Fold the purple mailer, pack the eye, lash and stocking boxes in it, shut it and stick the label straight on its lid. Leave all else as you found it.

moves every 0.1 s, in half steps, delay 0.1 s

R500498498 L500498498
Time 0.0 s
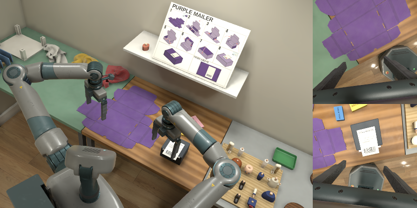C545 R545794467500600500565500424128e594737399 L457791517500600500565500424128e374732503

R500494498 L500494498
R500486498e500490502 L500484498e502486500
R498472498e500474502 L499470496e502474500
R499456496e500460502 L499454496e502458500
R499442496e498450502 L499442496e502446500
R501436496e498446502 L500436498e502440498
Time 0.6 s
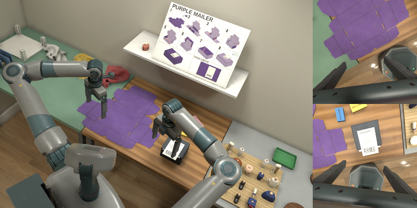C545 R545789467500600500565500424128e594731399 L457786517500600500565500424128e374726502

R500438498e498446502 L500440498e502442500
R500440498e498446502 L500442498e502444500
R500446498e497450504 L498446498e502448502
R500446498e500450502 L498446498e502448502
R498448498e500450502 L499446496e502446502
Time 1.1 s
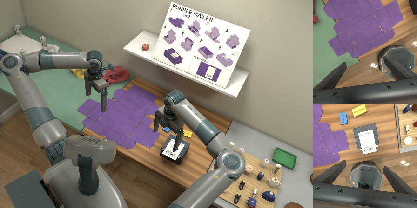C545 R545777467500600500565500424128e594719398 L457774517500600500565500424128e374714502

R498442498e500446502 L501442496e502442500
R499444496e498446502 L501442496e502442500
R501444496e498448502 L500444498e502446500
R501448496e500452502 L498448498e502450502
R500446498e500452502 L498446498e502448502
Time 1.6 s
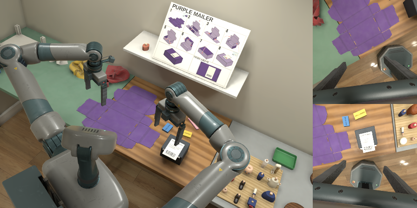C545 R545765467500600500565500424128e594708398 L457763517500600500565500424128e374702502

R500446498e499450504 L498444498e502446502
R498446498e499448504 L501446496e502446502
R499454496e500452502 L501454496e501452504
R499468496e500464502 L501466496e501464504
hold
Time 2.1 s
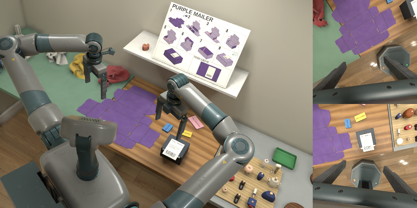C545 R545755467500600500565500424128e594697398 L457752517500600500565500424128e374692503

R500492498
R500496498
hold
hold
B500501501
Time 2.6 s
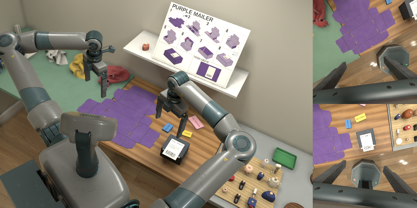C545 R545754467500600500565500424128e594696399 L457751517500600500565500424128e374691503

B499507508
L498498498 B498518519
B496531533
B494543544
B492552554
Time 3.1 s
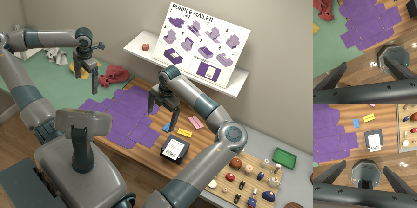C545 R528754481500600500571501430128e582696417 L437751523499600500571500430128e354692502

B491557560
B490559564
B490559564
B490557561
B492551554
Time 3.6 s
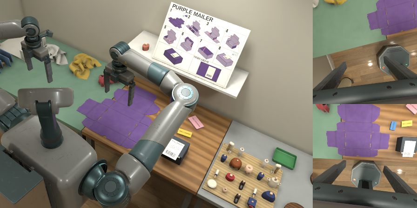C545 R475754511500600500585500447128e543696461 L377751532500600500585500447128e302692493

B493543546
B495532535
B497520523
hold
hold
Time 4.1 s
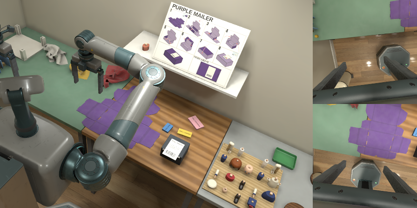C545 R447753521501600500590499457128e521696478 L347751531501600500590499457128e278691484

hold
hold
hold
hold
hold
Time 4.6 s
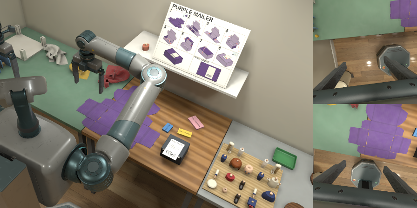C545 R448754521500600500590500457128e521696478 L348751531500600500590500457128e278692484

hold
hold
hold
hold
R507504497500504500472
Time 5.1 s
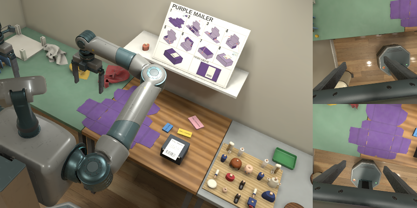C545 R449754521500600500590500457128e521696478 L348751531500600500590500457128e278692484

R541530495500520500500
R581562491500540500500
R613586488498552502500
R624596488498556502500
R626596488498554502500
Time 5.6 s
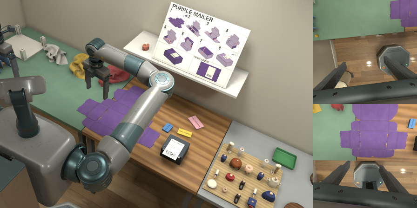C545 R464766520499600499576500435100e535704473 L348751531500600500590500457128e278691484

R622594487498554500500
R624594486498552500500
R624594486498552500500
R626596486498552500500e571552439
R626596488498554500500
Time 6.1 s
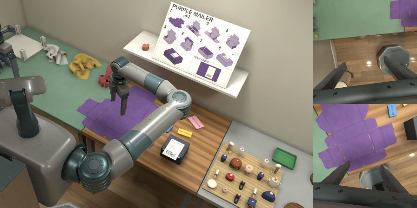C545 R490786518498600498546499411100e553716460 L348751531500600500590500457128e278692484

R624596488496554497500
R623594490496556497500
R622596487496560497500
R621598489498564498500
R618602487496574497500
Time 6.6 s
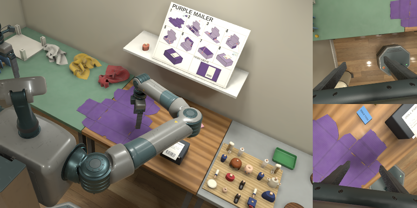C545 R516807516498600496505496400100e563727448 L348751531500600500590500457128e278692484

R609602489496582497500
R582584491496580497500
R552560494497566495500
R523530496499542496500
R509512497500520498500
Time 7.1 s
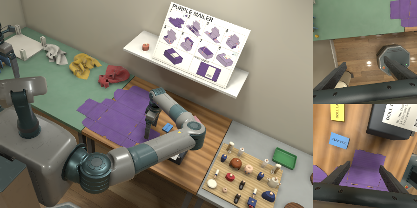C545 R532824515497600494455493411100e566736442 L348751531500600500590500457128e278692484

hold
hold
R500498498
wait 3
R501496496
hold
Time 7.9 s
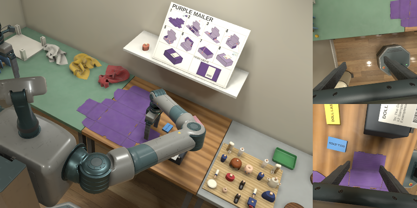C545 R532824515497600495453494412100e567737442 L348751531500600500590500457128e278692484

hold
R501498496
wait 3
L500500498
L498506500498500498500
L497512504499502494500e494516501
L494518509497502491500
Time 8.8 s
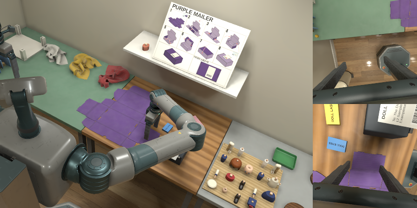C545 R532824514497600495453494412100e567736442 L348752531501600499590499457128e277694484

L494526513498504489500
L495534515496504487500e487548504
L497542518496506485500e489558506
L501550520497508483500e491564509
L506558523495510481500e492576513
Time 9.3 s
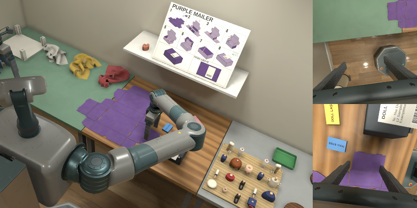C545 R532824514497600495453494412100e567736442 L347759535510599496588490454128e274705485

L514566525495512479500e499584520
L522574526495516479500e501596529
L534580528495520479500
L546586530495524479500
R500498498 L560592530495526479500e532612552
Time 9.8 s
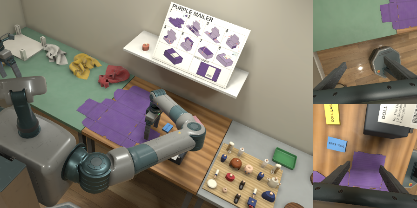C545 R532824514497600495453494412100e567736442 L352774541524596490580474446128e275724490

L576594529497530479500e547610560
L591590529499534480500e558602566
L607588527501538482500e571598574
L617586525503542484500e582584580
L628580523504544486500e594574584
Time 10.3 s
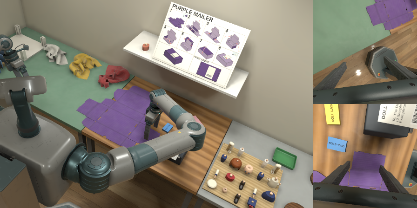C545 R532824514497600495453494412100e567736442 L369794548535592480560462430128e287745504

L635572520508548489500e604562586
L637564516509550491500e612546587
L639556514513552494500e618532586
L636548512515552496500e620516582
L632540511516554501500e625504579
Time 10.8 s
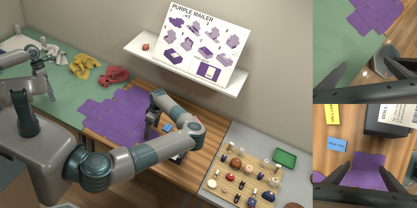C545 R532824514497600495453494412100e567736442 L398809552533590472528463411128e310755522

L624534510518552503500e630490576
L616526511519552505500e629478569
L605518513521550507500e622468560
L593512515523548508500e615466551
L582506517523546510500e610458544
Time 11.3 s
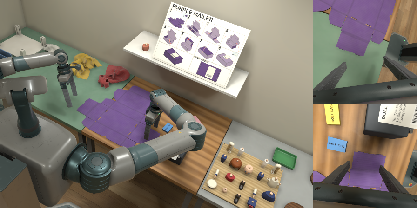C545 R532824514497600495453494412100e567736442 L423816555519595474492475404128e336750535

L572502520522542512500e605456537
L561496522522538512500e595454529
L551494522520534511500e585454524
L543492523518530511500e576454518
L535490520516526511500e567464513
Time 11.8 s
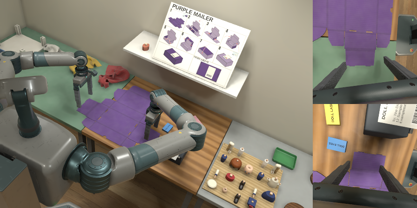C545 R532824514497600495453494412100e567736442 L437816560505599485465487407128e355740542

L527488519515522508500e553470509
L520490515513516506500e543474507
L513492510509512506500
L507494507
L504496503
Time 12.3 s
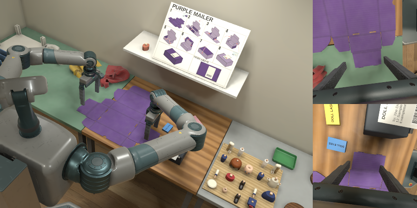C545 R532824514497600495453494412100e567736441 L442815563497600494453493412128e363735543

hold
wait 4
L499496496
hold
hold
hold
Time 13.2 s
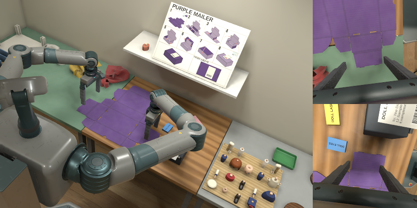C545 R532824514497600495453494412100e567736441 L442814563497600494453494412128e363735543

L498502498500500500472
L496522497
L496546499
L496554499500502498500
R498502500 L498550500
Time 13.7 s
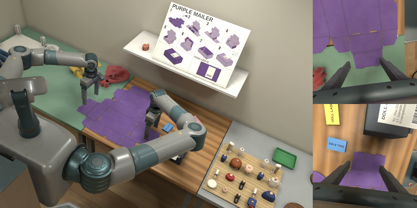C545 R532824514497600495453494412100e567736441 L442820563497600494453493412100e363738543

R498516500 L498546498
R498532500e490514513 L498546498
R498536500 L497540495
R498528498 L496528497
R495514493 L495516493
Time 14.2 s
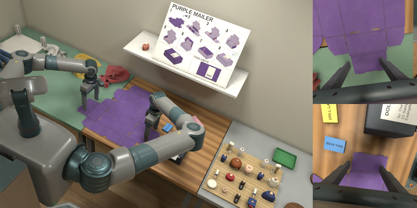C545 R532829514497600494453494412100e566738442 L442829563498600494452494412100e364743542

R492504489 L492506489
R485500481500498500500 L483498477502498500500
R478498474500496500500 L472498463502496500500
R469498467500494500500 L461498451500494500500e458496497
R464498462500494500500 L455498442500494500500e452494496
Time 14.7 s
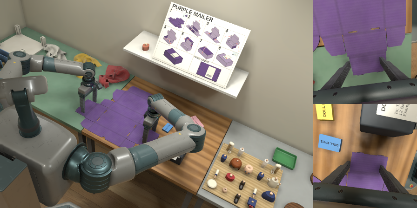C545 R529830511498600495454494411100e567739441 L438830558498600495454495412100e358743542

R465498464500494500500 L454498444500494500500
R469496469 L460496449500494500500
R481486481498496502500 L475486470
R484476487500498500460 L497474483496498497488
R456472473503498496460 L549464488489500478500
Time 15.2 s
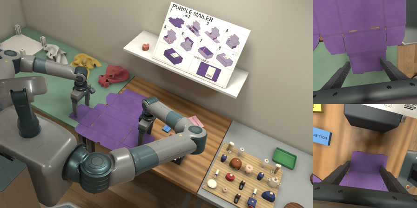C545 R524828505498600495457494410097e568738439 L431829550498600495457495410088e350742541

R413476447508500491460 L599460478483500457500
R378484430514500488500 L639468468480498448500
R359492431523500485500 L658478463482498448500e545540499
R351498442529500484500 L668490460483498455500
R348506453531500485500 L670498461483498455500
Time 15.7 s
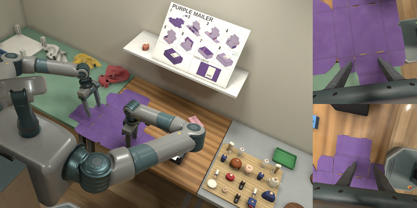C545 R500826494507600507457509410057e565739444 L458823544529594483456497410088e355748540

R344512477535500485500e404550608 L666508462480498448500
R348518500537498486500e380564614 L650520463479498442500
R377524521539498486500e385564595 L603530476485498453500
R412526530536498488500 L553536488
R453520525528500492500 L517532495
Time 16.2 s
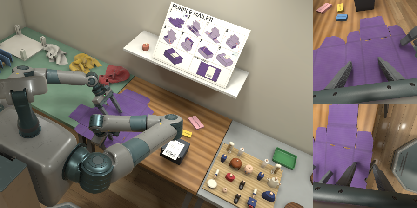C545 R472830494517593532461537416057e543751465 L485827538557577472456500410088e364764536

L505526497
L501518496
hold
hold
hold
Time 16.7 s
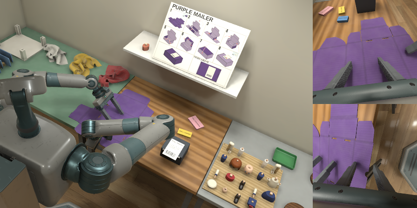C545 R469831495519590538461543418057e540754466 L485829538559576472457500410088e364765535

hold
hold
R502498500
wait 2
R511498508
R516498515
R519498519
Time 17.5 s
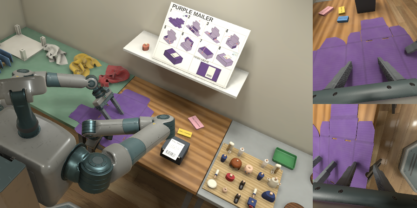C545 R470831496519590538461543418057e541754466 L485829538559576472457500410088e364765535

R514496516500502500500
R508490511502502500500
R505482509
R505470509506500499500
R506462511507500497500
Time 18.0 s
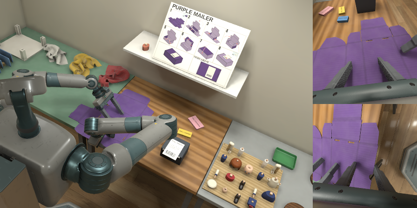C545 R472830498519591538461542418058e542752465 L485829538559576472457500410088e364765535

R508454515509500495500
R509446520
R514440529504500499500
R518440539500500502500
R522450550497500504500e521446495
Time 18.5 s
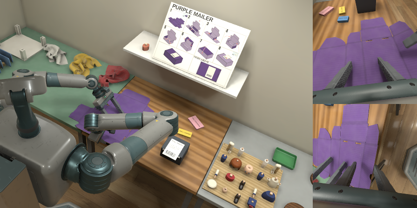C545 R474820502520589541462546420058e544744466 L485829538559576472457500410087e364765536

R526462555495500503500
R529478559495502503500
R530490564
R530506564
R531520560
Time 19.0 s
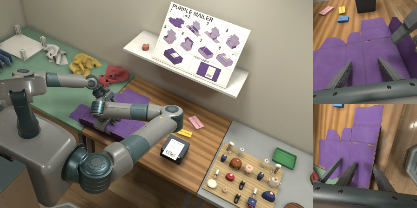C545 R479814513518591537460541418058e547738465 L485829538559576472457500410087e364766536

R528536553
R525546547
R519552533
R513548522
R512544516502500498500
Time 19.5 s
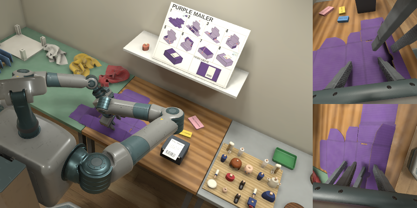C545 R483820522518591537460541418057e547741464 L485829538559576472457501410087e364766535

R510540514
hold
hold
hold
hold
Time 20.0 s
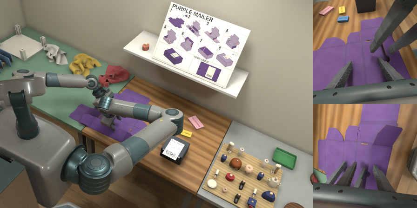C545 R484822523517592536460540418056e547742464 L485829538559576472457500410086e365766535

hold
R504516503
R497488491
R492462476e502478502
R479444454e501468504
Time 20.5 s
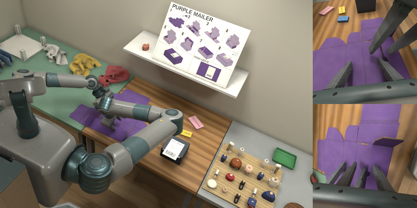C545 R484822523518591537460541418056e547741464 L485829538559576472457500410086e364766536

R470442432e499468506
R461462417
R464484407500500500483
R495490394491500507500
R533490382483498516500e570484432
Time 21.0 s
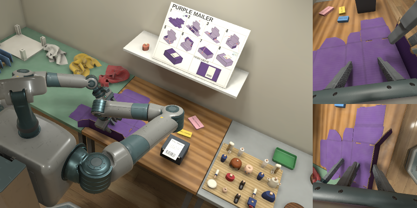C545 R477814508518591538460542418040e547738464 L485829538559576472457500410087e364766536

R555500373475496532500e617478377
R556518367472494548500e635496329 L499518496502500502500
R551550373475494557500e635528293
R551578385478492559500e615544278
R557576412485494552500e586532295
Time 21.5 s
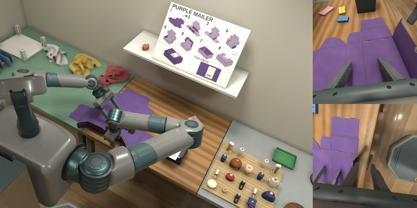C545 R487818482491597522456516412040e572740431 L485829538559576472457500410087e364766535

R560554443491494545500
R547524473497498530500 L499518496
R528508490
hold
hold
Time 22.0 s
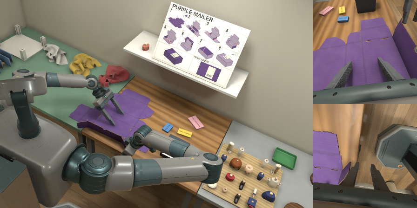C545 R497826473466593517456500410040e580741407 L485829538559576472457500410087e364766535

hold
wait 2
R498500500
R496500499
hold
hold
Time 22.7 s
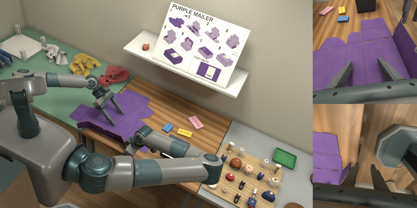C545 R496827473466593517456500410040e580741407 L485829538559576472457500410087e364766535

hold
R512496526
R526492555
R536490579
R537492585502498500500
R524494589505498497500
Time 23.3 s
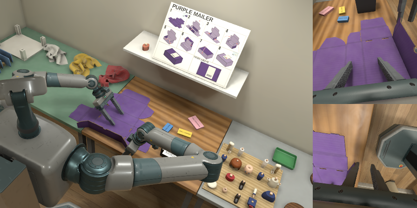C545 R501825481466593516456500410040e579740412 L485829538559576472457500410087e364766535

R510494587509500495500e483494558
R485496579509500495500
R464496569509500495500
R453498553507500497500
R450496536
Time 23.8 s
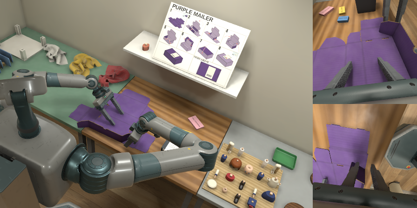C545 R500825498469593520457505410040e575740425 L485829538559576472457500410087e364766535

R452496521
R454494509502500500493
R462494500
R468494495500500500493
R479498493
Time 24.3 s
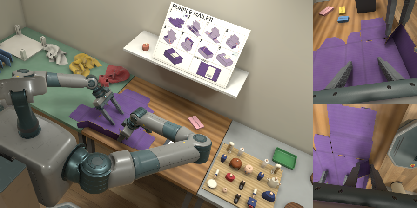C545 R490824502469593522457507410028e572741431 L485829538559576472457500410087e364766535

R487498492500500502493
hold
R497500495500500500493
R498500498500500500500
R500500498500500500495
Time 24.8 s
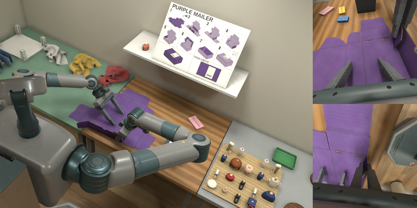C545 R488824500469593522457507410015e571742432 L485829538559576472457500410087e364766535

R500500500
R500500500500500500497
hold
hold
R499500496498500500497 L503510496
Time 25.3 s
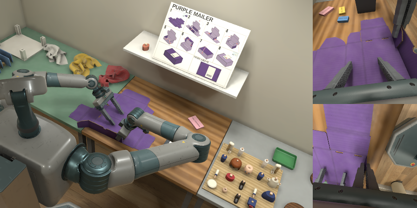C545 R488824501469592523457507410007e571742432 L485829538559576472457500410087e364766535

L507496497
L507472497
L503442494504500503493e504462515
L478404486510500516500e496420528
L449382476518500529493e490386535
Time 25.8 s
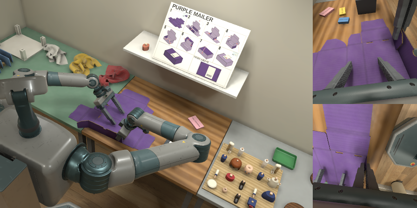C545 R488824501469592522456507410007e572742432 L486823538558577473457500410080e364760538

L427370466519500533500
L412372457517500531493
L399380451514500525500
L389392446511500522493
L380408440509500520500
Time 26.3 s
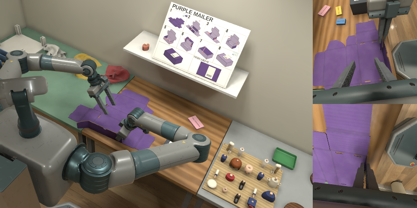C545 R488824500469592522456507410007e572742432 L470798530541590484457503410058e356737542

L371430435507500517493e422438491
L364464429506500515500e413456484
L362500427504500513493
L370546428500500510500
L383582434499502508495
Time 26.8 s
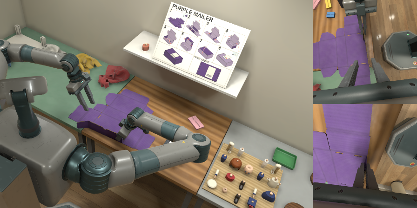C545 R488824500469592522456507410007e572742432 L443788516532594490458504409045e337729539

L402612444495502503500
L421630453496502499500
L441642464493502495500e430578456
L457644475491502492500e440574458
L477616492493500493500e462554470
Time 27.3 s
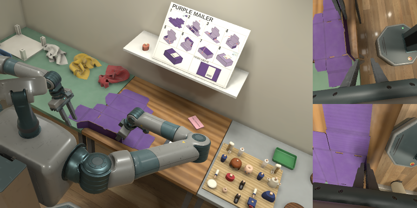C545 R488824500469593522456507410007e572742432 L425813506532594486457502410040e320744530

L493576507
L514534537
L531510562
L540496577
L543492582502500498500
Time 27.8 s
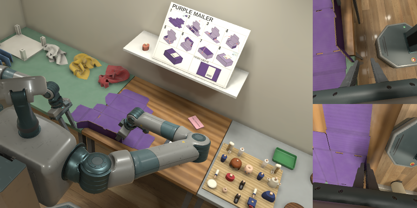C545 R488824501469593522456507410007e571742432 L426826512534593484457500410040e321748530

L551492573507500497500
L559494560509500495500
L571494538511500496500
L576494516509500495500
R498500498500498500500 L572494495507500497500e565506523
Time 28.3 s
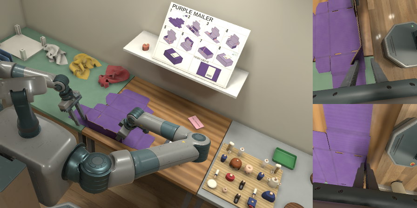C545 R488824501469593522456507410007e571742432 L438825526536593488457505410040e332749534

L561494484
L547494475
L535496469500500500493
L524494467
L515494470500500498493
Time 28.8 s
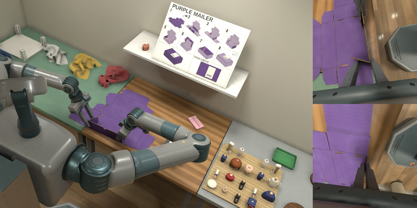C545 R488824501469593522457507410007e571742432 L450824522536593490457507410033e342750537

L506496477500500498493
L501498484
L499498492500500500493
L499498496
L500498498500500500493
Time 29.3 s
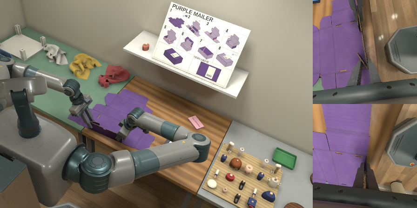C545 R488824501469593522457507410006e571742432 L451824518537592490457507410019e343750537

hold
L500498498500500500495
hold
L500498498500500500497
hold
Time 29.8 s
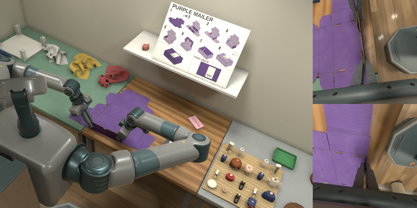C545 R488824501469593522456507410007e571742432 L451824518536593490457507410006e343750537

hold
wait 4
R497498493500498500506 L499496496500502500506
R497496491500498500520 L497494493500502500520
R503494494 L494492497
R510492500500500500513 L493494507500500500514
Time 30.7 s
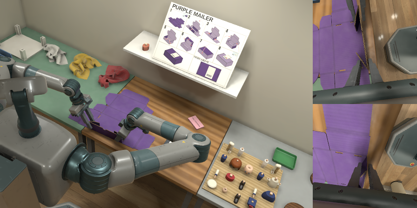C545 R488824500469593522457507410027e572742431 L451823518536593489457507410026e343750537

R522494504 L487494518
R532496501e508488485 L480498525
R539500496e514490474 L471500528
R544502491e515490470 L465502527
R539504484 L462504522
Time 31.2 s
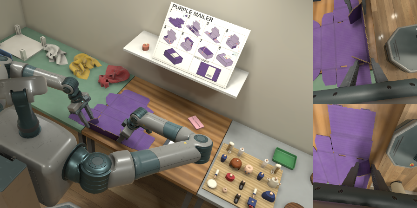C545 R494823500469593522457507410040e574740427 L447823522536593489457507410040e338749536

R542502480500500500503 L460502520
R567496487 L446496544
R595488499500494498529 L440488573500494500532
R591488529504464490500 L463488589495464507500e480478497
R564494555507430483500 L502494585487428516500e532486515
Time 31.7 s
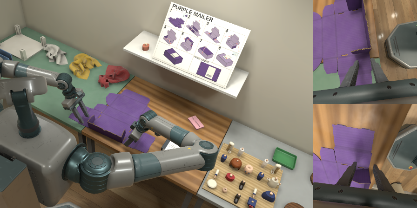C545 R508823498469593521458507409072e578737418 L437823532537593490459507409068e328746534

R535502574510402475500 L536502577480400523500
R525506583513388472500 L551506573477386527500
R519504584513384470500e445488615 L554506567477382527500
R517504584513382470500e439490612 L554504566479382527500
R517504584513382470500e436488605 L552504565479382527500
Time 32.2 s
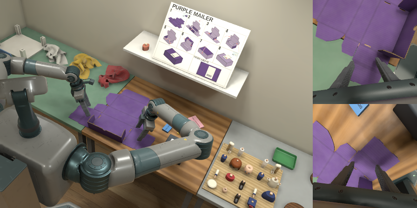C545 R516824514476597508530515406072e569735438 L444823548524597498530491405072e347746539

R517504582515386470500 L552504565480384525500
R515504569512402474500 L546504556482400521500
R511504555509422479500 L536502542487422518500
R507500532506452487500 L520500524492454511500
L509498509497478506500
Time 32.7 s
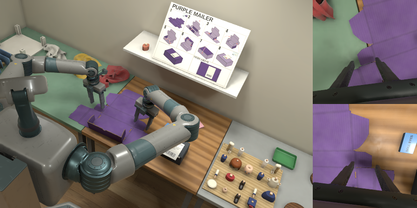C545 R519825530490599503587510452072e559734453 L454825561508600496587491452072e367746541

hold
hold
hold
hold
R500518498 L501518494
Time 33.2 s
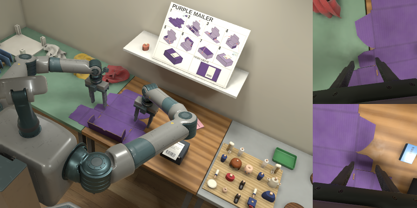C545 R519825531492600504590509457072e559734453 L455825561507600496590492457072e368746541

R499534496 L504534490502498498500
R497538495498498498500 L506538487502498500500e515518496
R492524501499500496500 L510524489502498502500
R485510504 L514508490502500502500
R483502507500500498500 L516500490
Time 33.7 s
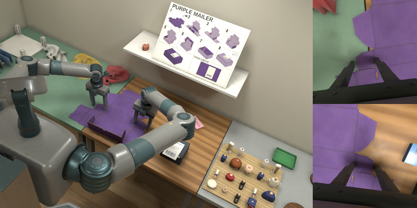C545 R518830531494600503590507457073e557736455 L457830560507600497590493458072e370749541

R481502507 L513500492
R483502505 L511500494
R488500502499500496500 L507500495503500507500
R490500500495500491500 L507498495506500511500
R490496500492500485500 L507496495508500515500
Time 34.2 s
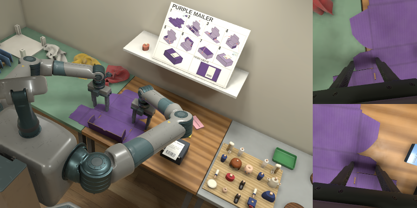C545 R517830531498600501590503457074e554736458 L458831559503600499590497457074e374748541

R491492503493498483500 L507490495509500518500
R489490502493498483500 L507488495509500518500
R489486502494498487500 L509484493506500513500
R485480504501500504500 L511478492499502496500
R483470503510500524500 L514468490490502476500
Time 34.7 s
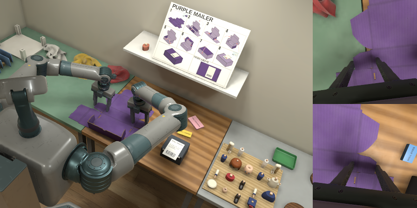C545 R516829532509600496590490457075e549733464 L458828559491600504590510458074e382746541

R479458505521500546500 L516458488479502456500
R479452505527500557500 L518452487473500443500e398516502
R477452506526500555500e563524423 L518454487474500445500
R478460509521500546500e544520442 L520458489479500454507
R479470507514498529500e524512465 L518470489487500469500
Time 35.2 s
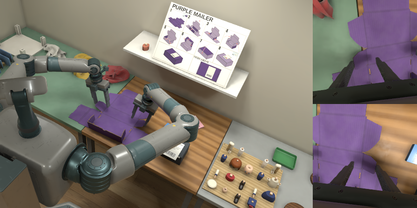C545 R514819533478597511587525458075e562735449 L460819558522597490588475458074e363747541

R487484504507500517476 L511484492493500483490
R507496495 L489498502
R527510484503500507483 L470510511
R544534477 L452532519497500495479
R545544475503500505500 L452540521497500495500
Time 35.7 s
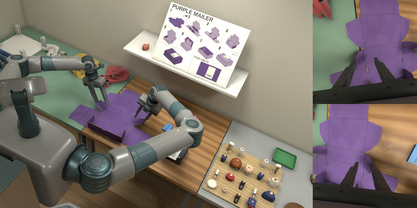C545 R517819531471595514586532459045e566737444 L457819559529595487586468459044e357749540

R531548481 L466548511
R514548490502500502500 L485546506
R494534501 L505534495
R478516509 L520516491
R472488512 L527488486
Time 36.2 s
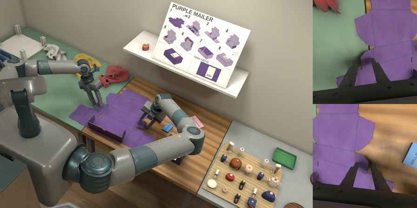C545 R520828530469594514585534460044e566742441 L455828561531594486585466460044e355754539

R472468510500500500496 L527468486500500498496
R470456511 L527456484
R466454513500500500492 L531456483500500498492
R461462516 L538462480500500500500
R456472519500500502493 L544472479500500500493e541486507
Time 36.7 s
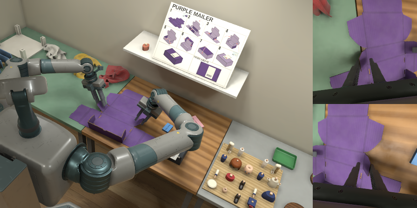C545 R514821533469594514585534460033e564739445 L461821558531594486585466460032e359751540

R452482521501500504500 L549482475498500498500
R448492522505500507496 L551492476497500493496
R450506522507500509500 L549508473496500489500
R452522519506500511500e481526519 L544522477496500489500
R461534516505500509500 L538532480496500489500
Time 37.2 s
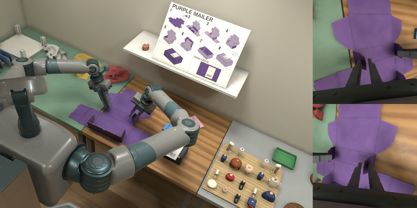C545 R503820538465592517583539461022e561741450 L471820553535592484583462460022e365752540

R468540511503500507500 L529538484
R478538509 L520538489497500495500
R487532504502500502497 L511532492498500498497
R494520501 L507520495
R496506499 L503506496
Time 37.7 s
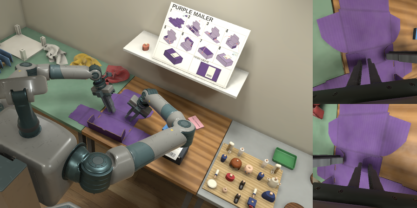C545 R499827540462591518582542461019e558745452 L475827551538591482582458461019e368758539

R500490498 L498490498
R505474495500500502507 L494474501500500500507
R513456492 L485456506
R523444485500500500504 L474444510500500500505
R533446481 L464446512
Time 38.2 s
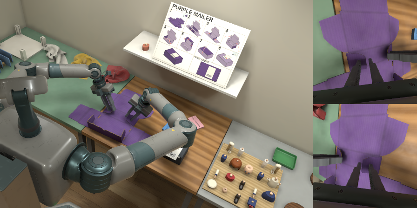C545 R501822539462591518582542461030e560742450 L474822552538591482582458461029e366755539

R540456478 L457456517500500500500e466472507
R546470477497500495500 L452470521503500505500
R544480479495500491500 L454480521505500509500
R531488483495500491500 L468488513505500509500
R516494490
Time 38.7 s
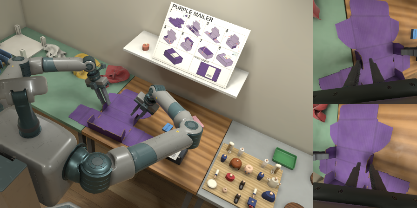C545 R510816535465592516583538460030e564738445 L465815556535592484583462460029e360749541

hold
hold
hold
hold
hold
hold
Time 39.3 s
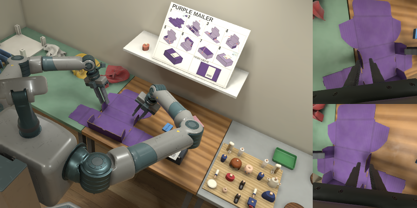C545 R510815534466593516584538460030e564738445 L464815556534593485584463460029e360749541

R498496498
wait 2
R490508484488500476534 L497524506498502526500
R484518473477500454500 L496546514494504548492
R478522462474498447500e440448581 L499550518488506559500
R482522459477500456500 L499540518483506556500
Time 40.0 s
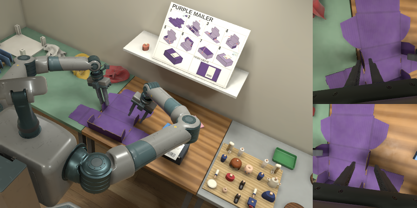C545 R508818531484598507589518458064e559732453 L464821558515597481589479459021e374748541

R479518452481500467500 L502528514480506549500
R473518439483500481500 L503516509479506541500
R465518426485500493500 L505510507478506533500
R464520419488500502500 L504504503482504525492
R463518425489500504500
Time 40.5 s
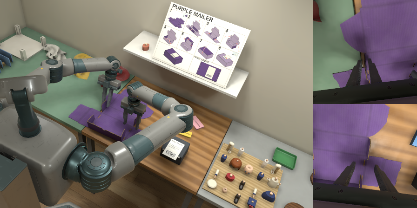C545 R502822518497600495590500457064e555730458 L465826561486593465590498457020e407747534

R471514441491500505500 L501498494495500507479
R482508463 L499498496500500502500
hold
L498498498
L498496498504500499500
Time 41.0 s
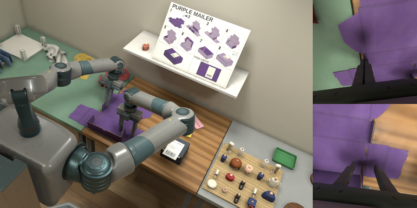C545 R499825511495599491590500457064e556732456 L465826561483591463590500457002e412747532

L497492495513500494500
L495488495522500489500
L493486491531500485500
L492484489535500481500
L492484487540500480500e394478531
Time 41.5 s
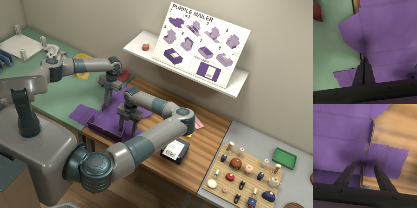C545 R499825511495599491590500457064e556732456 L465824560489597479590501457002e396745538

L492482485542500478500
L492482485548502477500
L491482480555502472500
L490482476562502469500
L486484471568502468500e424496504
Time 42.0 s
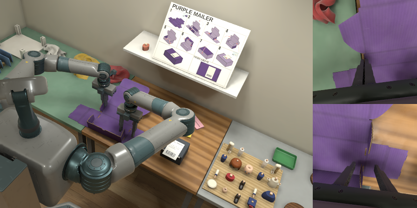C545 R499825511495599491590500457064e556732456 L463821557506599515591501457002e375741542

L485488467570502467500e441512499
L485492465574502465500e459536493
L486496463574502465500e474564488
L486500463573502465500e489588480
L489504468564500470500e502590478
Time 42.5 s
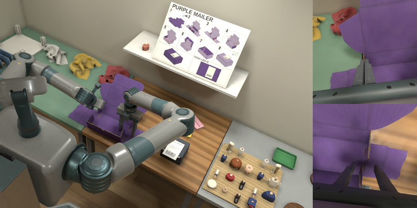C545 R499824511495599491590500457064e556732456 L460818551529572563590501457002e365748541

L490506472555500474500e508584477
L493506481535500483500
L496506489520500491500
hold
hold
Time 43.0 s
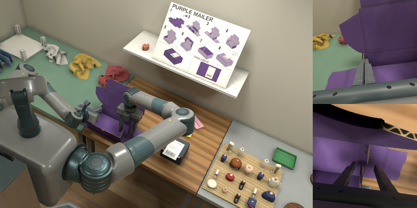C545 R499824511495599491590500457064e556732456 L458818547537549579591500457002e366760538

L500504500500500502500
hold
R500502500500500500480
R500508502
R499516504502502498500
R499516504
R502514502502504498480
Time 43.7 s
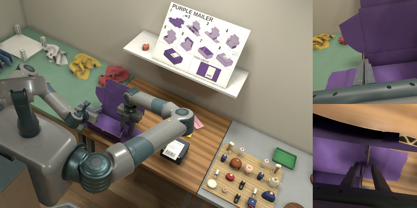C545 R499826511496600491590500457044e556733457 L458818547537549579591500457002e366760538

hold
R502502498500502500476
R502498498500500500500
hold
hold
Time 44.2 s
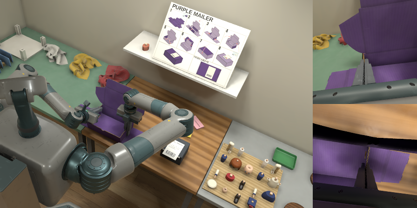C545 R499828511496600492590500456003e556734457 L458818547537549579590500457002e366760538

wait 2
L500504500500500502520
R500500498502500498500
R500504498505500497500
R500510498509500495500
R500514500511500494500 L493492491498500502540
R500522498513500494500 L479466466493500503540
R500526498511500494500 L465446454480500509540
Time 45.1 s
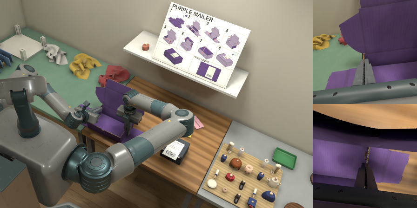C545 R499828512498600496590500455003e556734456 L458818546537549579590500457030e365760538

R501530496 L457454463459502518513e446466507
R501528496502500498500e495512503 L456472485439504527500e420468503
R499526496 L456488499426504531500e415482496
R501524496 L455490503420504532500e428488494
L455492503416504531500e452492494
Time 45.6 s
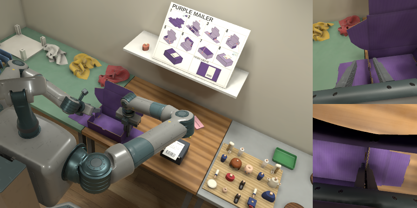C545 R499830512500600500590500456003e556734456 L449811541528579555590499456055e352754538

L453492503414506531500e474480500
L449502504421506528500
L442514511433504524500
L428542521455504517500
L416566533e445528479
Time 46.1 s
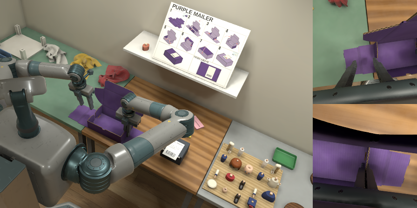C545 R499830512500600500590500455003e556734456 L438812543510599503589492456055e346751538

L417574535
L432562530
L458538520
hold
L496506501
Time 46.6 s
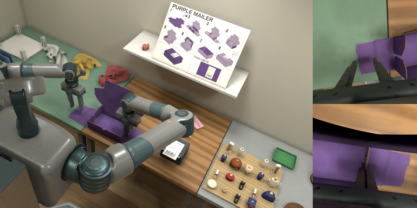C545 R499830512500600500590500455003e556734456 L424824549508600496589491455055e336756534

hold
hold
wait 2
L502498500
L504498501
hold
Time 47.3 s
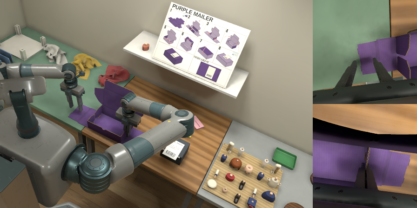C545 R499830512500600500590500455003e556734456 L424825549508600497589492455055e336756534

L504500501
hold
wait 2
L500520500
L502536498498498500500
L505540497
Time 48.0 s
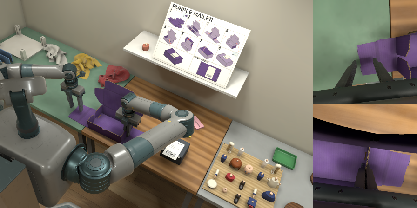C545 R499830512500600500590500455003e556734456 L424827549508600497589492455055e336757533

L509524495
L515510492
L520502491
L520502491
L515500492
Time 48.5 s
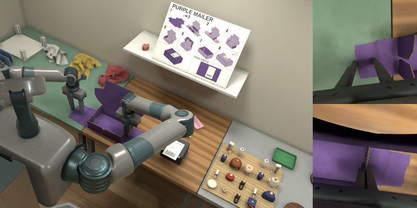C545 R499830512500600500590500455003e556734456 L427830548507600496589492456056e339759533

hold
L509496495497500493500
L507490495493500483500
L507480495486500471500
L507468495480500460500
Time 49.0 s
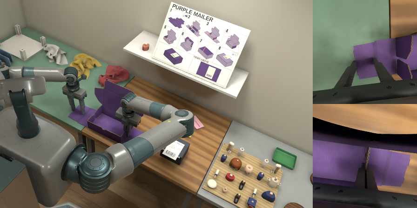C545 R499830512500600500590500456003e556734456 L427829548514599493589485457057e335760532

L511458496479502456500
L515452492482500463500
L522450489490500476500
L531452485499500496500
L540458480506502513500
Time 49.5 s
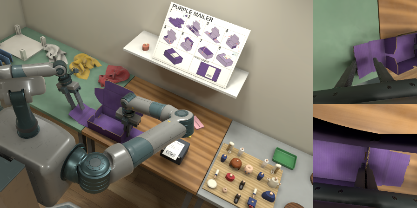C545 R499830512500600500590500455003e557734456 L428820547533593484584463459057e326758529

L546468477514502527500
L546478477517500533500
L537490482516500529500
L524498490511500520500
L498498502506500511500e521486509
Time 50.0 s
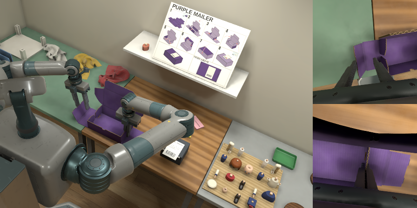C545 R499830512500600500590500455003e556734456 L435815544512599494589487456056e343754536

L476494512
L451490525499500496500
L434492532494500487460
L421506538491502482460
L421522538491502482464
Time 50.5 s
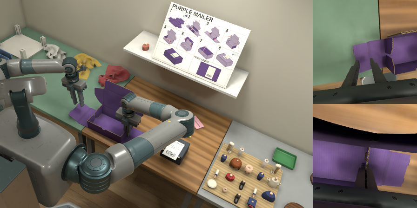C545 R499830512500600500590500455003e556734456 L425814549515599493588483456015e333752534

L438536531493500483500
L460548520492500485500
L480554509492500485500
L493556503492500485500
L502552500492500485500
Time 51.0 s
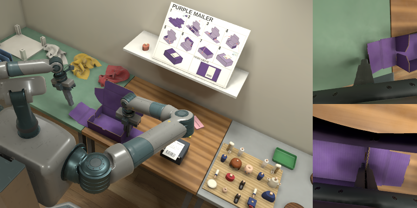C545 R499830512500600500590500455003e556734456 L416824553527595487585470457000e321756527

L509542495492500485500
L517526493494500485500
L527508486496500487500
L529488486
L529470484
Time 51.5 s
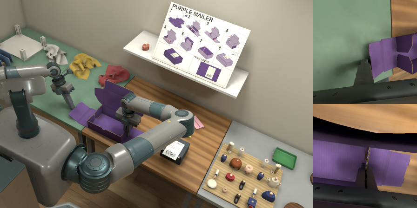C545 R499830512500600500590500455003e556734456 L420829551536592483582460459000e320760525

L527456486
L527450486498500500500
L522452489498500498500e508482511
L517452493497500495514e503480509
L526442488494500489500
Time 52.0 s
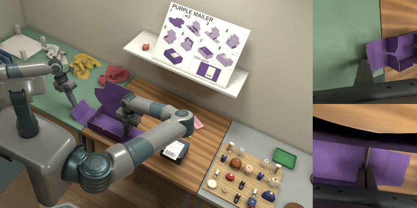C545 R499830512500600500590500455003e556734456 L424820549537591482581459459011e321757527

L542432480491500480525
L566434468488500476500
L586446459488500474520
L603470450488500476500
L612492445489500480508
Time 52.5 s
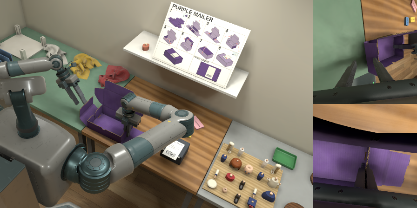C545 R499830512500600500590500455003e556734456 L437808543551583475574444463056e324758528

L610518445492500487500
L599532449495500491500
L575536462e552532506
L549530473500500500500
L522518487504500511500
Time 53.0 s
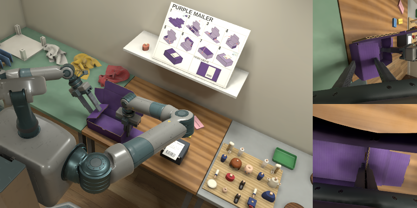C545 R499830512500600500590500455003e556734456 L456813533556578472570437465064e336765530

L505510497511500520487
L496506501516500529500
L491508503519500535475
L491510505520500540500
L493510503520500542488
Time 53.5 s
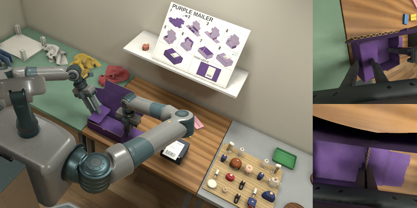C545 R499830512500600500590500455003e556734456 L455815533540590481581456460039e345761535

L491512505519500544500
L493510505520500542490
L491510505520500540500
L495510505519500535491
L495512505515500531500
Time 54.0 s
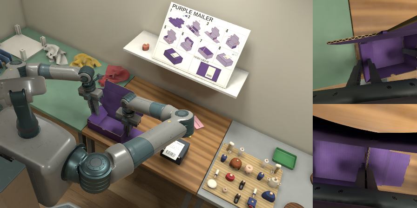C545 R499830512500600500590500455003e556734456 L453817535511599495589488456015e361754539

L499512504512500524500
hold
L499510504503500507500
hold
hold
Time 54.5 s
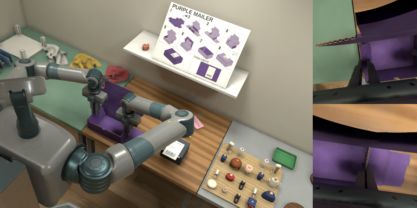C545 R499830512500600500590500455003e556734456 L453817535500600500590500456015e369753540

hold
L498508510532516493500e486494502
L498504514561534486509
L495500515581556487500
L498492510584570495510
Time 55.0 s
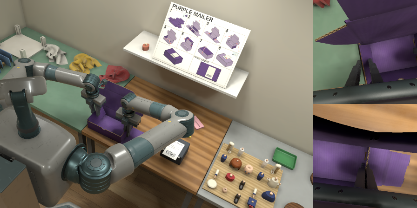C545 R499830512500600500589500455003e556734456 L454817536508596526582508443026e366751540

L498488510576580516500
L505484507569586536510e545462509
L507488509554586555500e569440511
L513492506541584570509
L513498508530576580500
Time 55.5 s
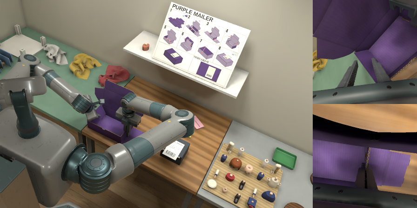C545 R499830512500600500590500455003e556734456 L456815538516578560530554421058e375743542

L513504506521568582506
L503510509512548565500
L492514509507530542500
L482514509
L476512510
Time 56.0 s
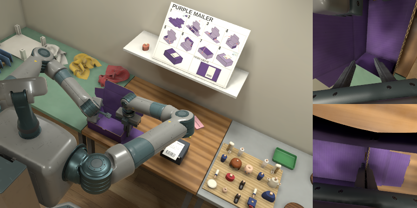C545 R499830512500600501590500455003e556734456 L459815538507577564481564426063e389735541

L476508510
L478508511
L482510509
L482514509
L484516510
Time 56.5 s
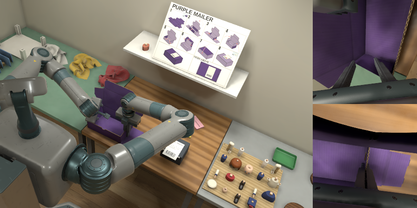C545 R499830512500600501590501455003e556734456 L458816538508577564480564426063e388735542

L484516510
hold
L485510508
hold
L487510508501500506500
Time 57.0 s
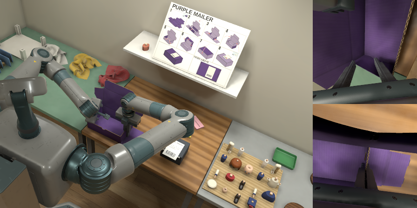C545 R499830512500600501590500455003e556734456 L457817538507577564480564426063e388736541

L487512506499504504500
L487516506499506504500
L489516506500506502500e489496502
Le496496501
hold
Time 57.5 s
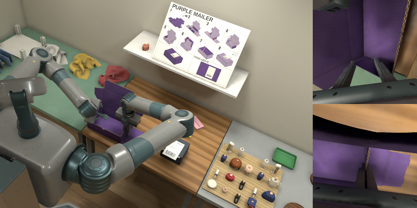C545 R499830512500600501590500455003e556734456 L457818538510577563478564426064e386735542

L489512506499500504500
L489516506498504502500
L489522504496510501500
L489524504
L489524506497506504500
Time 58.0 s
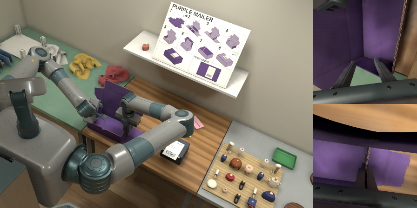C545 R499830512500600501590500455003e556734456 L457818538514577562476564427064e384735542

L489522506
L489522506497502504500
L489526504496506501500
L491530505494510499500
L491532505494510501500
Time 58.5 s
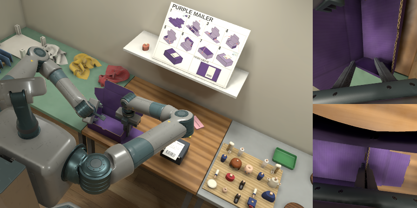C545 R499830512500600501590500455003e556734456 L457819538517576562475564428065e382735542

L491532505493508503500
L493536503
L498540502
hold
R501524494498500500510 L498540502
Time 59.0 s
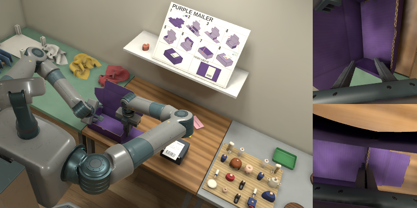C545 R499830512500600501590500456003e556734456 L457819538520575563475566429066e381736542

hold
hold
hold
hold
L502540500
L505540497
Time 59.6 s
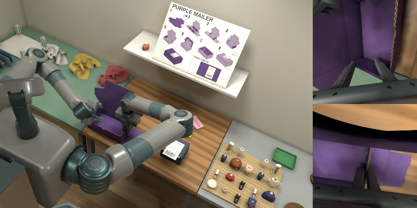C545 R498830512500600501590501456011e556734457 L457819538519574564475567430066e382737542

hold
R507524493498500500489 L507538497487504506507
L507534497485506504500
L509528495484506501500
L509514495482504501500
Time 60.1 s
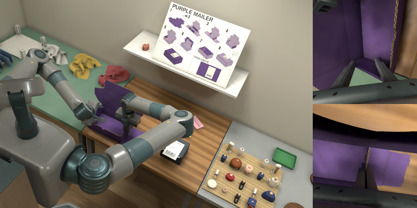C545 R499830512500600501590500456003e556734456 L457820538518574565475567430067e383737542

L511502496484502501500
L511490496487494504500
L511482496493488503510
R503524494 L508476499497482504505
L504474501501482504500
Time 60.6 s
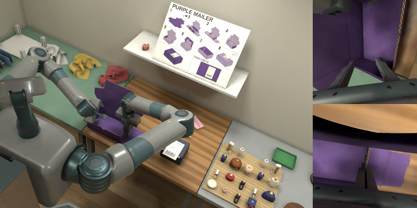C545 R499830512500600501590501456003e556734456 L459817538513578561478563425069e385735542

L502482502
hold
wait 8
L500502500
hold
hold
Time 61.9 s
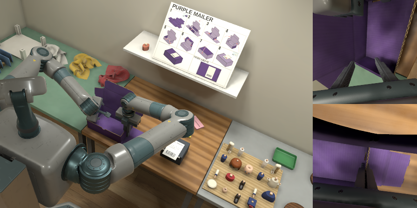C545 R499830512500600501590500456003e556734456 L459815538509578562481563425069e388734542

L491494503497478479500e477514502
L483490507491456458500e449530504
L478494509479436442500e420544505
L480502509466428438500e407554501
L483516503450422445500e409552497
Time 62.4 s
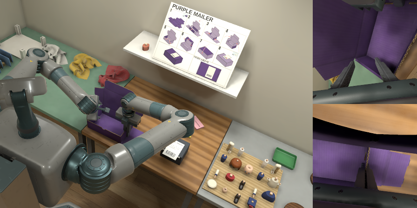C545 R499830512500600501590500456003e556734456 L457814539512580559515558420069e377740542

L486530500438416456500e418552495
L489542494430414470500e447548491
R501522494 L492548489428414484500e475546490
R501512494 L491548480429418499500e498544489
R503502494498502500500 L490544474436426506460e512540490
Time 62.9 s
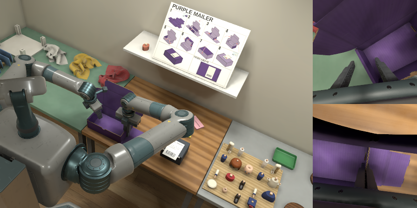C545 R499830512500600501590500456003e556734456 L454821539507597524574511433069e367750541

R503498494 L493528479456450507500
L496514485477474504500
R499498496
R497500495500500500523 L499500496500500500470
R498500498 L498500498
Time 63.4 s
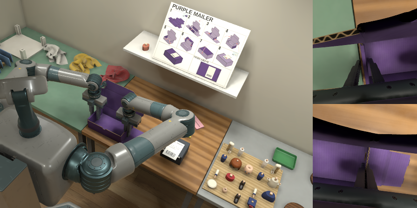C545 R500830512500600500589500455003e557734456 L453826536500600500590500456016e368754540

R500492498500500500521 L498502500
R498452500
R502410498500500500526
R520394487504500503500
R547406475505500507500
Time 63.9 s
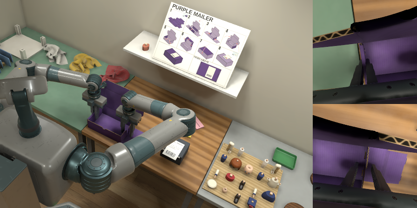C545 R500821512500600500589500455056e559727454 L453826536500600500589500455009e368754540

R578448458504500511500 L498502498500500502500
R597486449506500513500e572496392
R606530446504500511500
R602560448
R584566455
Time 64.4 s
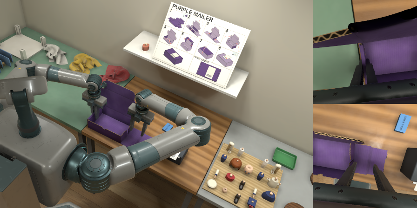C545 R517815503492600504589509455056e573726433 L453826536500600501589500455009e368754540

R562556466
R538534480
hold
hold
hold
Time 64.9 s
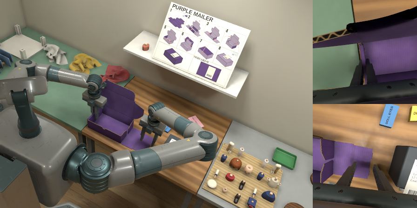C545 R528825497492600504589509455056e576730426 L453826536500600501589500455009e368754540

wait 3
R498498500
hold
hold
R498518500
R498536498
R494540497
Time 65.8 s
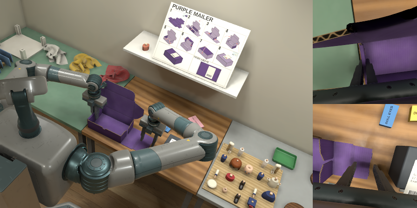C545 R528827497492600504589509455056e575732426 L453826536500600501589500455009e368754540

R492526501
R485510506
R481502507
R480502509500500500500
R483500507
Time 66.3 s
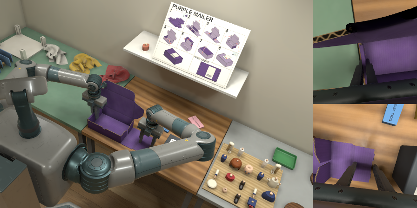C545 R526830498493600504589508455057e574734429 L453826536500600501589500455009e368754540

R489500504501500504500
R491496503503500507500
R494490501509500518500
R494480501514500529500
R494468501520500540500e529508424 L500500498
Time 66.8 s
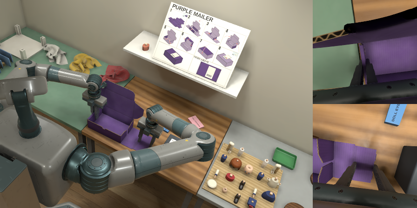C545 R525829499486599507588516455058e575735425 L452826536500600501589501455009e368754540

R492458501522500542500
R489450504521500536500
R483450507513500522500
R472452512501500504500
R463458516492498487500
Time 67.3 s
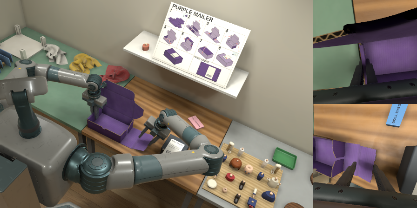C545 R523820499467593517583537458058e579734414 L452826536499600501589501455009e368754540

R456466519486498471500
R456474521483498465500
R465486517487500469500
R478494511489500478500
R503496496494500487500
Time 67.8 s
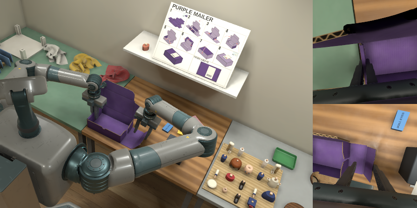C545 R517815503488599506588514455057e573727431 L452826536499600501589501455009e368753540

R525492486
R549488473503500505500e525492447
R567490464508500513460
R576504458509500518460
R576520458509500518460
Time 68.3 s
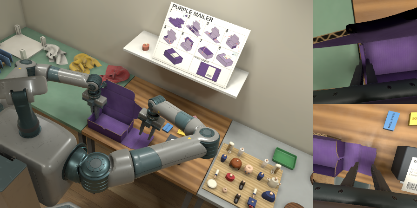C545 R527814498485599508588517455016e578726421 L453826536500600500589500455009e368754540

R560538467508500515484
R540548478508500515500
R520554489508500515500
R507554495508500515500
R498550500510500516500
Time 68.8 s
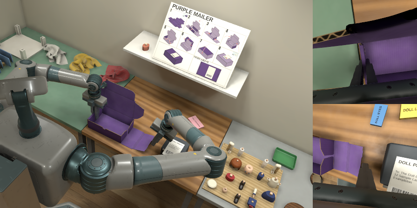C545 R536824493473595513585530457000e581733408 L453826536500600500589500455009e368754540

R491540503510500514500
R483524507508500513500
R474508512506500511500e496512510
R471486514
R471468514
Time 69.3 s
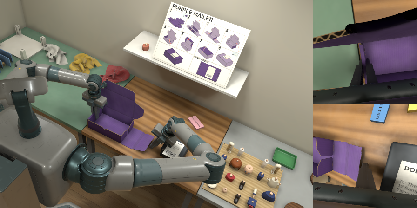C545 R532829495464592518582540459000e581738407 L453826536500600500589500455009e368754540

R472454512
R472448512
R476450508502500502500
R481450507503500505514
R474442510506500513500
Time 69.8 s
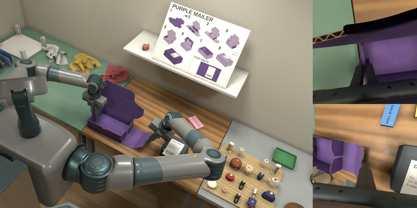C545 R528819497463591519581541459013e581734408 L453826536500600501589501455009e368754540

R458432520509500520523
R436434532512500524500e499496508
R416446541514500527520
R397468550512500524500
R388490555509500520508
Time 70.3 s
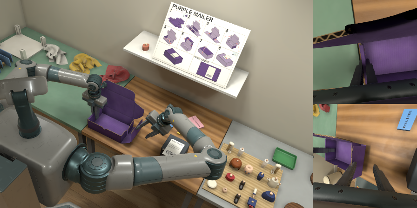C545 R515808504449582526574557463056e581734410 L453826536500600501589501455009e368754540

R388516553506500513500
R399532548505500509500e471530578
R424534534
R450528522502500500500
R476518508496500489500
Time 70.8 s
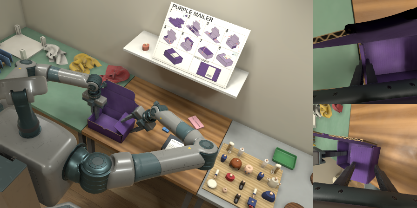C545 R496813513444578528569563465065e576739423 L453826536500600500589500455009e368754540

R494510501489500480487
R503504496485500469500
R509506493481500465478
R509508493480500460500
R509508495480500458488
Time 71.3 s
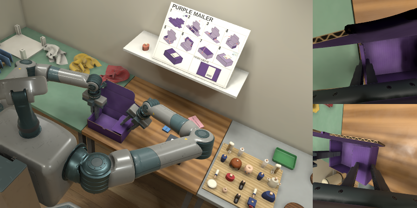C545 R496815513460590520580544459040e572732434 L453826536500600500589501455009e368754540

R509510493479500456500
R509508495478500458490
R509510493480500460500e445462578
R509508495481500465492e445466574
R509510497485500469500
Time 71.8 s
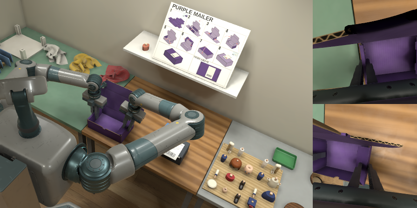C545 R498817512489599506588513455015e562723450 L453826536500600500589501455009e368754540

R504510499488500476500
R504510499492500485500
hold
hold
hold
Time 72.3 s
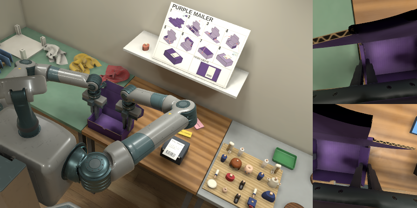C545 R499817512500600500589500455016e556720457 L453826536500600500589500455009e368753540

R510506500524486480500
R516502503545468461509
R516498503558446444500
R512492504553430438510
R508488503536420431500
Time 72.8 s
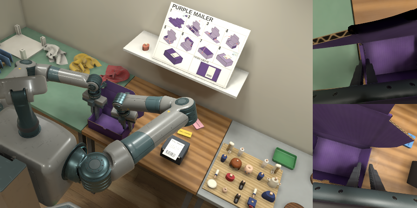C545 R501817513521593530596486476036e554717459 L453826535500600500589500455009e368754540

R503484507516416424511
R500486510492416424500
R496490514470416424509e410466567
R498494514455422428500e427482551
R496502512448428433506e434492544
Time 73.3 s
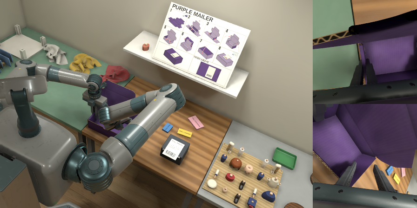C545 R499814516541578547573441534058e538711472 L453826535500600500589500455009e368754540

R503508507457448451500e446496534
R510512500471468467500e464498523
R518512491
R525510484
R525508484495500495500
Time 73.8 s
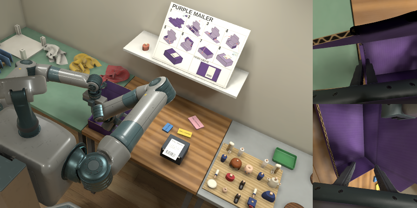C545 R499815518547577544548436560064e531709476 L454826535500600500589500455009e369754540

hold
R518510489
R516512490
R516516490
R514516490
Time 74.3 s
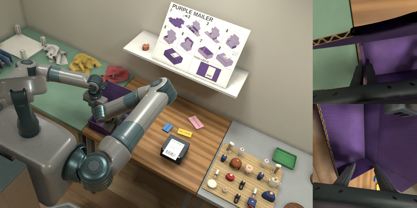C545 R500816517547577544548437561064e532710476 L454826535500600500589500455009e369754540

hold
R514508490
hold
hold
R511510492496496497500e509514495
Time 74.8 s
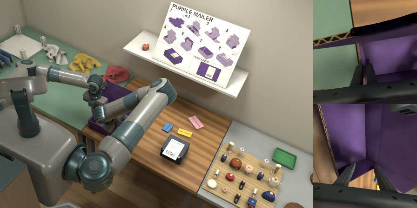C545 R500817517547577543548437561064e532711476 L454826535500600500589500455009e369754540

R509514491498494500500e522522489
R509514491498494500500e524526488
hold
R511510492496498497500
hold
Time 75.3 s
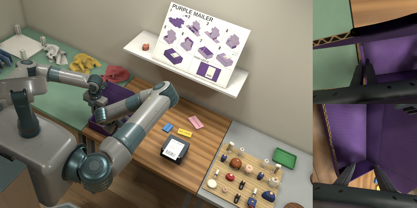C545 R500818517545577546546436562064e535713474 L454826535500600500589500455009e369754540

R511516494496496499500
R509522493498492502500e525528486
R509524493498492502500e529528484
R511522492496494501500
hold
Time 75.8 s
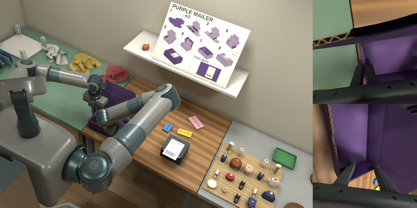C545 R500818517542576549543436563065e538715473 L454826535500600500589500455009e369754540

R511520494
R509526493493496503500
R509530493495490507500
R509530493495490507500
R509530493
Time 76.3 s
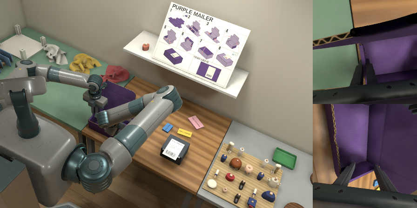C545 R500819517538576552542436564066e540716471 L454826535500600500589500455009e369754540

R505534497
R498540498492498501500
R498540500
R498540500
R496540499
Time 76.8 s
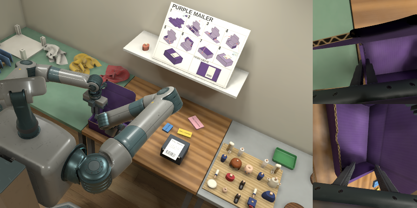C545 R500819517539575553541434563067e539717472 L454826535500600500589500455009e369754540

R491540503
R489536502491496509500
R487530504490496511500
R489518502492498511500
R489504502490500511500
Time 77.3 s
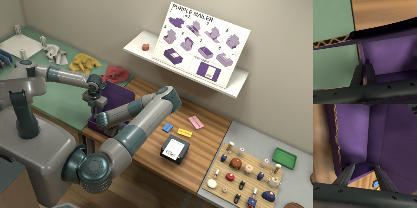C545 R499819518540575553541434563066e538717472 L453826535500600500590500455009e368754540

R492492501491508509500
R494482499491514505504
R498476500494518501500
R500472502496518499500 L498500500
R504480511 L503500507
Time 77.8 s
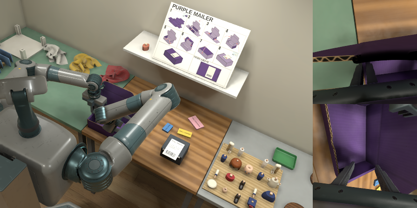C545 R498816519543578546548437561070e536714474 L452826536500600500589500455009e368754540

R509488522 L507500517
R515496531500502500500 L515500531
R520498540 L520500540
R521500544 L521500544
R521500544 L521500546
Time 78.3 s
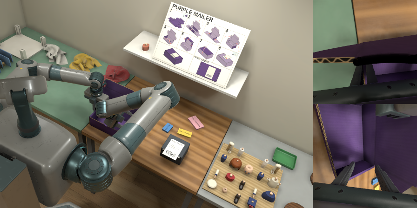C545 R501814526545578544550437560070e536712474 L455826542500600500589500455009e371753540

R518500539500500500500 L520500542
R517498535 L516500537
R510498524 L510500524
hold
hold
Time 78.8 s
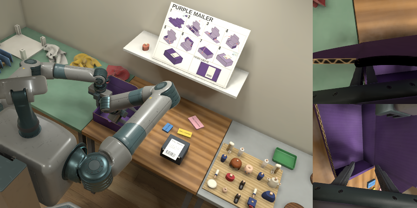C545 R504815532545578544550438560070e536712473 L459826549500600500589500455009e374752540

L500500500
hold
hold
hold
R500500498
R503500496
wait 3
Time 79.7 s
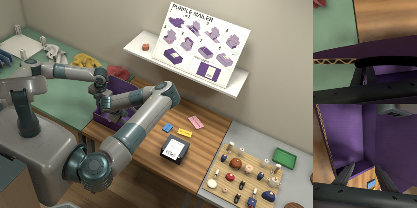C545 R504815532545578544550437560070e536712473 L459826549500600500589500455009e374752540

R496486501499502496500 L500500498500498500515
R493472505498506498500 L500498498
R495444505503516519500 L500482498
R507426497511530544500 L500458498
R523428473528548555500 L500424498e500458510
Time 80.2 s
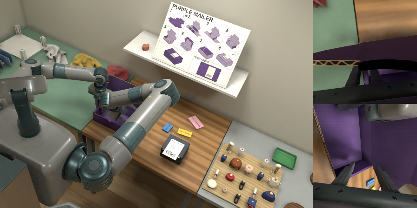C545 R504808533542581542559441555070e539708470 L458824549500600500590500456024e374751540

R541450448540564555500 L497396495e494442513
R567492436541572549500 L470380495499500494500
R593528436530574550483 L438384496496500489500
R617550452519568548500 L394414501492500485500
R630556470511564546500 L371446508490500484516
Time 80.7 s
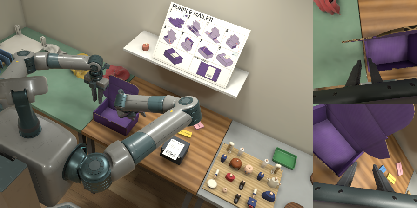C545 R519806522531584544593464504053e562715449 L451802549505600499589495455024e362740542

R637550494505562543500 L373470508490500486500
R640544512502560541500 L397480508494500489500
R639536533496562540500 L439486504
R635532544492564539500 L471494501498500498500
R608528544486556534500
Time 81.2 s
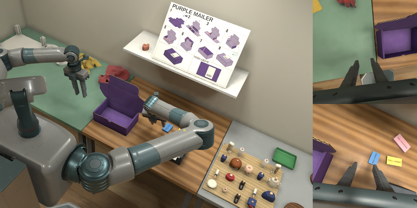C545 R548816525521593531592493460053e572724434 L431798551513599495589486456040e340740539

R577526537481542527500
R539516523485524516500
hold
hold
hold
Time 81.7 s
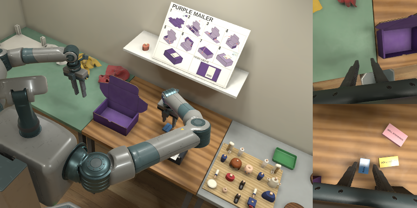C545 R558819530514597520583500444053e569727439 L431798551513599494589486456040e340740539

hold
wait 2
R500498498 L498498498
L498496498
R500498498
L498496498
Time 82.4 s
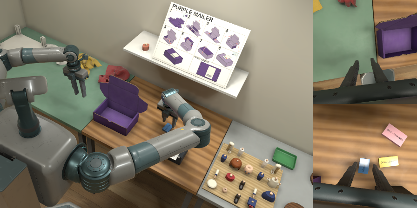C545 R558819530514597520583499444053e569727439 L431798551512599494589486456040e340740539

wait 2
R501522504500500500497
R505544509500498500495
R507556509
R505550509502498500497
R503534505
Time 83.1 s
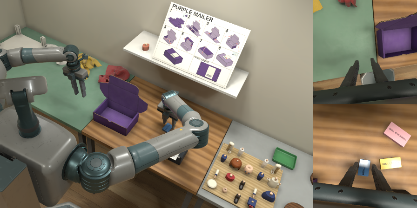C545 R559826532514597519583499444045e568731441 L431798551512599494589486456040e339740539

R502522502502500500495
hold
R498504498500500500495
hold
R500498498500500500495
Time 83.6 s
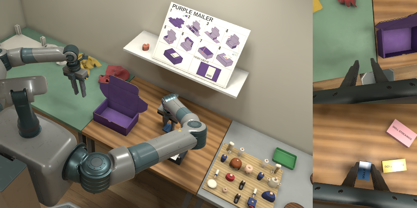C545 R559830533513597520583500445039e567733441 L431798551512599494589486456040e339740539

R500490498
R501478496
R497456493
R494442489e505464497
R491452491e505470497
Le506494503
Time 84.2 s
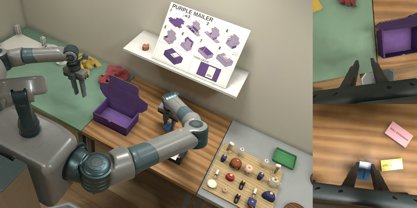C545 R559824532514597520583500444039e569728439 L431798551512599494589486456040e339739539

hold
hold
R500498498
hold
R477490480
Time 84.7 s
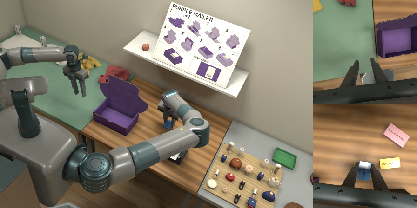C545 R559822531513597520583500445039e569727440 L431798551512599494589486456040e339739539

R435476451504500499500
R392460432509500497500
R365446432511498498500
R354442462511496498500
R349446504509494497500
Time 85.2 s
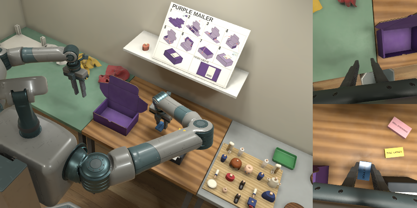C545 R541815521515596525583501445039e571723435 L431798550512599494589486456040e339739539

R347456542504492499500
R348466564502492498500
R347476570500494500500e408492621
R345484568500494500500e395496621
R342490564498494502500
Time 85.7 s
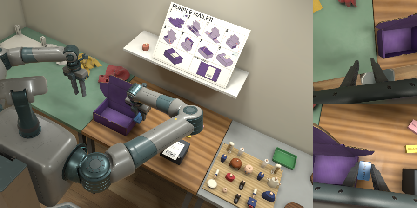C545 R510808531515595528586501449039e556720457 L431798551512599494589486456040e339739539

R339494555498494502500
R340506547493494503500
R344520540489492504500
R375544534489494504500
R428572529
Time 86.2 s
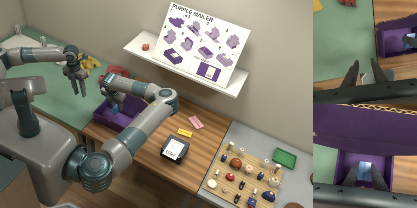C545 R476809543512596523588500453039e531724478 L431798551512599494589486456040e339739539

R478588523498498502500
R505588517
R510572514
R509552508
R505532505
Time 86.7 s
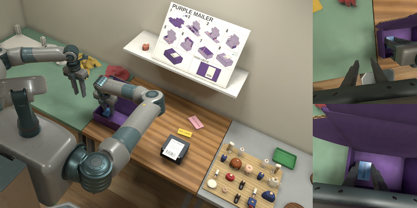C545 R471826547511597521589500454039e525735480 L431798551512599494589486456040e339739539

R504516503
R502508500
R500502498
R500500498500500500510
hold
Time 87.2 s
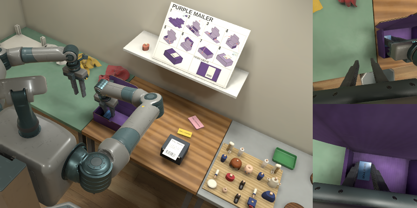C545 R472829548511597522589500454039e525736480 L431798551513599494589486456040e339739539

hold
hold
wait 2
R499484494
R498466489
R493430483
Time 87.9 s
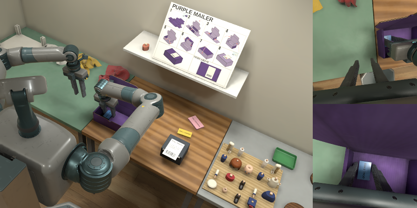C545 R471828548511597521589500454049e525735480 L431798551513599494589486456040e339739539

R494404475
R521400461504500501500
R553418448508500503500
R585444437508500503500
R600464435506500503540
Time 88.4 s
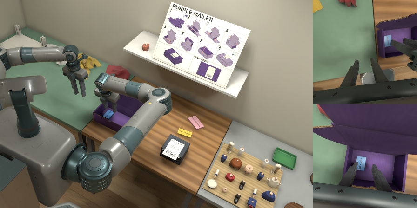C545 R477811540510596525589502454049e537724474 L431798551513599494589486456040e339739539

R609474439504500503540e600478421
R611482443504500503540e595482416
R616484448502500500528
R617488452502500500500
R620490459
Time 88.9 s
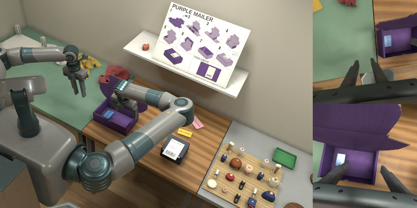C545 R501806528509596528589505454109e557720456 L431798551513599494589486456040e339739539

R621494463
R622496469500500500500
R624498473
R625500480502500500500e545502424
R626502486e537502431
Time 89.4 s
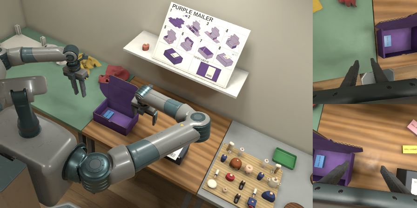C545 R527806522508596528589506455109e570720437 L431798551513599494589486456040e339739539

R627502494502506502500e530504442
R626504500501514504500e524510449
R625506506501520504500e516510466
R624510512501522504500
R622512520502524500500
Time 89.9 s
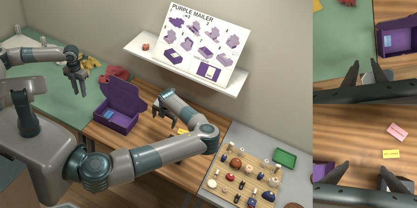C545 R553808523508596528584508447109e576721426 L431798551512599494589486456040e339739539

R619512525503524496500
R616514533506526491500
R615516541507528485500
R612520548507530481500
R609524554507532479500
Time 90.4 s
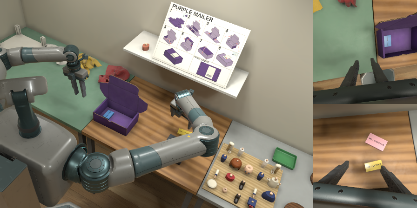C545 R579811530519594528573506432109e574725429 L431798551512599494589486456040e339739539

R602528561510534475500
R595530564513538472500
R574530555513538472500
R552528541512536474500
R527518523509524481500
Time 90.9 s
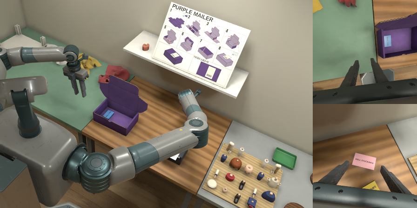C545 R598818542542587527553500415109e567731443 L431798551512599494589486456040e339739539

hold
R502498502503504494500
hold
hold
hold
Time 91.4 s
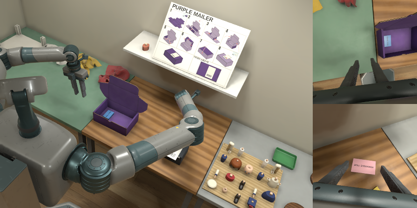C545 R599819543548584526548500413109e565732445 L431798551512599494589486456040e339739539

hold
hold
R498496498
hold
R498496498
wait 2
R510520504500500500497
R519540509
R520554511
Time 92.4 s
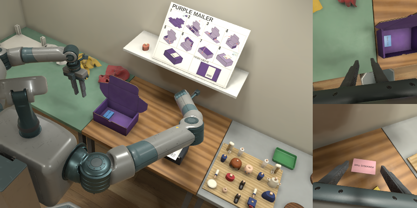C545 R600820544547584526549500413105e564734447 L431798551512599494589486456040e339739539

R519546509502500500494
R512532504
R508518501502500498495
hold
R500504498500500500495
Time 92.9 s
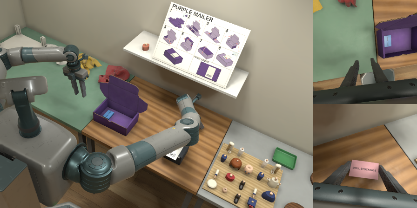C545 R603829546547584526549500413095e561740449 L431798551512599494589486456040e339739539

R500500500500500500500
hold
R500490498
R496480497500500500495
R487460492
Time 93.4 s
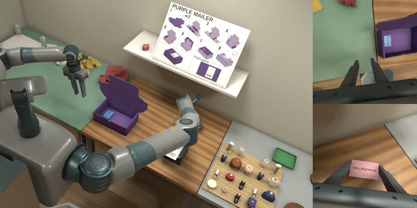C545 R603829546548584526549500413093e561739449 L431798551512599494589486456040e339739539

R478446486e514464488
R480454485e512468490
Re502480498
hold
hold
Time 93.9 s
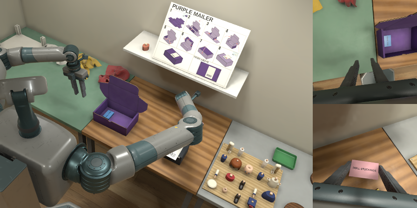C545 R600821544548584527549500413093e564733446 L431798551512599494589486456040e339738539

hold
hold
R456466483492486497500
R417436462483472493500
R392414432479458491500
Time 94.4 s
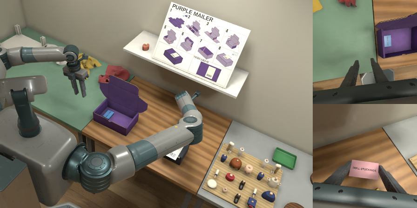C545 R597819543547584527552498414093e566729444 L431798551512599494589486456040e339738539

R392416405477448492500
R390432391479442495500
R381450394480442497500
R364470415488452498500
R347482443494466501500
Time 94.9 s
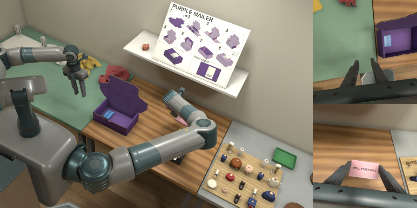C545 R573805524541585532579484441093e575717427 L431798550512599494589486456040e339738539

R334492471499480504500e485492532
R329496493503490507500e472498560
R328500509507494507500e458506582
R331504517507496507500e448512595
R332506525507496507500e436514605
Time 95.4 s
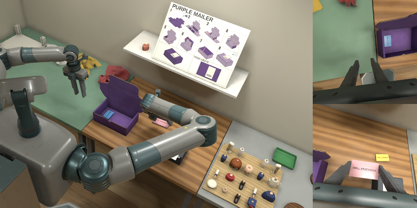C545 R539803520535586538586487451093e569716438 L431798551512599494589486456040e339739539

R333508532507498507500
R334510538507498507500
R337514543509496508500
R343522545511494510500
R357534548515494510500
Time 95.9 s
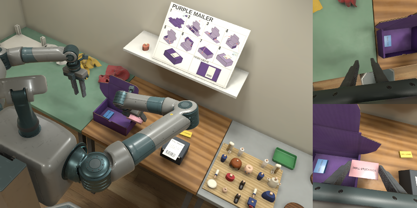C545 R504806528530585543588493452093e552722461 L431798551512599494589486456040e339738539

R404560541511496510500
R454582531507498505500
R494590523
R510584516
R510562512
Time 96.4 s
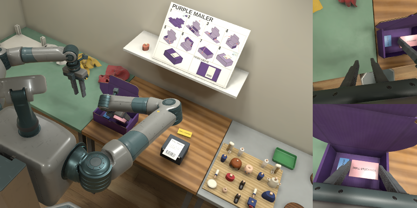C545 R489820536525584548589500454093e543735468 L431798551512599494589486456040e339738539

R507542507
R504524503
R504512501
hold
R502500498500500500511
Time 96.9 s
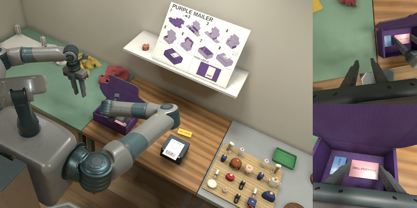C545 R490828538525584548589500454093e543739468 L431798551513599494589486456040e339738539

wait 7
R502498498
hold
hold
R499484494
R498466489
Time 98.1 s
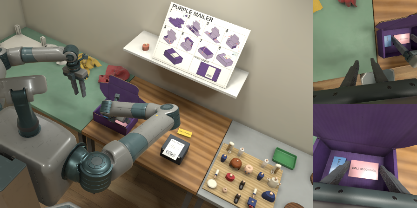C545 R491828538525584548589500454104e543739468 L431798551513599494589486456040e339738539

R493430483
R494400475498500498500
R510374463482504487500e492394513 Le504504501
R536366453463508476500e479374519
R579386448456510473500
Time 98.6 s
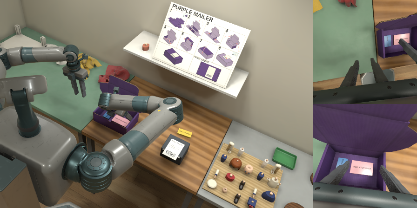C545 R492808532531586541588491453104e543723469 L431798551512599494589486456040e339739539

R618420444457508477489
R650462447466504484500
R666490454473500494500
R670512465480498499500
R670522475485498504500
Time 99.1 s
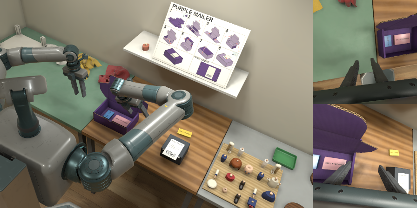C545 R521799523541589519585470456093e555712457 L431798551513599494589486456040e339739539

R669532483491498507500
R668538489492498511500
R667542495496496514500
R666546499499494518500
R663552504502492523500
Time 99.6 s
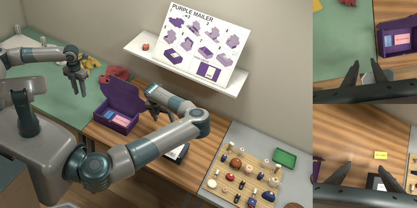C545 R556808521533593514588475460093e569718438 L431798551513599494589486456040e339739539

R657556507506492527500
R628554511511490532500
R593546511515490535500
R551528508512492524500
R522512504508496513500
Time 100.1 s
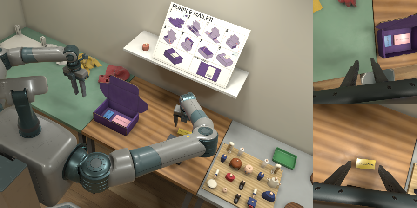C545 R582819523510597521594498465093e575728427 L431798551512599494589486456040e339739539

hold
hold
hold
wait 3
R496498499
hold
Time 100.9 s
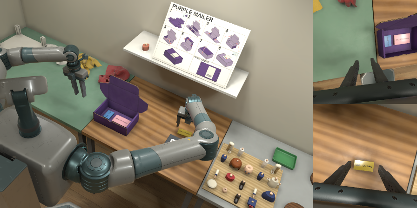C545 R583819523508597522594500465093e576729426 L431798551512599494589486456040e339739539

R496498499
hold
hold
R499522504500500500497e492506515
R503544509500500500495e487524528
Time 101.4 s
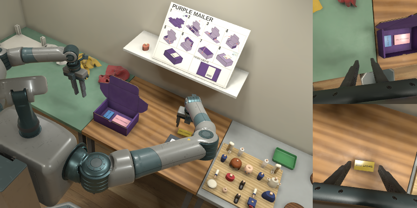C545 R582820523508597523594500465090e575729426 L431798551512599494589486456040e339739539

R502556511e485532532
R502550511500500498497
R501532506
R500520502502500498495
R500508500
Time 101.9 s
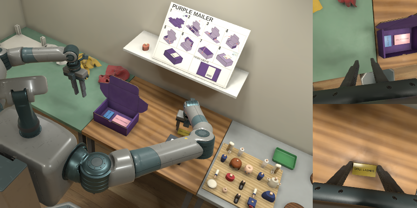C545 R583829525509597522594500465080e574733430 L431798551512599494589486456040e339739539

R500504500500500500495
hold
R498498498500500500495
R498490498
R498478498
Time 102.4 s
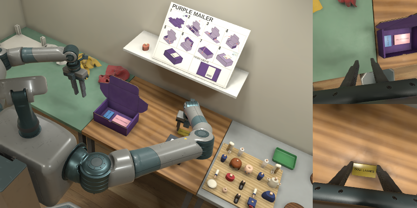C545 R583830525508597523594500465079e573734430 L431798551512599494589486456040e339739539

R497458493500500500505
R496444489
R496452489
R495472491
hold
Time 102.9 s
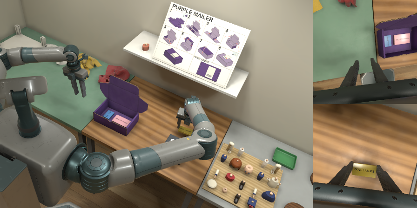C545 R583822524509597523594500465078e575729427 L431798550512599494589486456040e339739539

hold
hold
hold
R447490491503500505500
R393482485507500509500
R351470484508500511500
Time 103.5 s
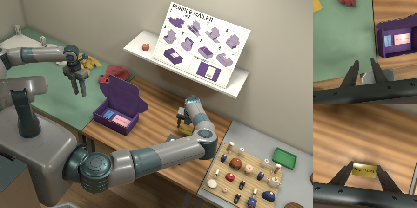C545 R579821523507597524594501465078e576729425 L431798551512599494589486456040e339739539

R340460486506502511500e500478502 Le504504501
R339454496504504511500e493472521
R340452502503504509500
R339456508501504506500
R340458515501504504500
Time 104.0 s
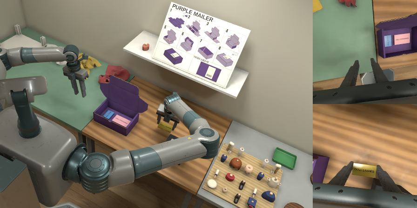C545 R546813522502596528593509463078e575723429 L431798551512599494589486456040e339739539

R339464520
R339470529500504502500
R339484533498506500500e429490612
R340496539497508495500
R343512542492510489500
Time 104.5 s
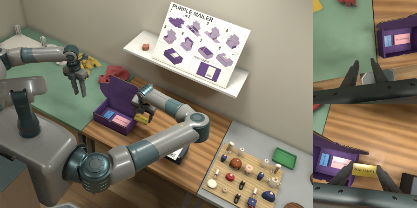C545 R512807528502596527591510460078e562721449 L431798551512599494589486456040e339739539

R357528542488510484500
R403550537490508486500
R453568527
R493574517
R508566511502500500500
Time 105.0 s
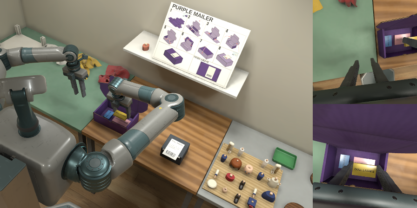C545 R490816536511597521589499454078e544727469 L431798551513599494589486456040e339739539

R509550509
R505536507
R504522503
R502512500
hold
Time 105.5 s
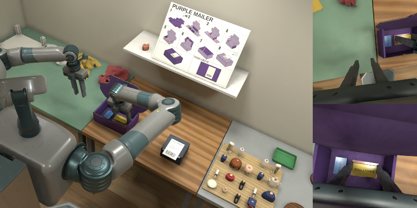C545 R491826538511597521589500455078e542732469 L431798551513599494589486456040e339739539

R502500498500500500511
hold
hold
R500498498
hold
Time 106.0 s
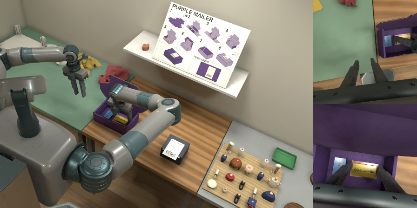C545 R491826538511597521589500455089e542732469 L431798551513599494589486456040e339739539

hold
hold
hold
R502498498
R503498496
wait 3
R499484496
R497466491
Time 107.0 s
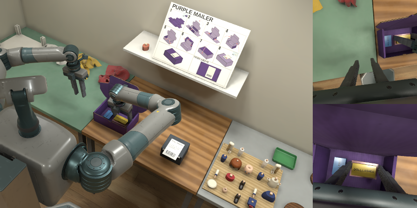C545 R491826538511597521589500455089e543732469 L431798551513599494589486456040e339739539

R492430485
R496400477502504502500e516436488 Le504504501
R523380473503518507500
R561376475504536513500
R598386473500548522500
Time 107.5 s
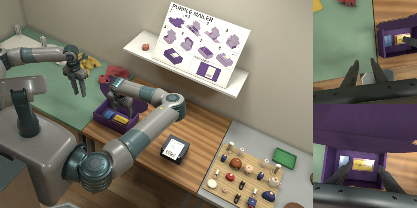C545 R494807534510597522585503447089e549720464 L431798551513599494589486456040e339739539

R618394471495550530460
R623398463488552535460
R618398462481554540460
R598410471480548537481
R576428484478540533500
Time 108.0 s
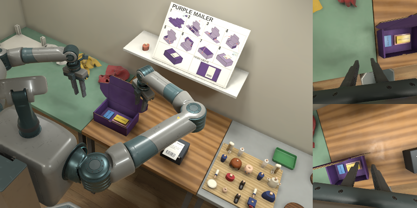C545 R518785528493599513556515419031e565713445 L431798551513599494589486456040e339739539

R544458493484524522500
hold
R504494499
hold
hold
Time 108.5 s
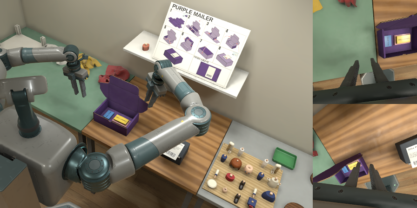C545 R524780527484598507546514412031e566713443 L431798551512599494589486456040e339739539

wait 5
R498498498
hold
hold
B496500500
B483500500
R499498496 B467500500
B455500500
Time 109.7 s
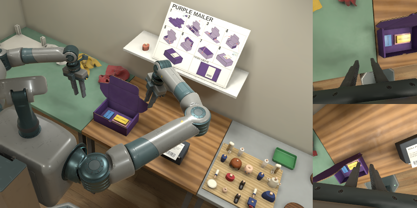C545 R523781525484599507546513412031e564713437 L430799548512599494589486456040e336739533

B455500500
B464500500
B481500500
hold
hold
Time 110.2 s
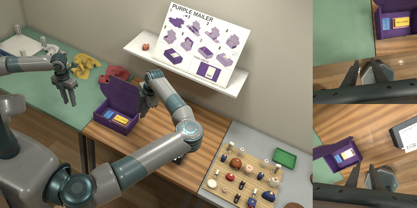C545 R514779507485598508546514412031e557713424 L421797530513599495589486456040e331739519

hold
hold
hold
hold
hold
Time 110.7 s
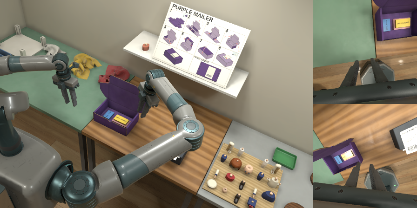C545 R515780508485598508546514412031e557713424 L422797531513599494589486456040e330739520

hold
hold
hold
hold
hold
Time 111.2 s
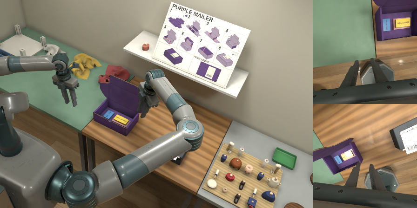C545 R515780508484599507546514412031e557713424 L422798532512599494589486456040e330739520

R515500531495530505494 L532480527504532501484
R532500564491560509500 L566464557510564502500
R547500595488584512500 L594446582512588502500
R552500602486592514500 L599442589512590504500
R548504593486592514500 L599438589512590504500
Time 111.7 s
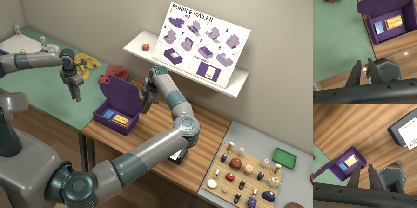C545 R520780519482598508514510402025e551714432 L433792541510599494568489428024e347735524

R540506577486590512500 L597438587512590504500
R526514553488576510500 L596440584512592504500
R517518531491560509500 L594446582510596504500
R508516511493538505500e486516514 L584458572510600504500e653448478
Re490504511 L571472562509602506500e641456468
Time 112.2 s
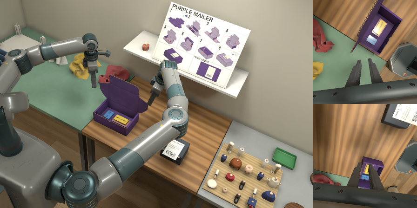C545 R527783533478597509459499409025e544717441 L453780560504600495508495400024e378724523

L548486542507590505500
L526498527506572503500
L508504511504544503500
L499504504504522501500
hold
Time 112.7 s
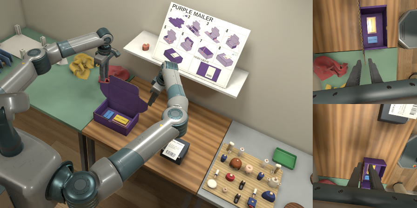C545 R528784533478597509454498411025e544716441 L462779567499600497455497411024e393721520

hold
hold
hold
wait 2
L497496495
hold
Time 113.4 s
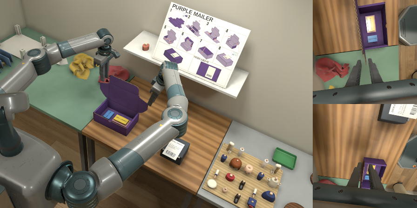C545 R528784533478597509454498411025e544716441 L462779567499600499454498411024e392721520

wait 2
L498498498
hold
R496508499 L498510498
R491534503502498498500 L499536496
R487554504 L499556496500498498500
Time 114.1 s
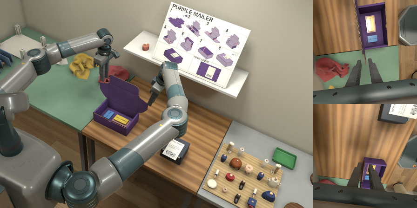C545 R527785533478597509454498411025e544717441 L462780567499600499454498411024e392722520

R487558504 L499560496
R487544504500500500496 L498548498500500498496
R490526500 L499528496502500500500
R494512499 L499514496502500500496
R496504497502500500496
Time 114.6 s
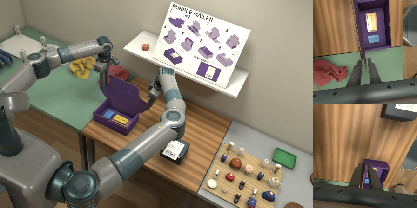C545 R525795534478597510455499411021e543722442 L462790567499600499455499411016e390728520

L498500498500500500496
R498498498500500500496
L498498498500500500497
R498498498500500500497
L496496497500500500497
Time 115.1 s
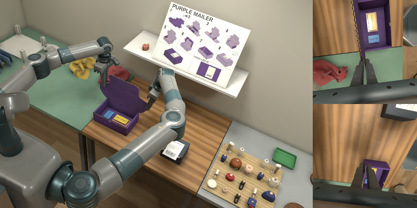C545 R525795534478597510455499411009e543722442 L462790567499600499455499411008e391728520

R498498498500500500497
L498496498500500500497
R498498498500500500497
L498498498
L498498498500500500506
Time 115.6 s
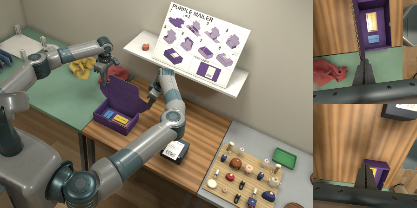C545 R525795534478597510455499411002e543722442 L462790567499600499455499411002e391728520

R495498493500510500506 L497498495500490500500
R489496482500534498500 L494498489500468500500
R480496472500560498500e529472468 L493498483500444500500e492500501
R471496467500580498500 L494496475500424500500
R465496466498590500500 L494496473500412500500
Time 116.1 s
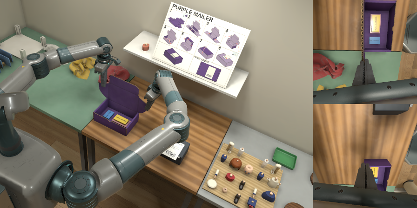C545 R523795531482597516432500427003e548718436 L461790565499600499479499402002e388728521

R458498469502590500500 L497498469502410498500
R455502475506588499500 L499500467505412495500
R453502476511586498500 L501500466509414493500
R451504480512584498500 L504502464509414491500e469512505
R450506486514586498500 L505502466510414487500
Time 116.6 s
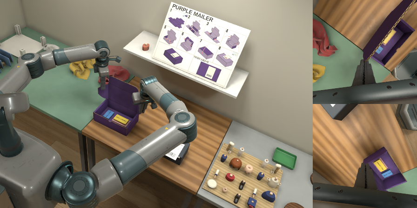C545 R514796525498596527402503482003e551710432 L461791559502600504542503409002e381730523

R449508492516586499500e477510531 L507504467508414485500
R448510494520586499500e478546533 L509506467511414482500e475532502
R450514498526586500500e476560539 L510508465514414478500e469542501
R454520497533578497500 L508512465521422473500
R465526492542558493500 L500518464529444468500e445558499
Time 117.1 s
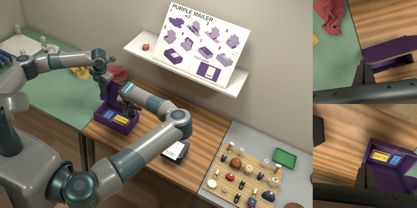C545 R504798524519591538410501543003e547715438 L463792552508598518587501451002e374736523

R474532486547534485500 L492524464538466468500e434562497
R483538481550516480500 L485530465544486469500
R489540480549504475500 L483532467547498473500
R495540483545494471506 L482534471548508479500
R500530486533486473500 L485528479538514488500
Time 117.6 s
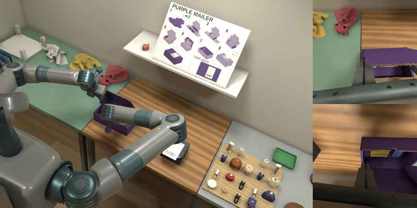C545 R500806521536569563416494554003e545728440 L460798545525584549592495462002e360748522

R508510491509482481500 L489510492518518503500
R509492493489484492500 L496496501500516514500
R509488497 L499490504
R504492499 L500494502495504507513
hold
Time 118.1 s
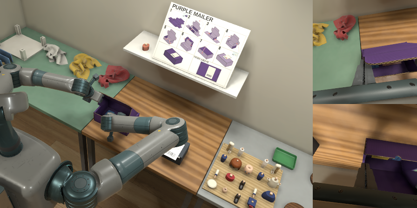C545 R501807520534566567411501545003e547728439 L459799545526582551588501453016e358748522

hold
hold
L499494496
L496484489
L491468480
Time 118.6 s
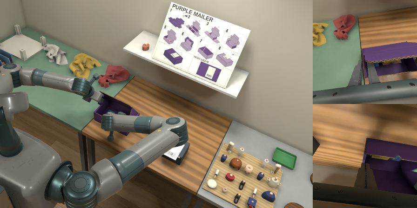C545 R501807520534566567411501545003e547727439 L459799545526582551588501453015e357747522

L485450469e495474505
L475434466499514508500e487452508
L461414467498548526500
L464398472497582544500
L491390470497604554500
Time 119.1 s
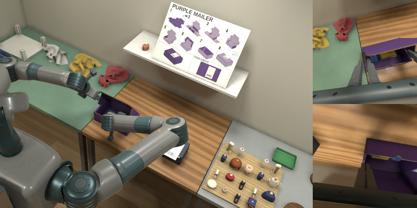C545 R501807520534566567411501545003e547728439 L453785539527585545576511435015e352735524

L535398469495608556540
L578424478485602552540
L607450491478594549540
L613478502475584543513
L610498510478576535500
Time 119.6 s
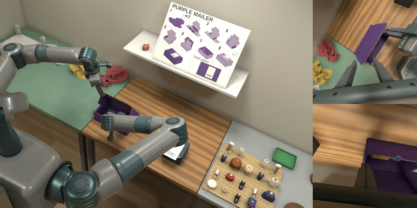C545 R501807520535566567411501545003e546727439 L468770536516597518507517402060e373718524

L601514514481570527500
L587520514484566524500
L565526509487562520500
L540524502491550517500
L518516501496530510500
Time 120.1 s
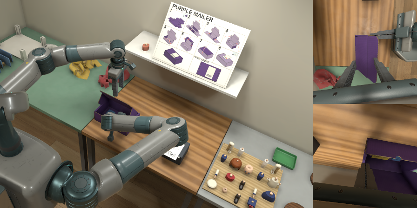C545 R502807520535566567411501545003e546727439 L485774538502600500459501409060e402717516

hold
hold
L496500499
hold
R498498498500498500490 L496500497
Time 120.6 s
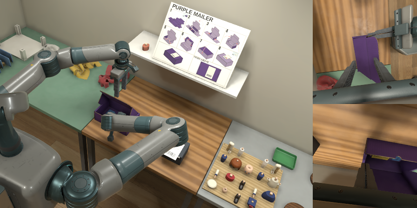C545 R502807520535566567411501545003e546728439 L486775538500600500454500411060e405718515

L493506493500502500500
L488512484500506498500
L485520477502506498500
L482524473505504497500e471514514
Re495496505 L482532473507500497500
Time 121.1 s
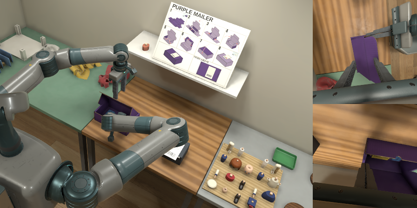C545 R502807520534565567410501544002e547728438 L485778535501600501452502412060e401719516

R498498500 L484538475
L487542482505500497500
L490544486505500497500
L493544493507500497500
L496544497507500497500
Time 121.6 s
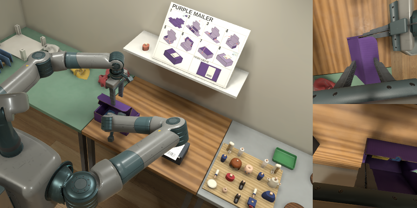C545 R502807520534565568410501544002e546727439 L483785532504600505452506412060e396724519

L499542504507500497500
L503538509507500497500
L506536515507500497500
L507534519507500497500
L509532520511500496500
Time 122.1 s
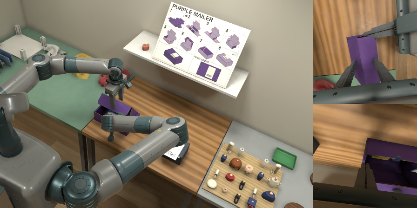C545 R502807520534565567410501544002e546727439 L484793534505599509452511413060e395728519

L507530519513500494500
L504522513
L501512506507500495479
hold
L500500500502500498500
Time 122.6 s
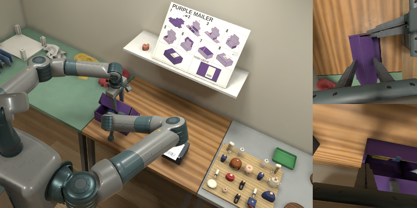C545 R502807520534566567411501545002e546727439 L485797536508599515453517414041e394730519

L500500498
R498498498500500500512
hold
hold
hold
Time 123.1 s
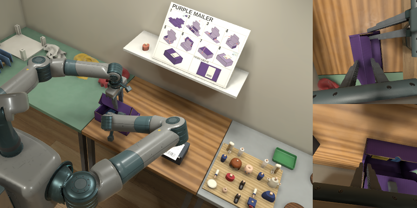C545 R501807520534566567411501545014e546727439 L485797536508598515453517414041e394730519

R498498498
R490494484495500503500
R483490469491500507500e502482498
R477484456482500509500
R482482450478500513500
R500480449473500514500
R526478452475500514500
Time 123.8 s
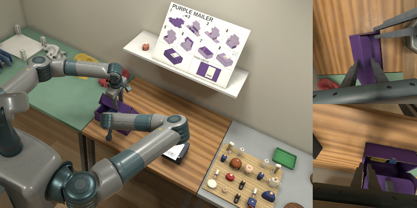C545 R498805513530574560411501545014e548721437 L485797536508598515453517414041e394730519

R556476456480500511500e551458433 L497504495507500497500
R580474456483496507522e558458416 L493510491515500492500
R594474446474472496500e561446400 L490520484527500486500e462510510
R596474431466446486500e561436386 L487528480535500481500
R594484410463422476500e559438374 L487534480540500478500
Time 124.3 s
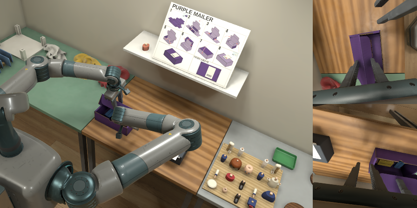C545 R512800503523584549407504537036e560711419 L484799535513596525454528416040e389731521

R588498393468410471500e557458363 L487538480542500476500
R584514380479408464500e559504346 L489538482542502476500
R585524378490410462500e559548325 L490538484540502478500
R587532378499414455500e551572310 L492534487533502481500
R592536385508418451500e535586295 L493526491527500484500
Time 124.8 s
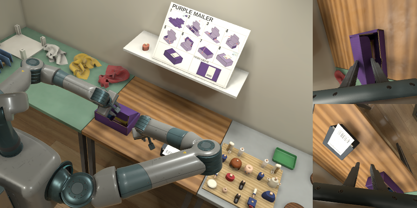C545 R531801480515588546408529474036e573712384 L482806531528580553461560430041e383739521

R595538402516422440500e516592298 L493516493502500498500e494526497
R592538420523426433500e498584311 L493506493476500512500e506486501
R569528446521444443500 L495500495465500519500
R537516472514466464500 L496498497471500516500
R513504492507484481500 L496498499480500509500
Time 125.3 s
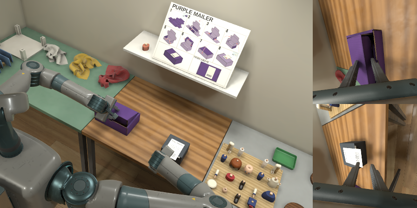C545 R550809462520574565451565442036e573727349 L481808530526584548460555427041e383738521

R502502500504492490500 L496498499487500506500
R502500502501494492500 L496500499489500504500
R502500500503496494500 L498498500491500507500
R502500500503496494500e498510498 L498498500491500507500
R500500500503496494500 L498498498491500507500
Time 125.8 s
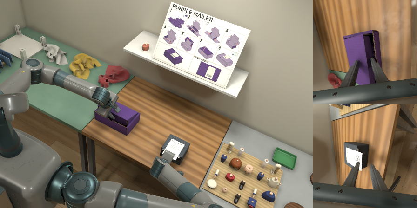C545 R551810462521570568460570441036e573728348 L481808530522589540457545422041e384736521

R500500500503496492500e499514496 L498498498489500504500
R497500504503494492500e498524489 L498498498491500505500
R495502503503494494500e494538485 L498498500491500505500
R500502500503496494500e491546480 L498498500491500505500
R505500497503496494500e490542476 L498498498487500506503
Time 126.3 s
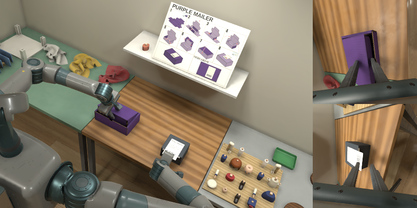C545 R551810463522568570465573441036e572734345 L481808530518592534455538419041e385735521

R507498497503498494500 L494498497476500512500
L493496493464500521510
L492496489462500522500
L492496485467500517520
L487506478476500512500
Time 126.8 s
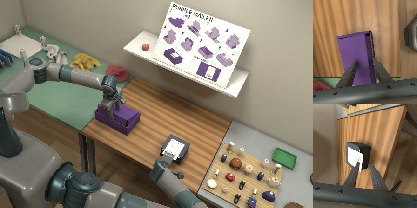C545 R552810462523566571468574441036e571737342 L481807528507599514452516414067e391735520

L484514473485500508506
L482524473487500506500
L485530479489500506500
L490532488491500507500
L493530493493500505500
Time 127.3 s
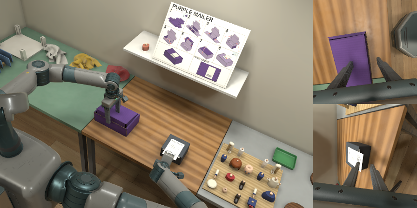C545 R552810462523566571468574441036e571737342 L478811524502600502452503413080e392738519

L495524495
L496512497
L498488500
L496466510498500498460
L487444544488500476460e444486519
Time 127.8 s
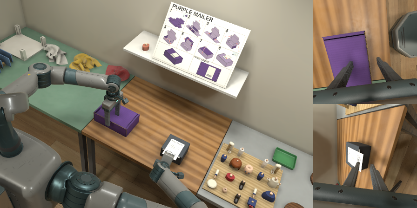C545 R552810462523566571468574441036e571737342 L478813524500600500452500412080e393739519

L474434583479500454460
L460444623473500443481
L455460639475500443500
L461476625479500452500
L472482599486500463500
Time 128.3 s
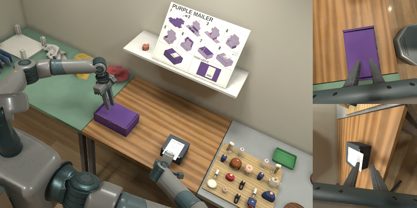C545 R552810462523566571468574441036e571737342 L472803544531594485452502413029e371742523

L483488558492500476500
hold
hold
hold
hold
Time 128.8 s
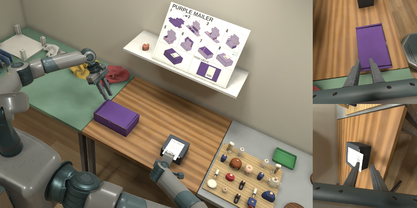C545 R552810462523566571468574441036e571737342 L470801554543588480452503412029e368745523

hold
hold
R496496501
hold
hold
R496498499
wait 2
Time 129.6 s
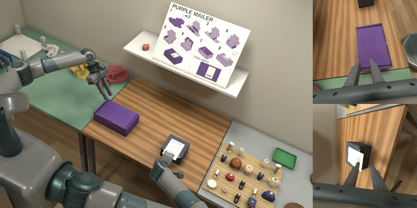C545 R552810463523566571468574441036e571737343 L470801554543588480452504412029e368745523

R505510517500498500500
R512520536
R522520554500496500500
R525512559
R523498548
R515492533
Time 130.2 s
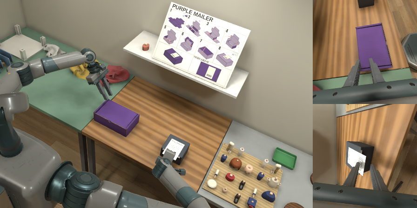C545 R556814471521566572469574441036e572740350 L470801554543588480452503412029e368745523

R506482515
R501476504
R498472500
R497474495
R496482497
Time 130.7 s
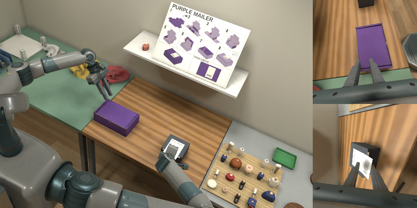C545 R557810474521566572469574441036e573739350 L470801554543588480452504412029e368744523

R496490497500500500464
hold
hold
hold
R500496500
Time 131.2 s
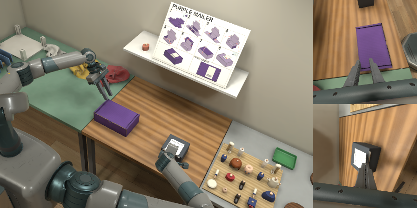C545 R557809474522567571469574440000e573738350 L470801554543588480452504412029e368745523

R500488502
R500478502
R503464507
R504452513 L496498499
R509446520
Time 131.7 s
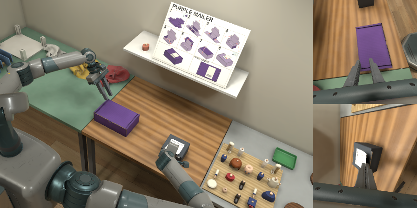C545 R557805474521567572469574440000e573737350 L470801554543588480452503412029e368745523

R510444524
R512450526
R512452528
R509456522
R497456520e505484521
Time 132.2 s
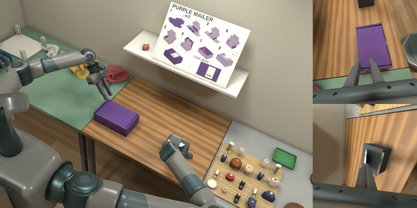C545 R560795480521566572469574441000e574734353 L470801554543588480452504412029e368745523

R456470533500502498500
R408484558
R372496579
R358498586
R356498586e476536672
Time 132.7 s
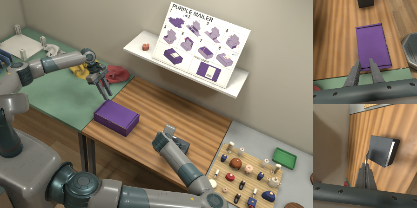C545 R546791490522566571469574441000e574738373 L470801554543588480452504412029e368745523

R356498586e463532676
R356498586500502500500e453528677
R356500586e437532676
R356498586e426528670
R356498586e415524662
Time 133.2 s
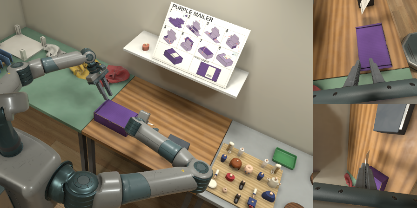C545 R516791509523567571468574441000e564744409 L470801554543588480452504412029e368745523

R357498584e404524653
R361498583e398518642
R381498570502502500500
R408498554
R444498531
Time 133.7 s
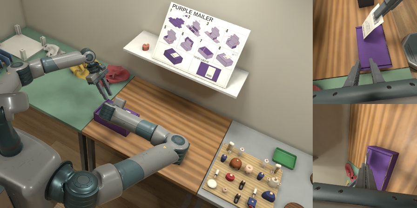C545 R488791526524567571468574441000e544748437 L469801554543588480452504412029e368745523

hold
hold
hold
hold
hold
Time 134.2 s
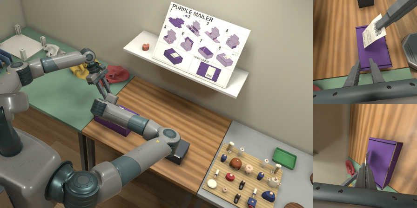C545 R483791529524566571467574442000e541748440 L469801554543588480452504412029e367745523

hold
hold
R503498496
hold
hold
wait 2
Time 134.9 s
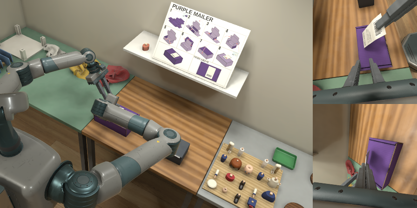C545 R484791529524566571467574442000e542748440 L469801554543588480452504412029e367745523

R506506511
R514512527
R516516529
R511516520
R505514507
R500514500
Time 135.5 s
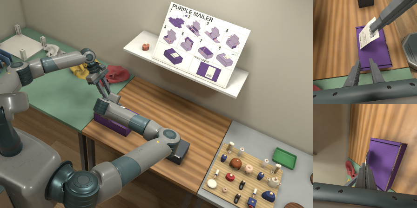C545 R486794534524566571467574442000e541749440 L469801554543588480452504412029e367745523

R497514491
R492516485
R488524476
R484534471 L505498495
R484542471 L532506475500500502500
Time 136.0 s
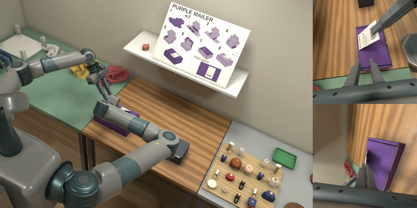C545 R485798531524566571467574442000e541753439 L469801554543588480452504412029e368745523

R488546476 L562514453498500502500e554506493
R491546482 L585520437495502503500e575504488
R494544487 L592524432
R495536491 L590532432495500503500
R499526496 L581540436495500503500
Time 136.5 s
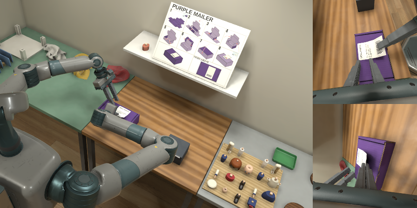C545 R483808527524566571467574442000e540759437 L483805544541588478451501413029e380746521

R499514496 L556540454
L528534474
R498500498 L508524491
L498516498
L498510500509500495500
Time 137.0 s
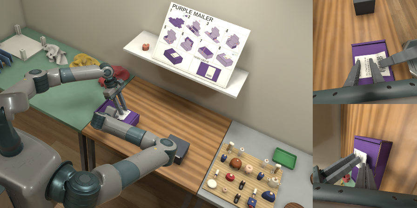C545 R483811527524566571467574442000e540761437 L493812537540588476451498413029e388750518

R498498500500500500512 L498510498515500492500
L498510498513500492500
R498494498498500500506
R493494491 L498508498502500498500
R489494480
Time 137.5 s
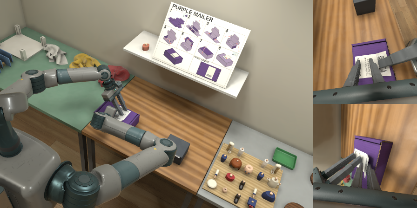C545 R482810527524566571467574442013e540760437 L493812537544588482451506413029e383751519

R483492469
R478490460500500500503
R474480449e497498504
R477470444500500500524e504488503 L498506498
R515464444495500503500e532474479 L495492493502500498500
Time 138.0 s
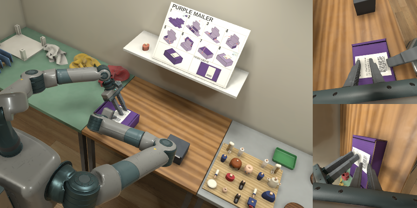C545 R478808520523566571467574441029e540760437 L493812537544588482451507413029e383751519

R564464445489500506500 L490476484504500499500
R602466448485500508500 L479466464507500497500e460484512
R616468446482500509500 L470466445507500497500
R616466446482500509500 L469492444
R612470449482500509500 L476518460
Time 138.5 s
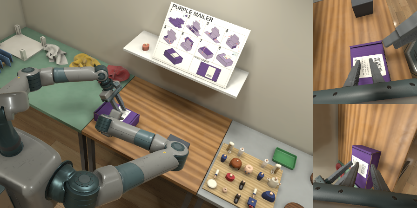C545 R494801508520573565464567435040e556751421 L489808531545588485452510413029e375749521

R596474459485500508500 L487532480
R576480468489500506500 L495532491
R546486479493502505500 L497522495
L498506498
L498490498
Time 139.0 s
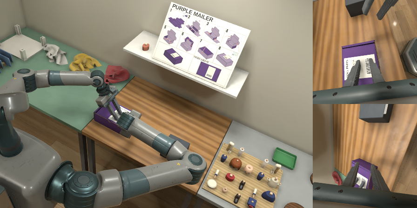C545 R511797501516580558461559430040e565744407 L487812527546588485452510413029e373752520

L494468501
L469432515
L438402533e448446518
L403400551e418446517
L385414560e407456511
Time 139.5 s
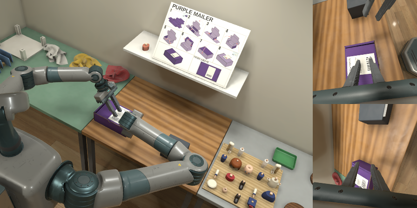C545 R511797501516580558460559430040e565744407 L482802531546588485452511413029e365745523

L394436556e416470505
L414452545e437476502
L449470524
L476484510
hold
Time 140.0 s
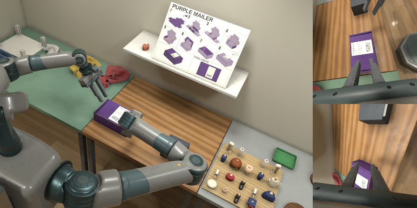C545 R511797501516580558460559430040e565744407 L463790541546588485452511413029e352740524

hold
hold
hold
hold
hold
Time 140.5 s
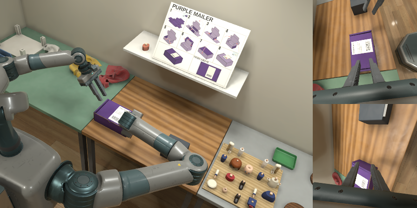C545 R511797501516580558460559430040e565744407 L463790541545588485452510413029e352740524

hold
hold
hold
hold
hold
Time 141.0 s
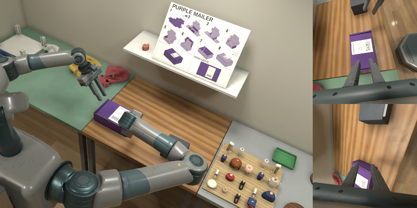C545 R511797501516580558460559430040e565744407 L463790541545588485452510413029e352740524

done
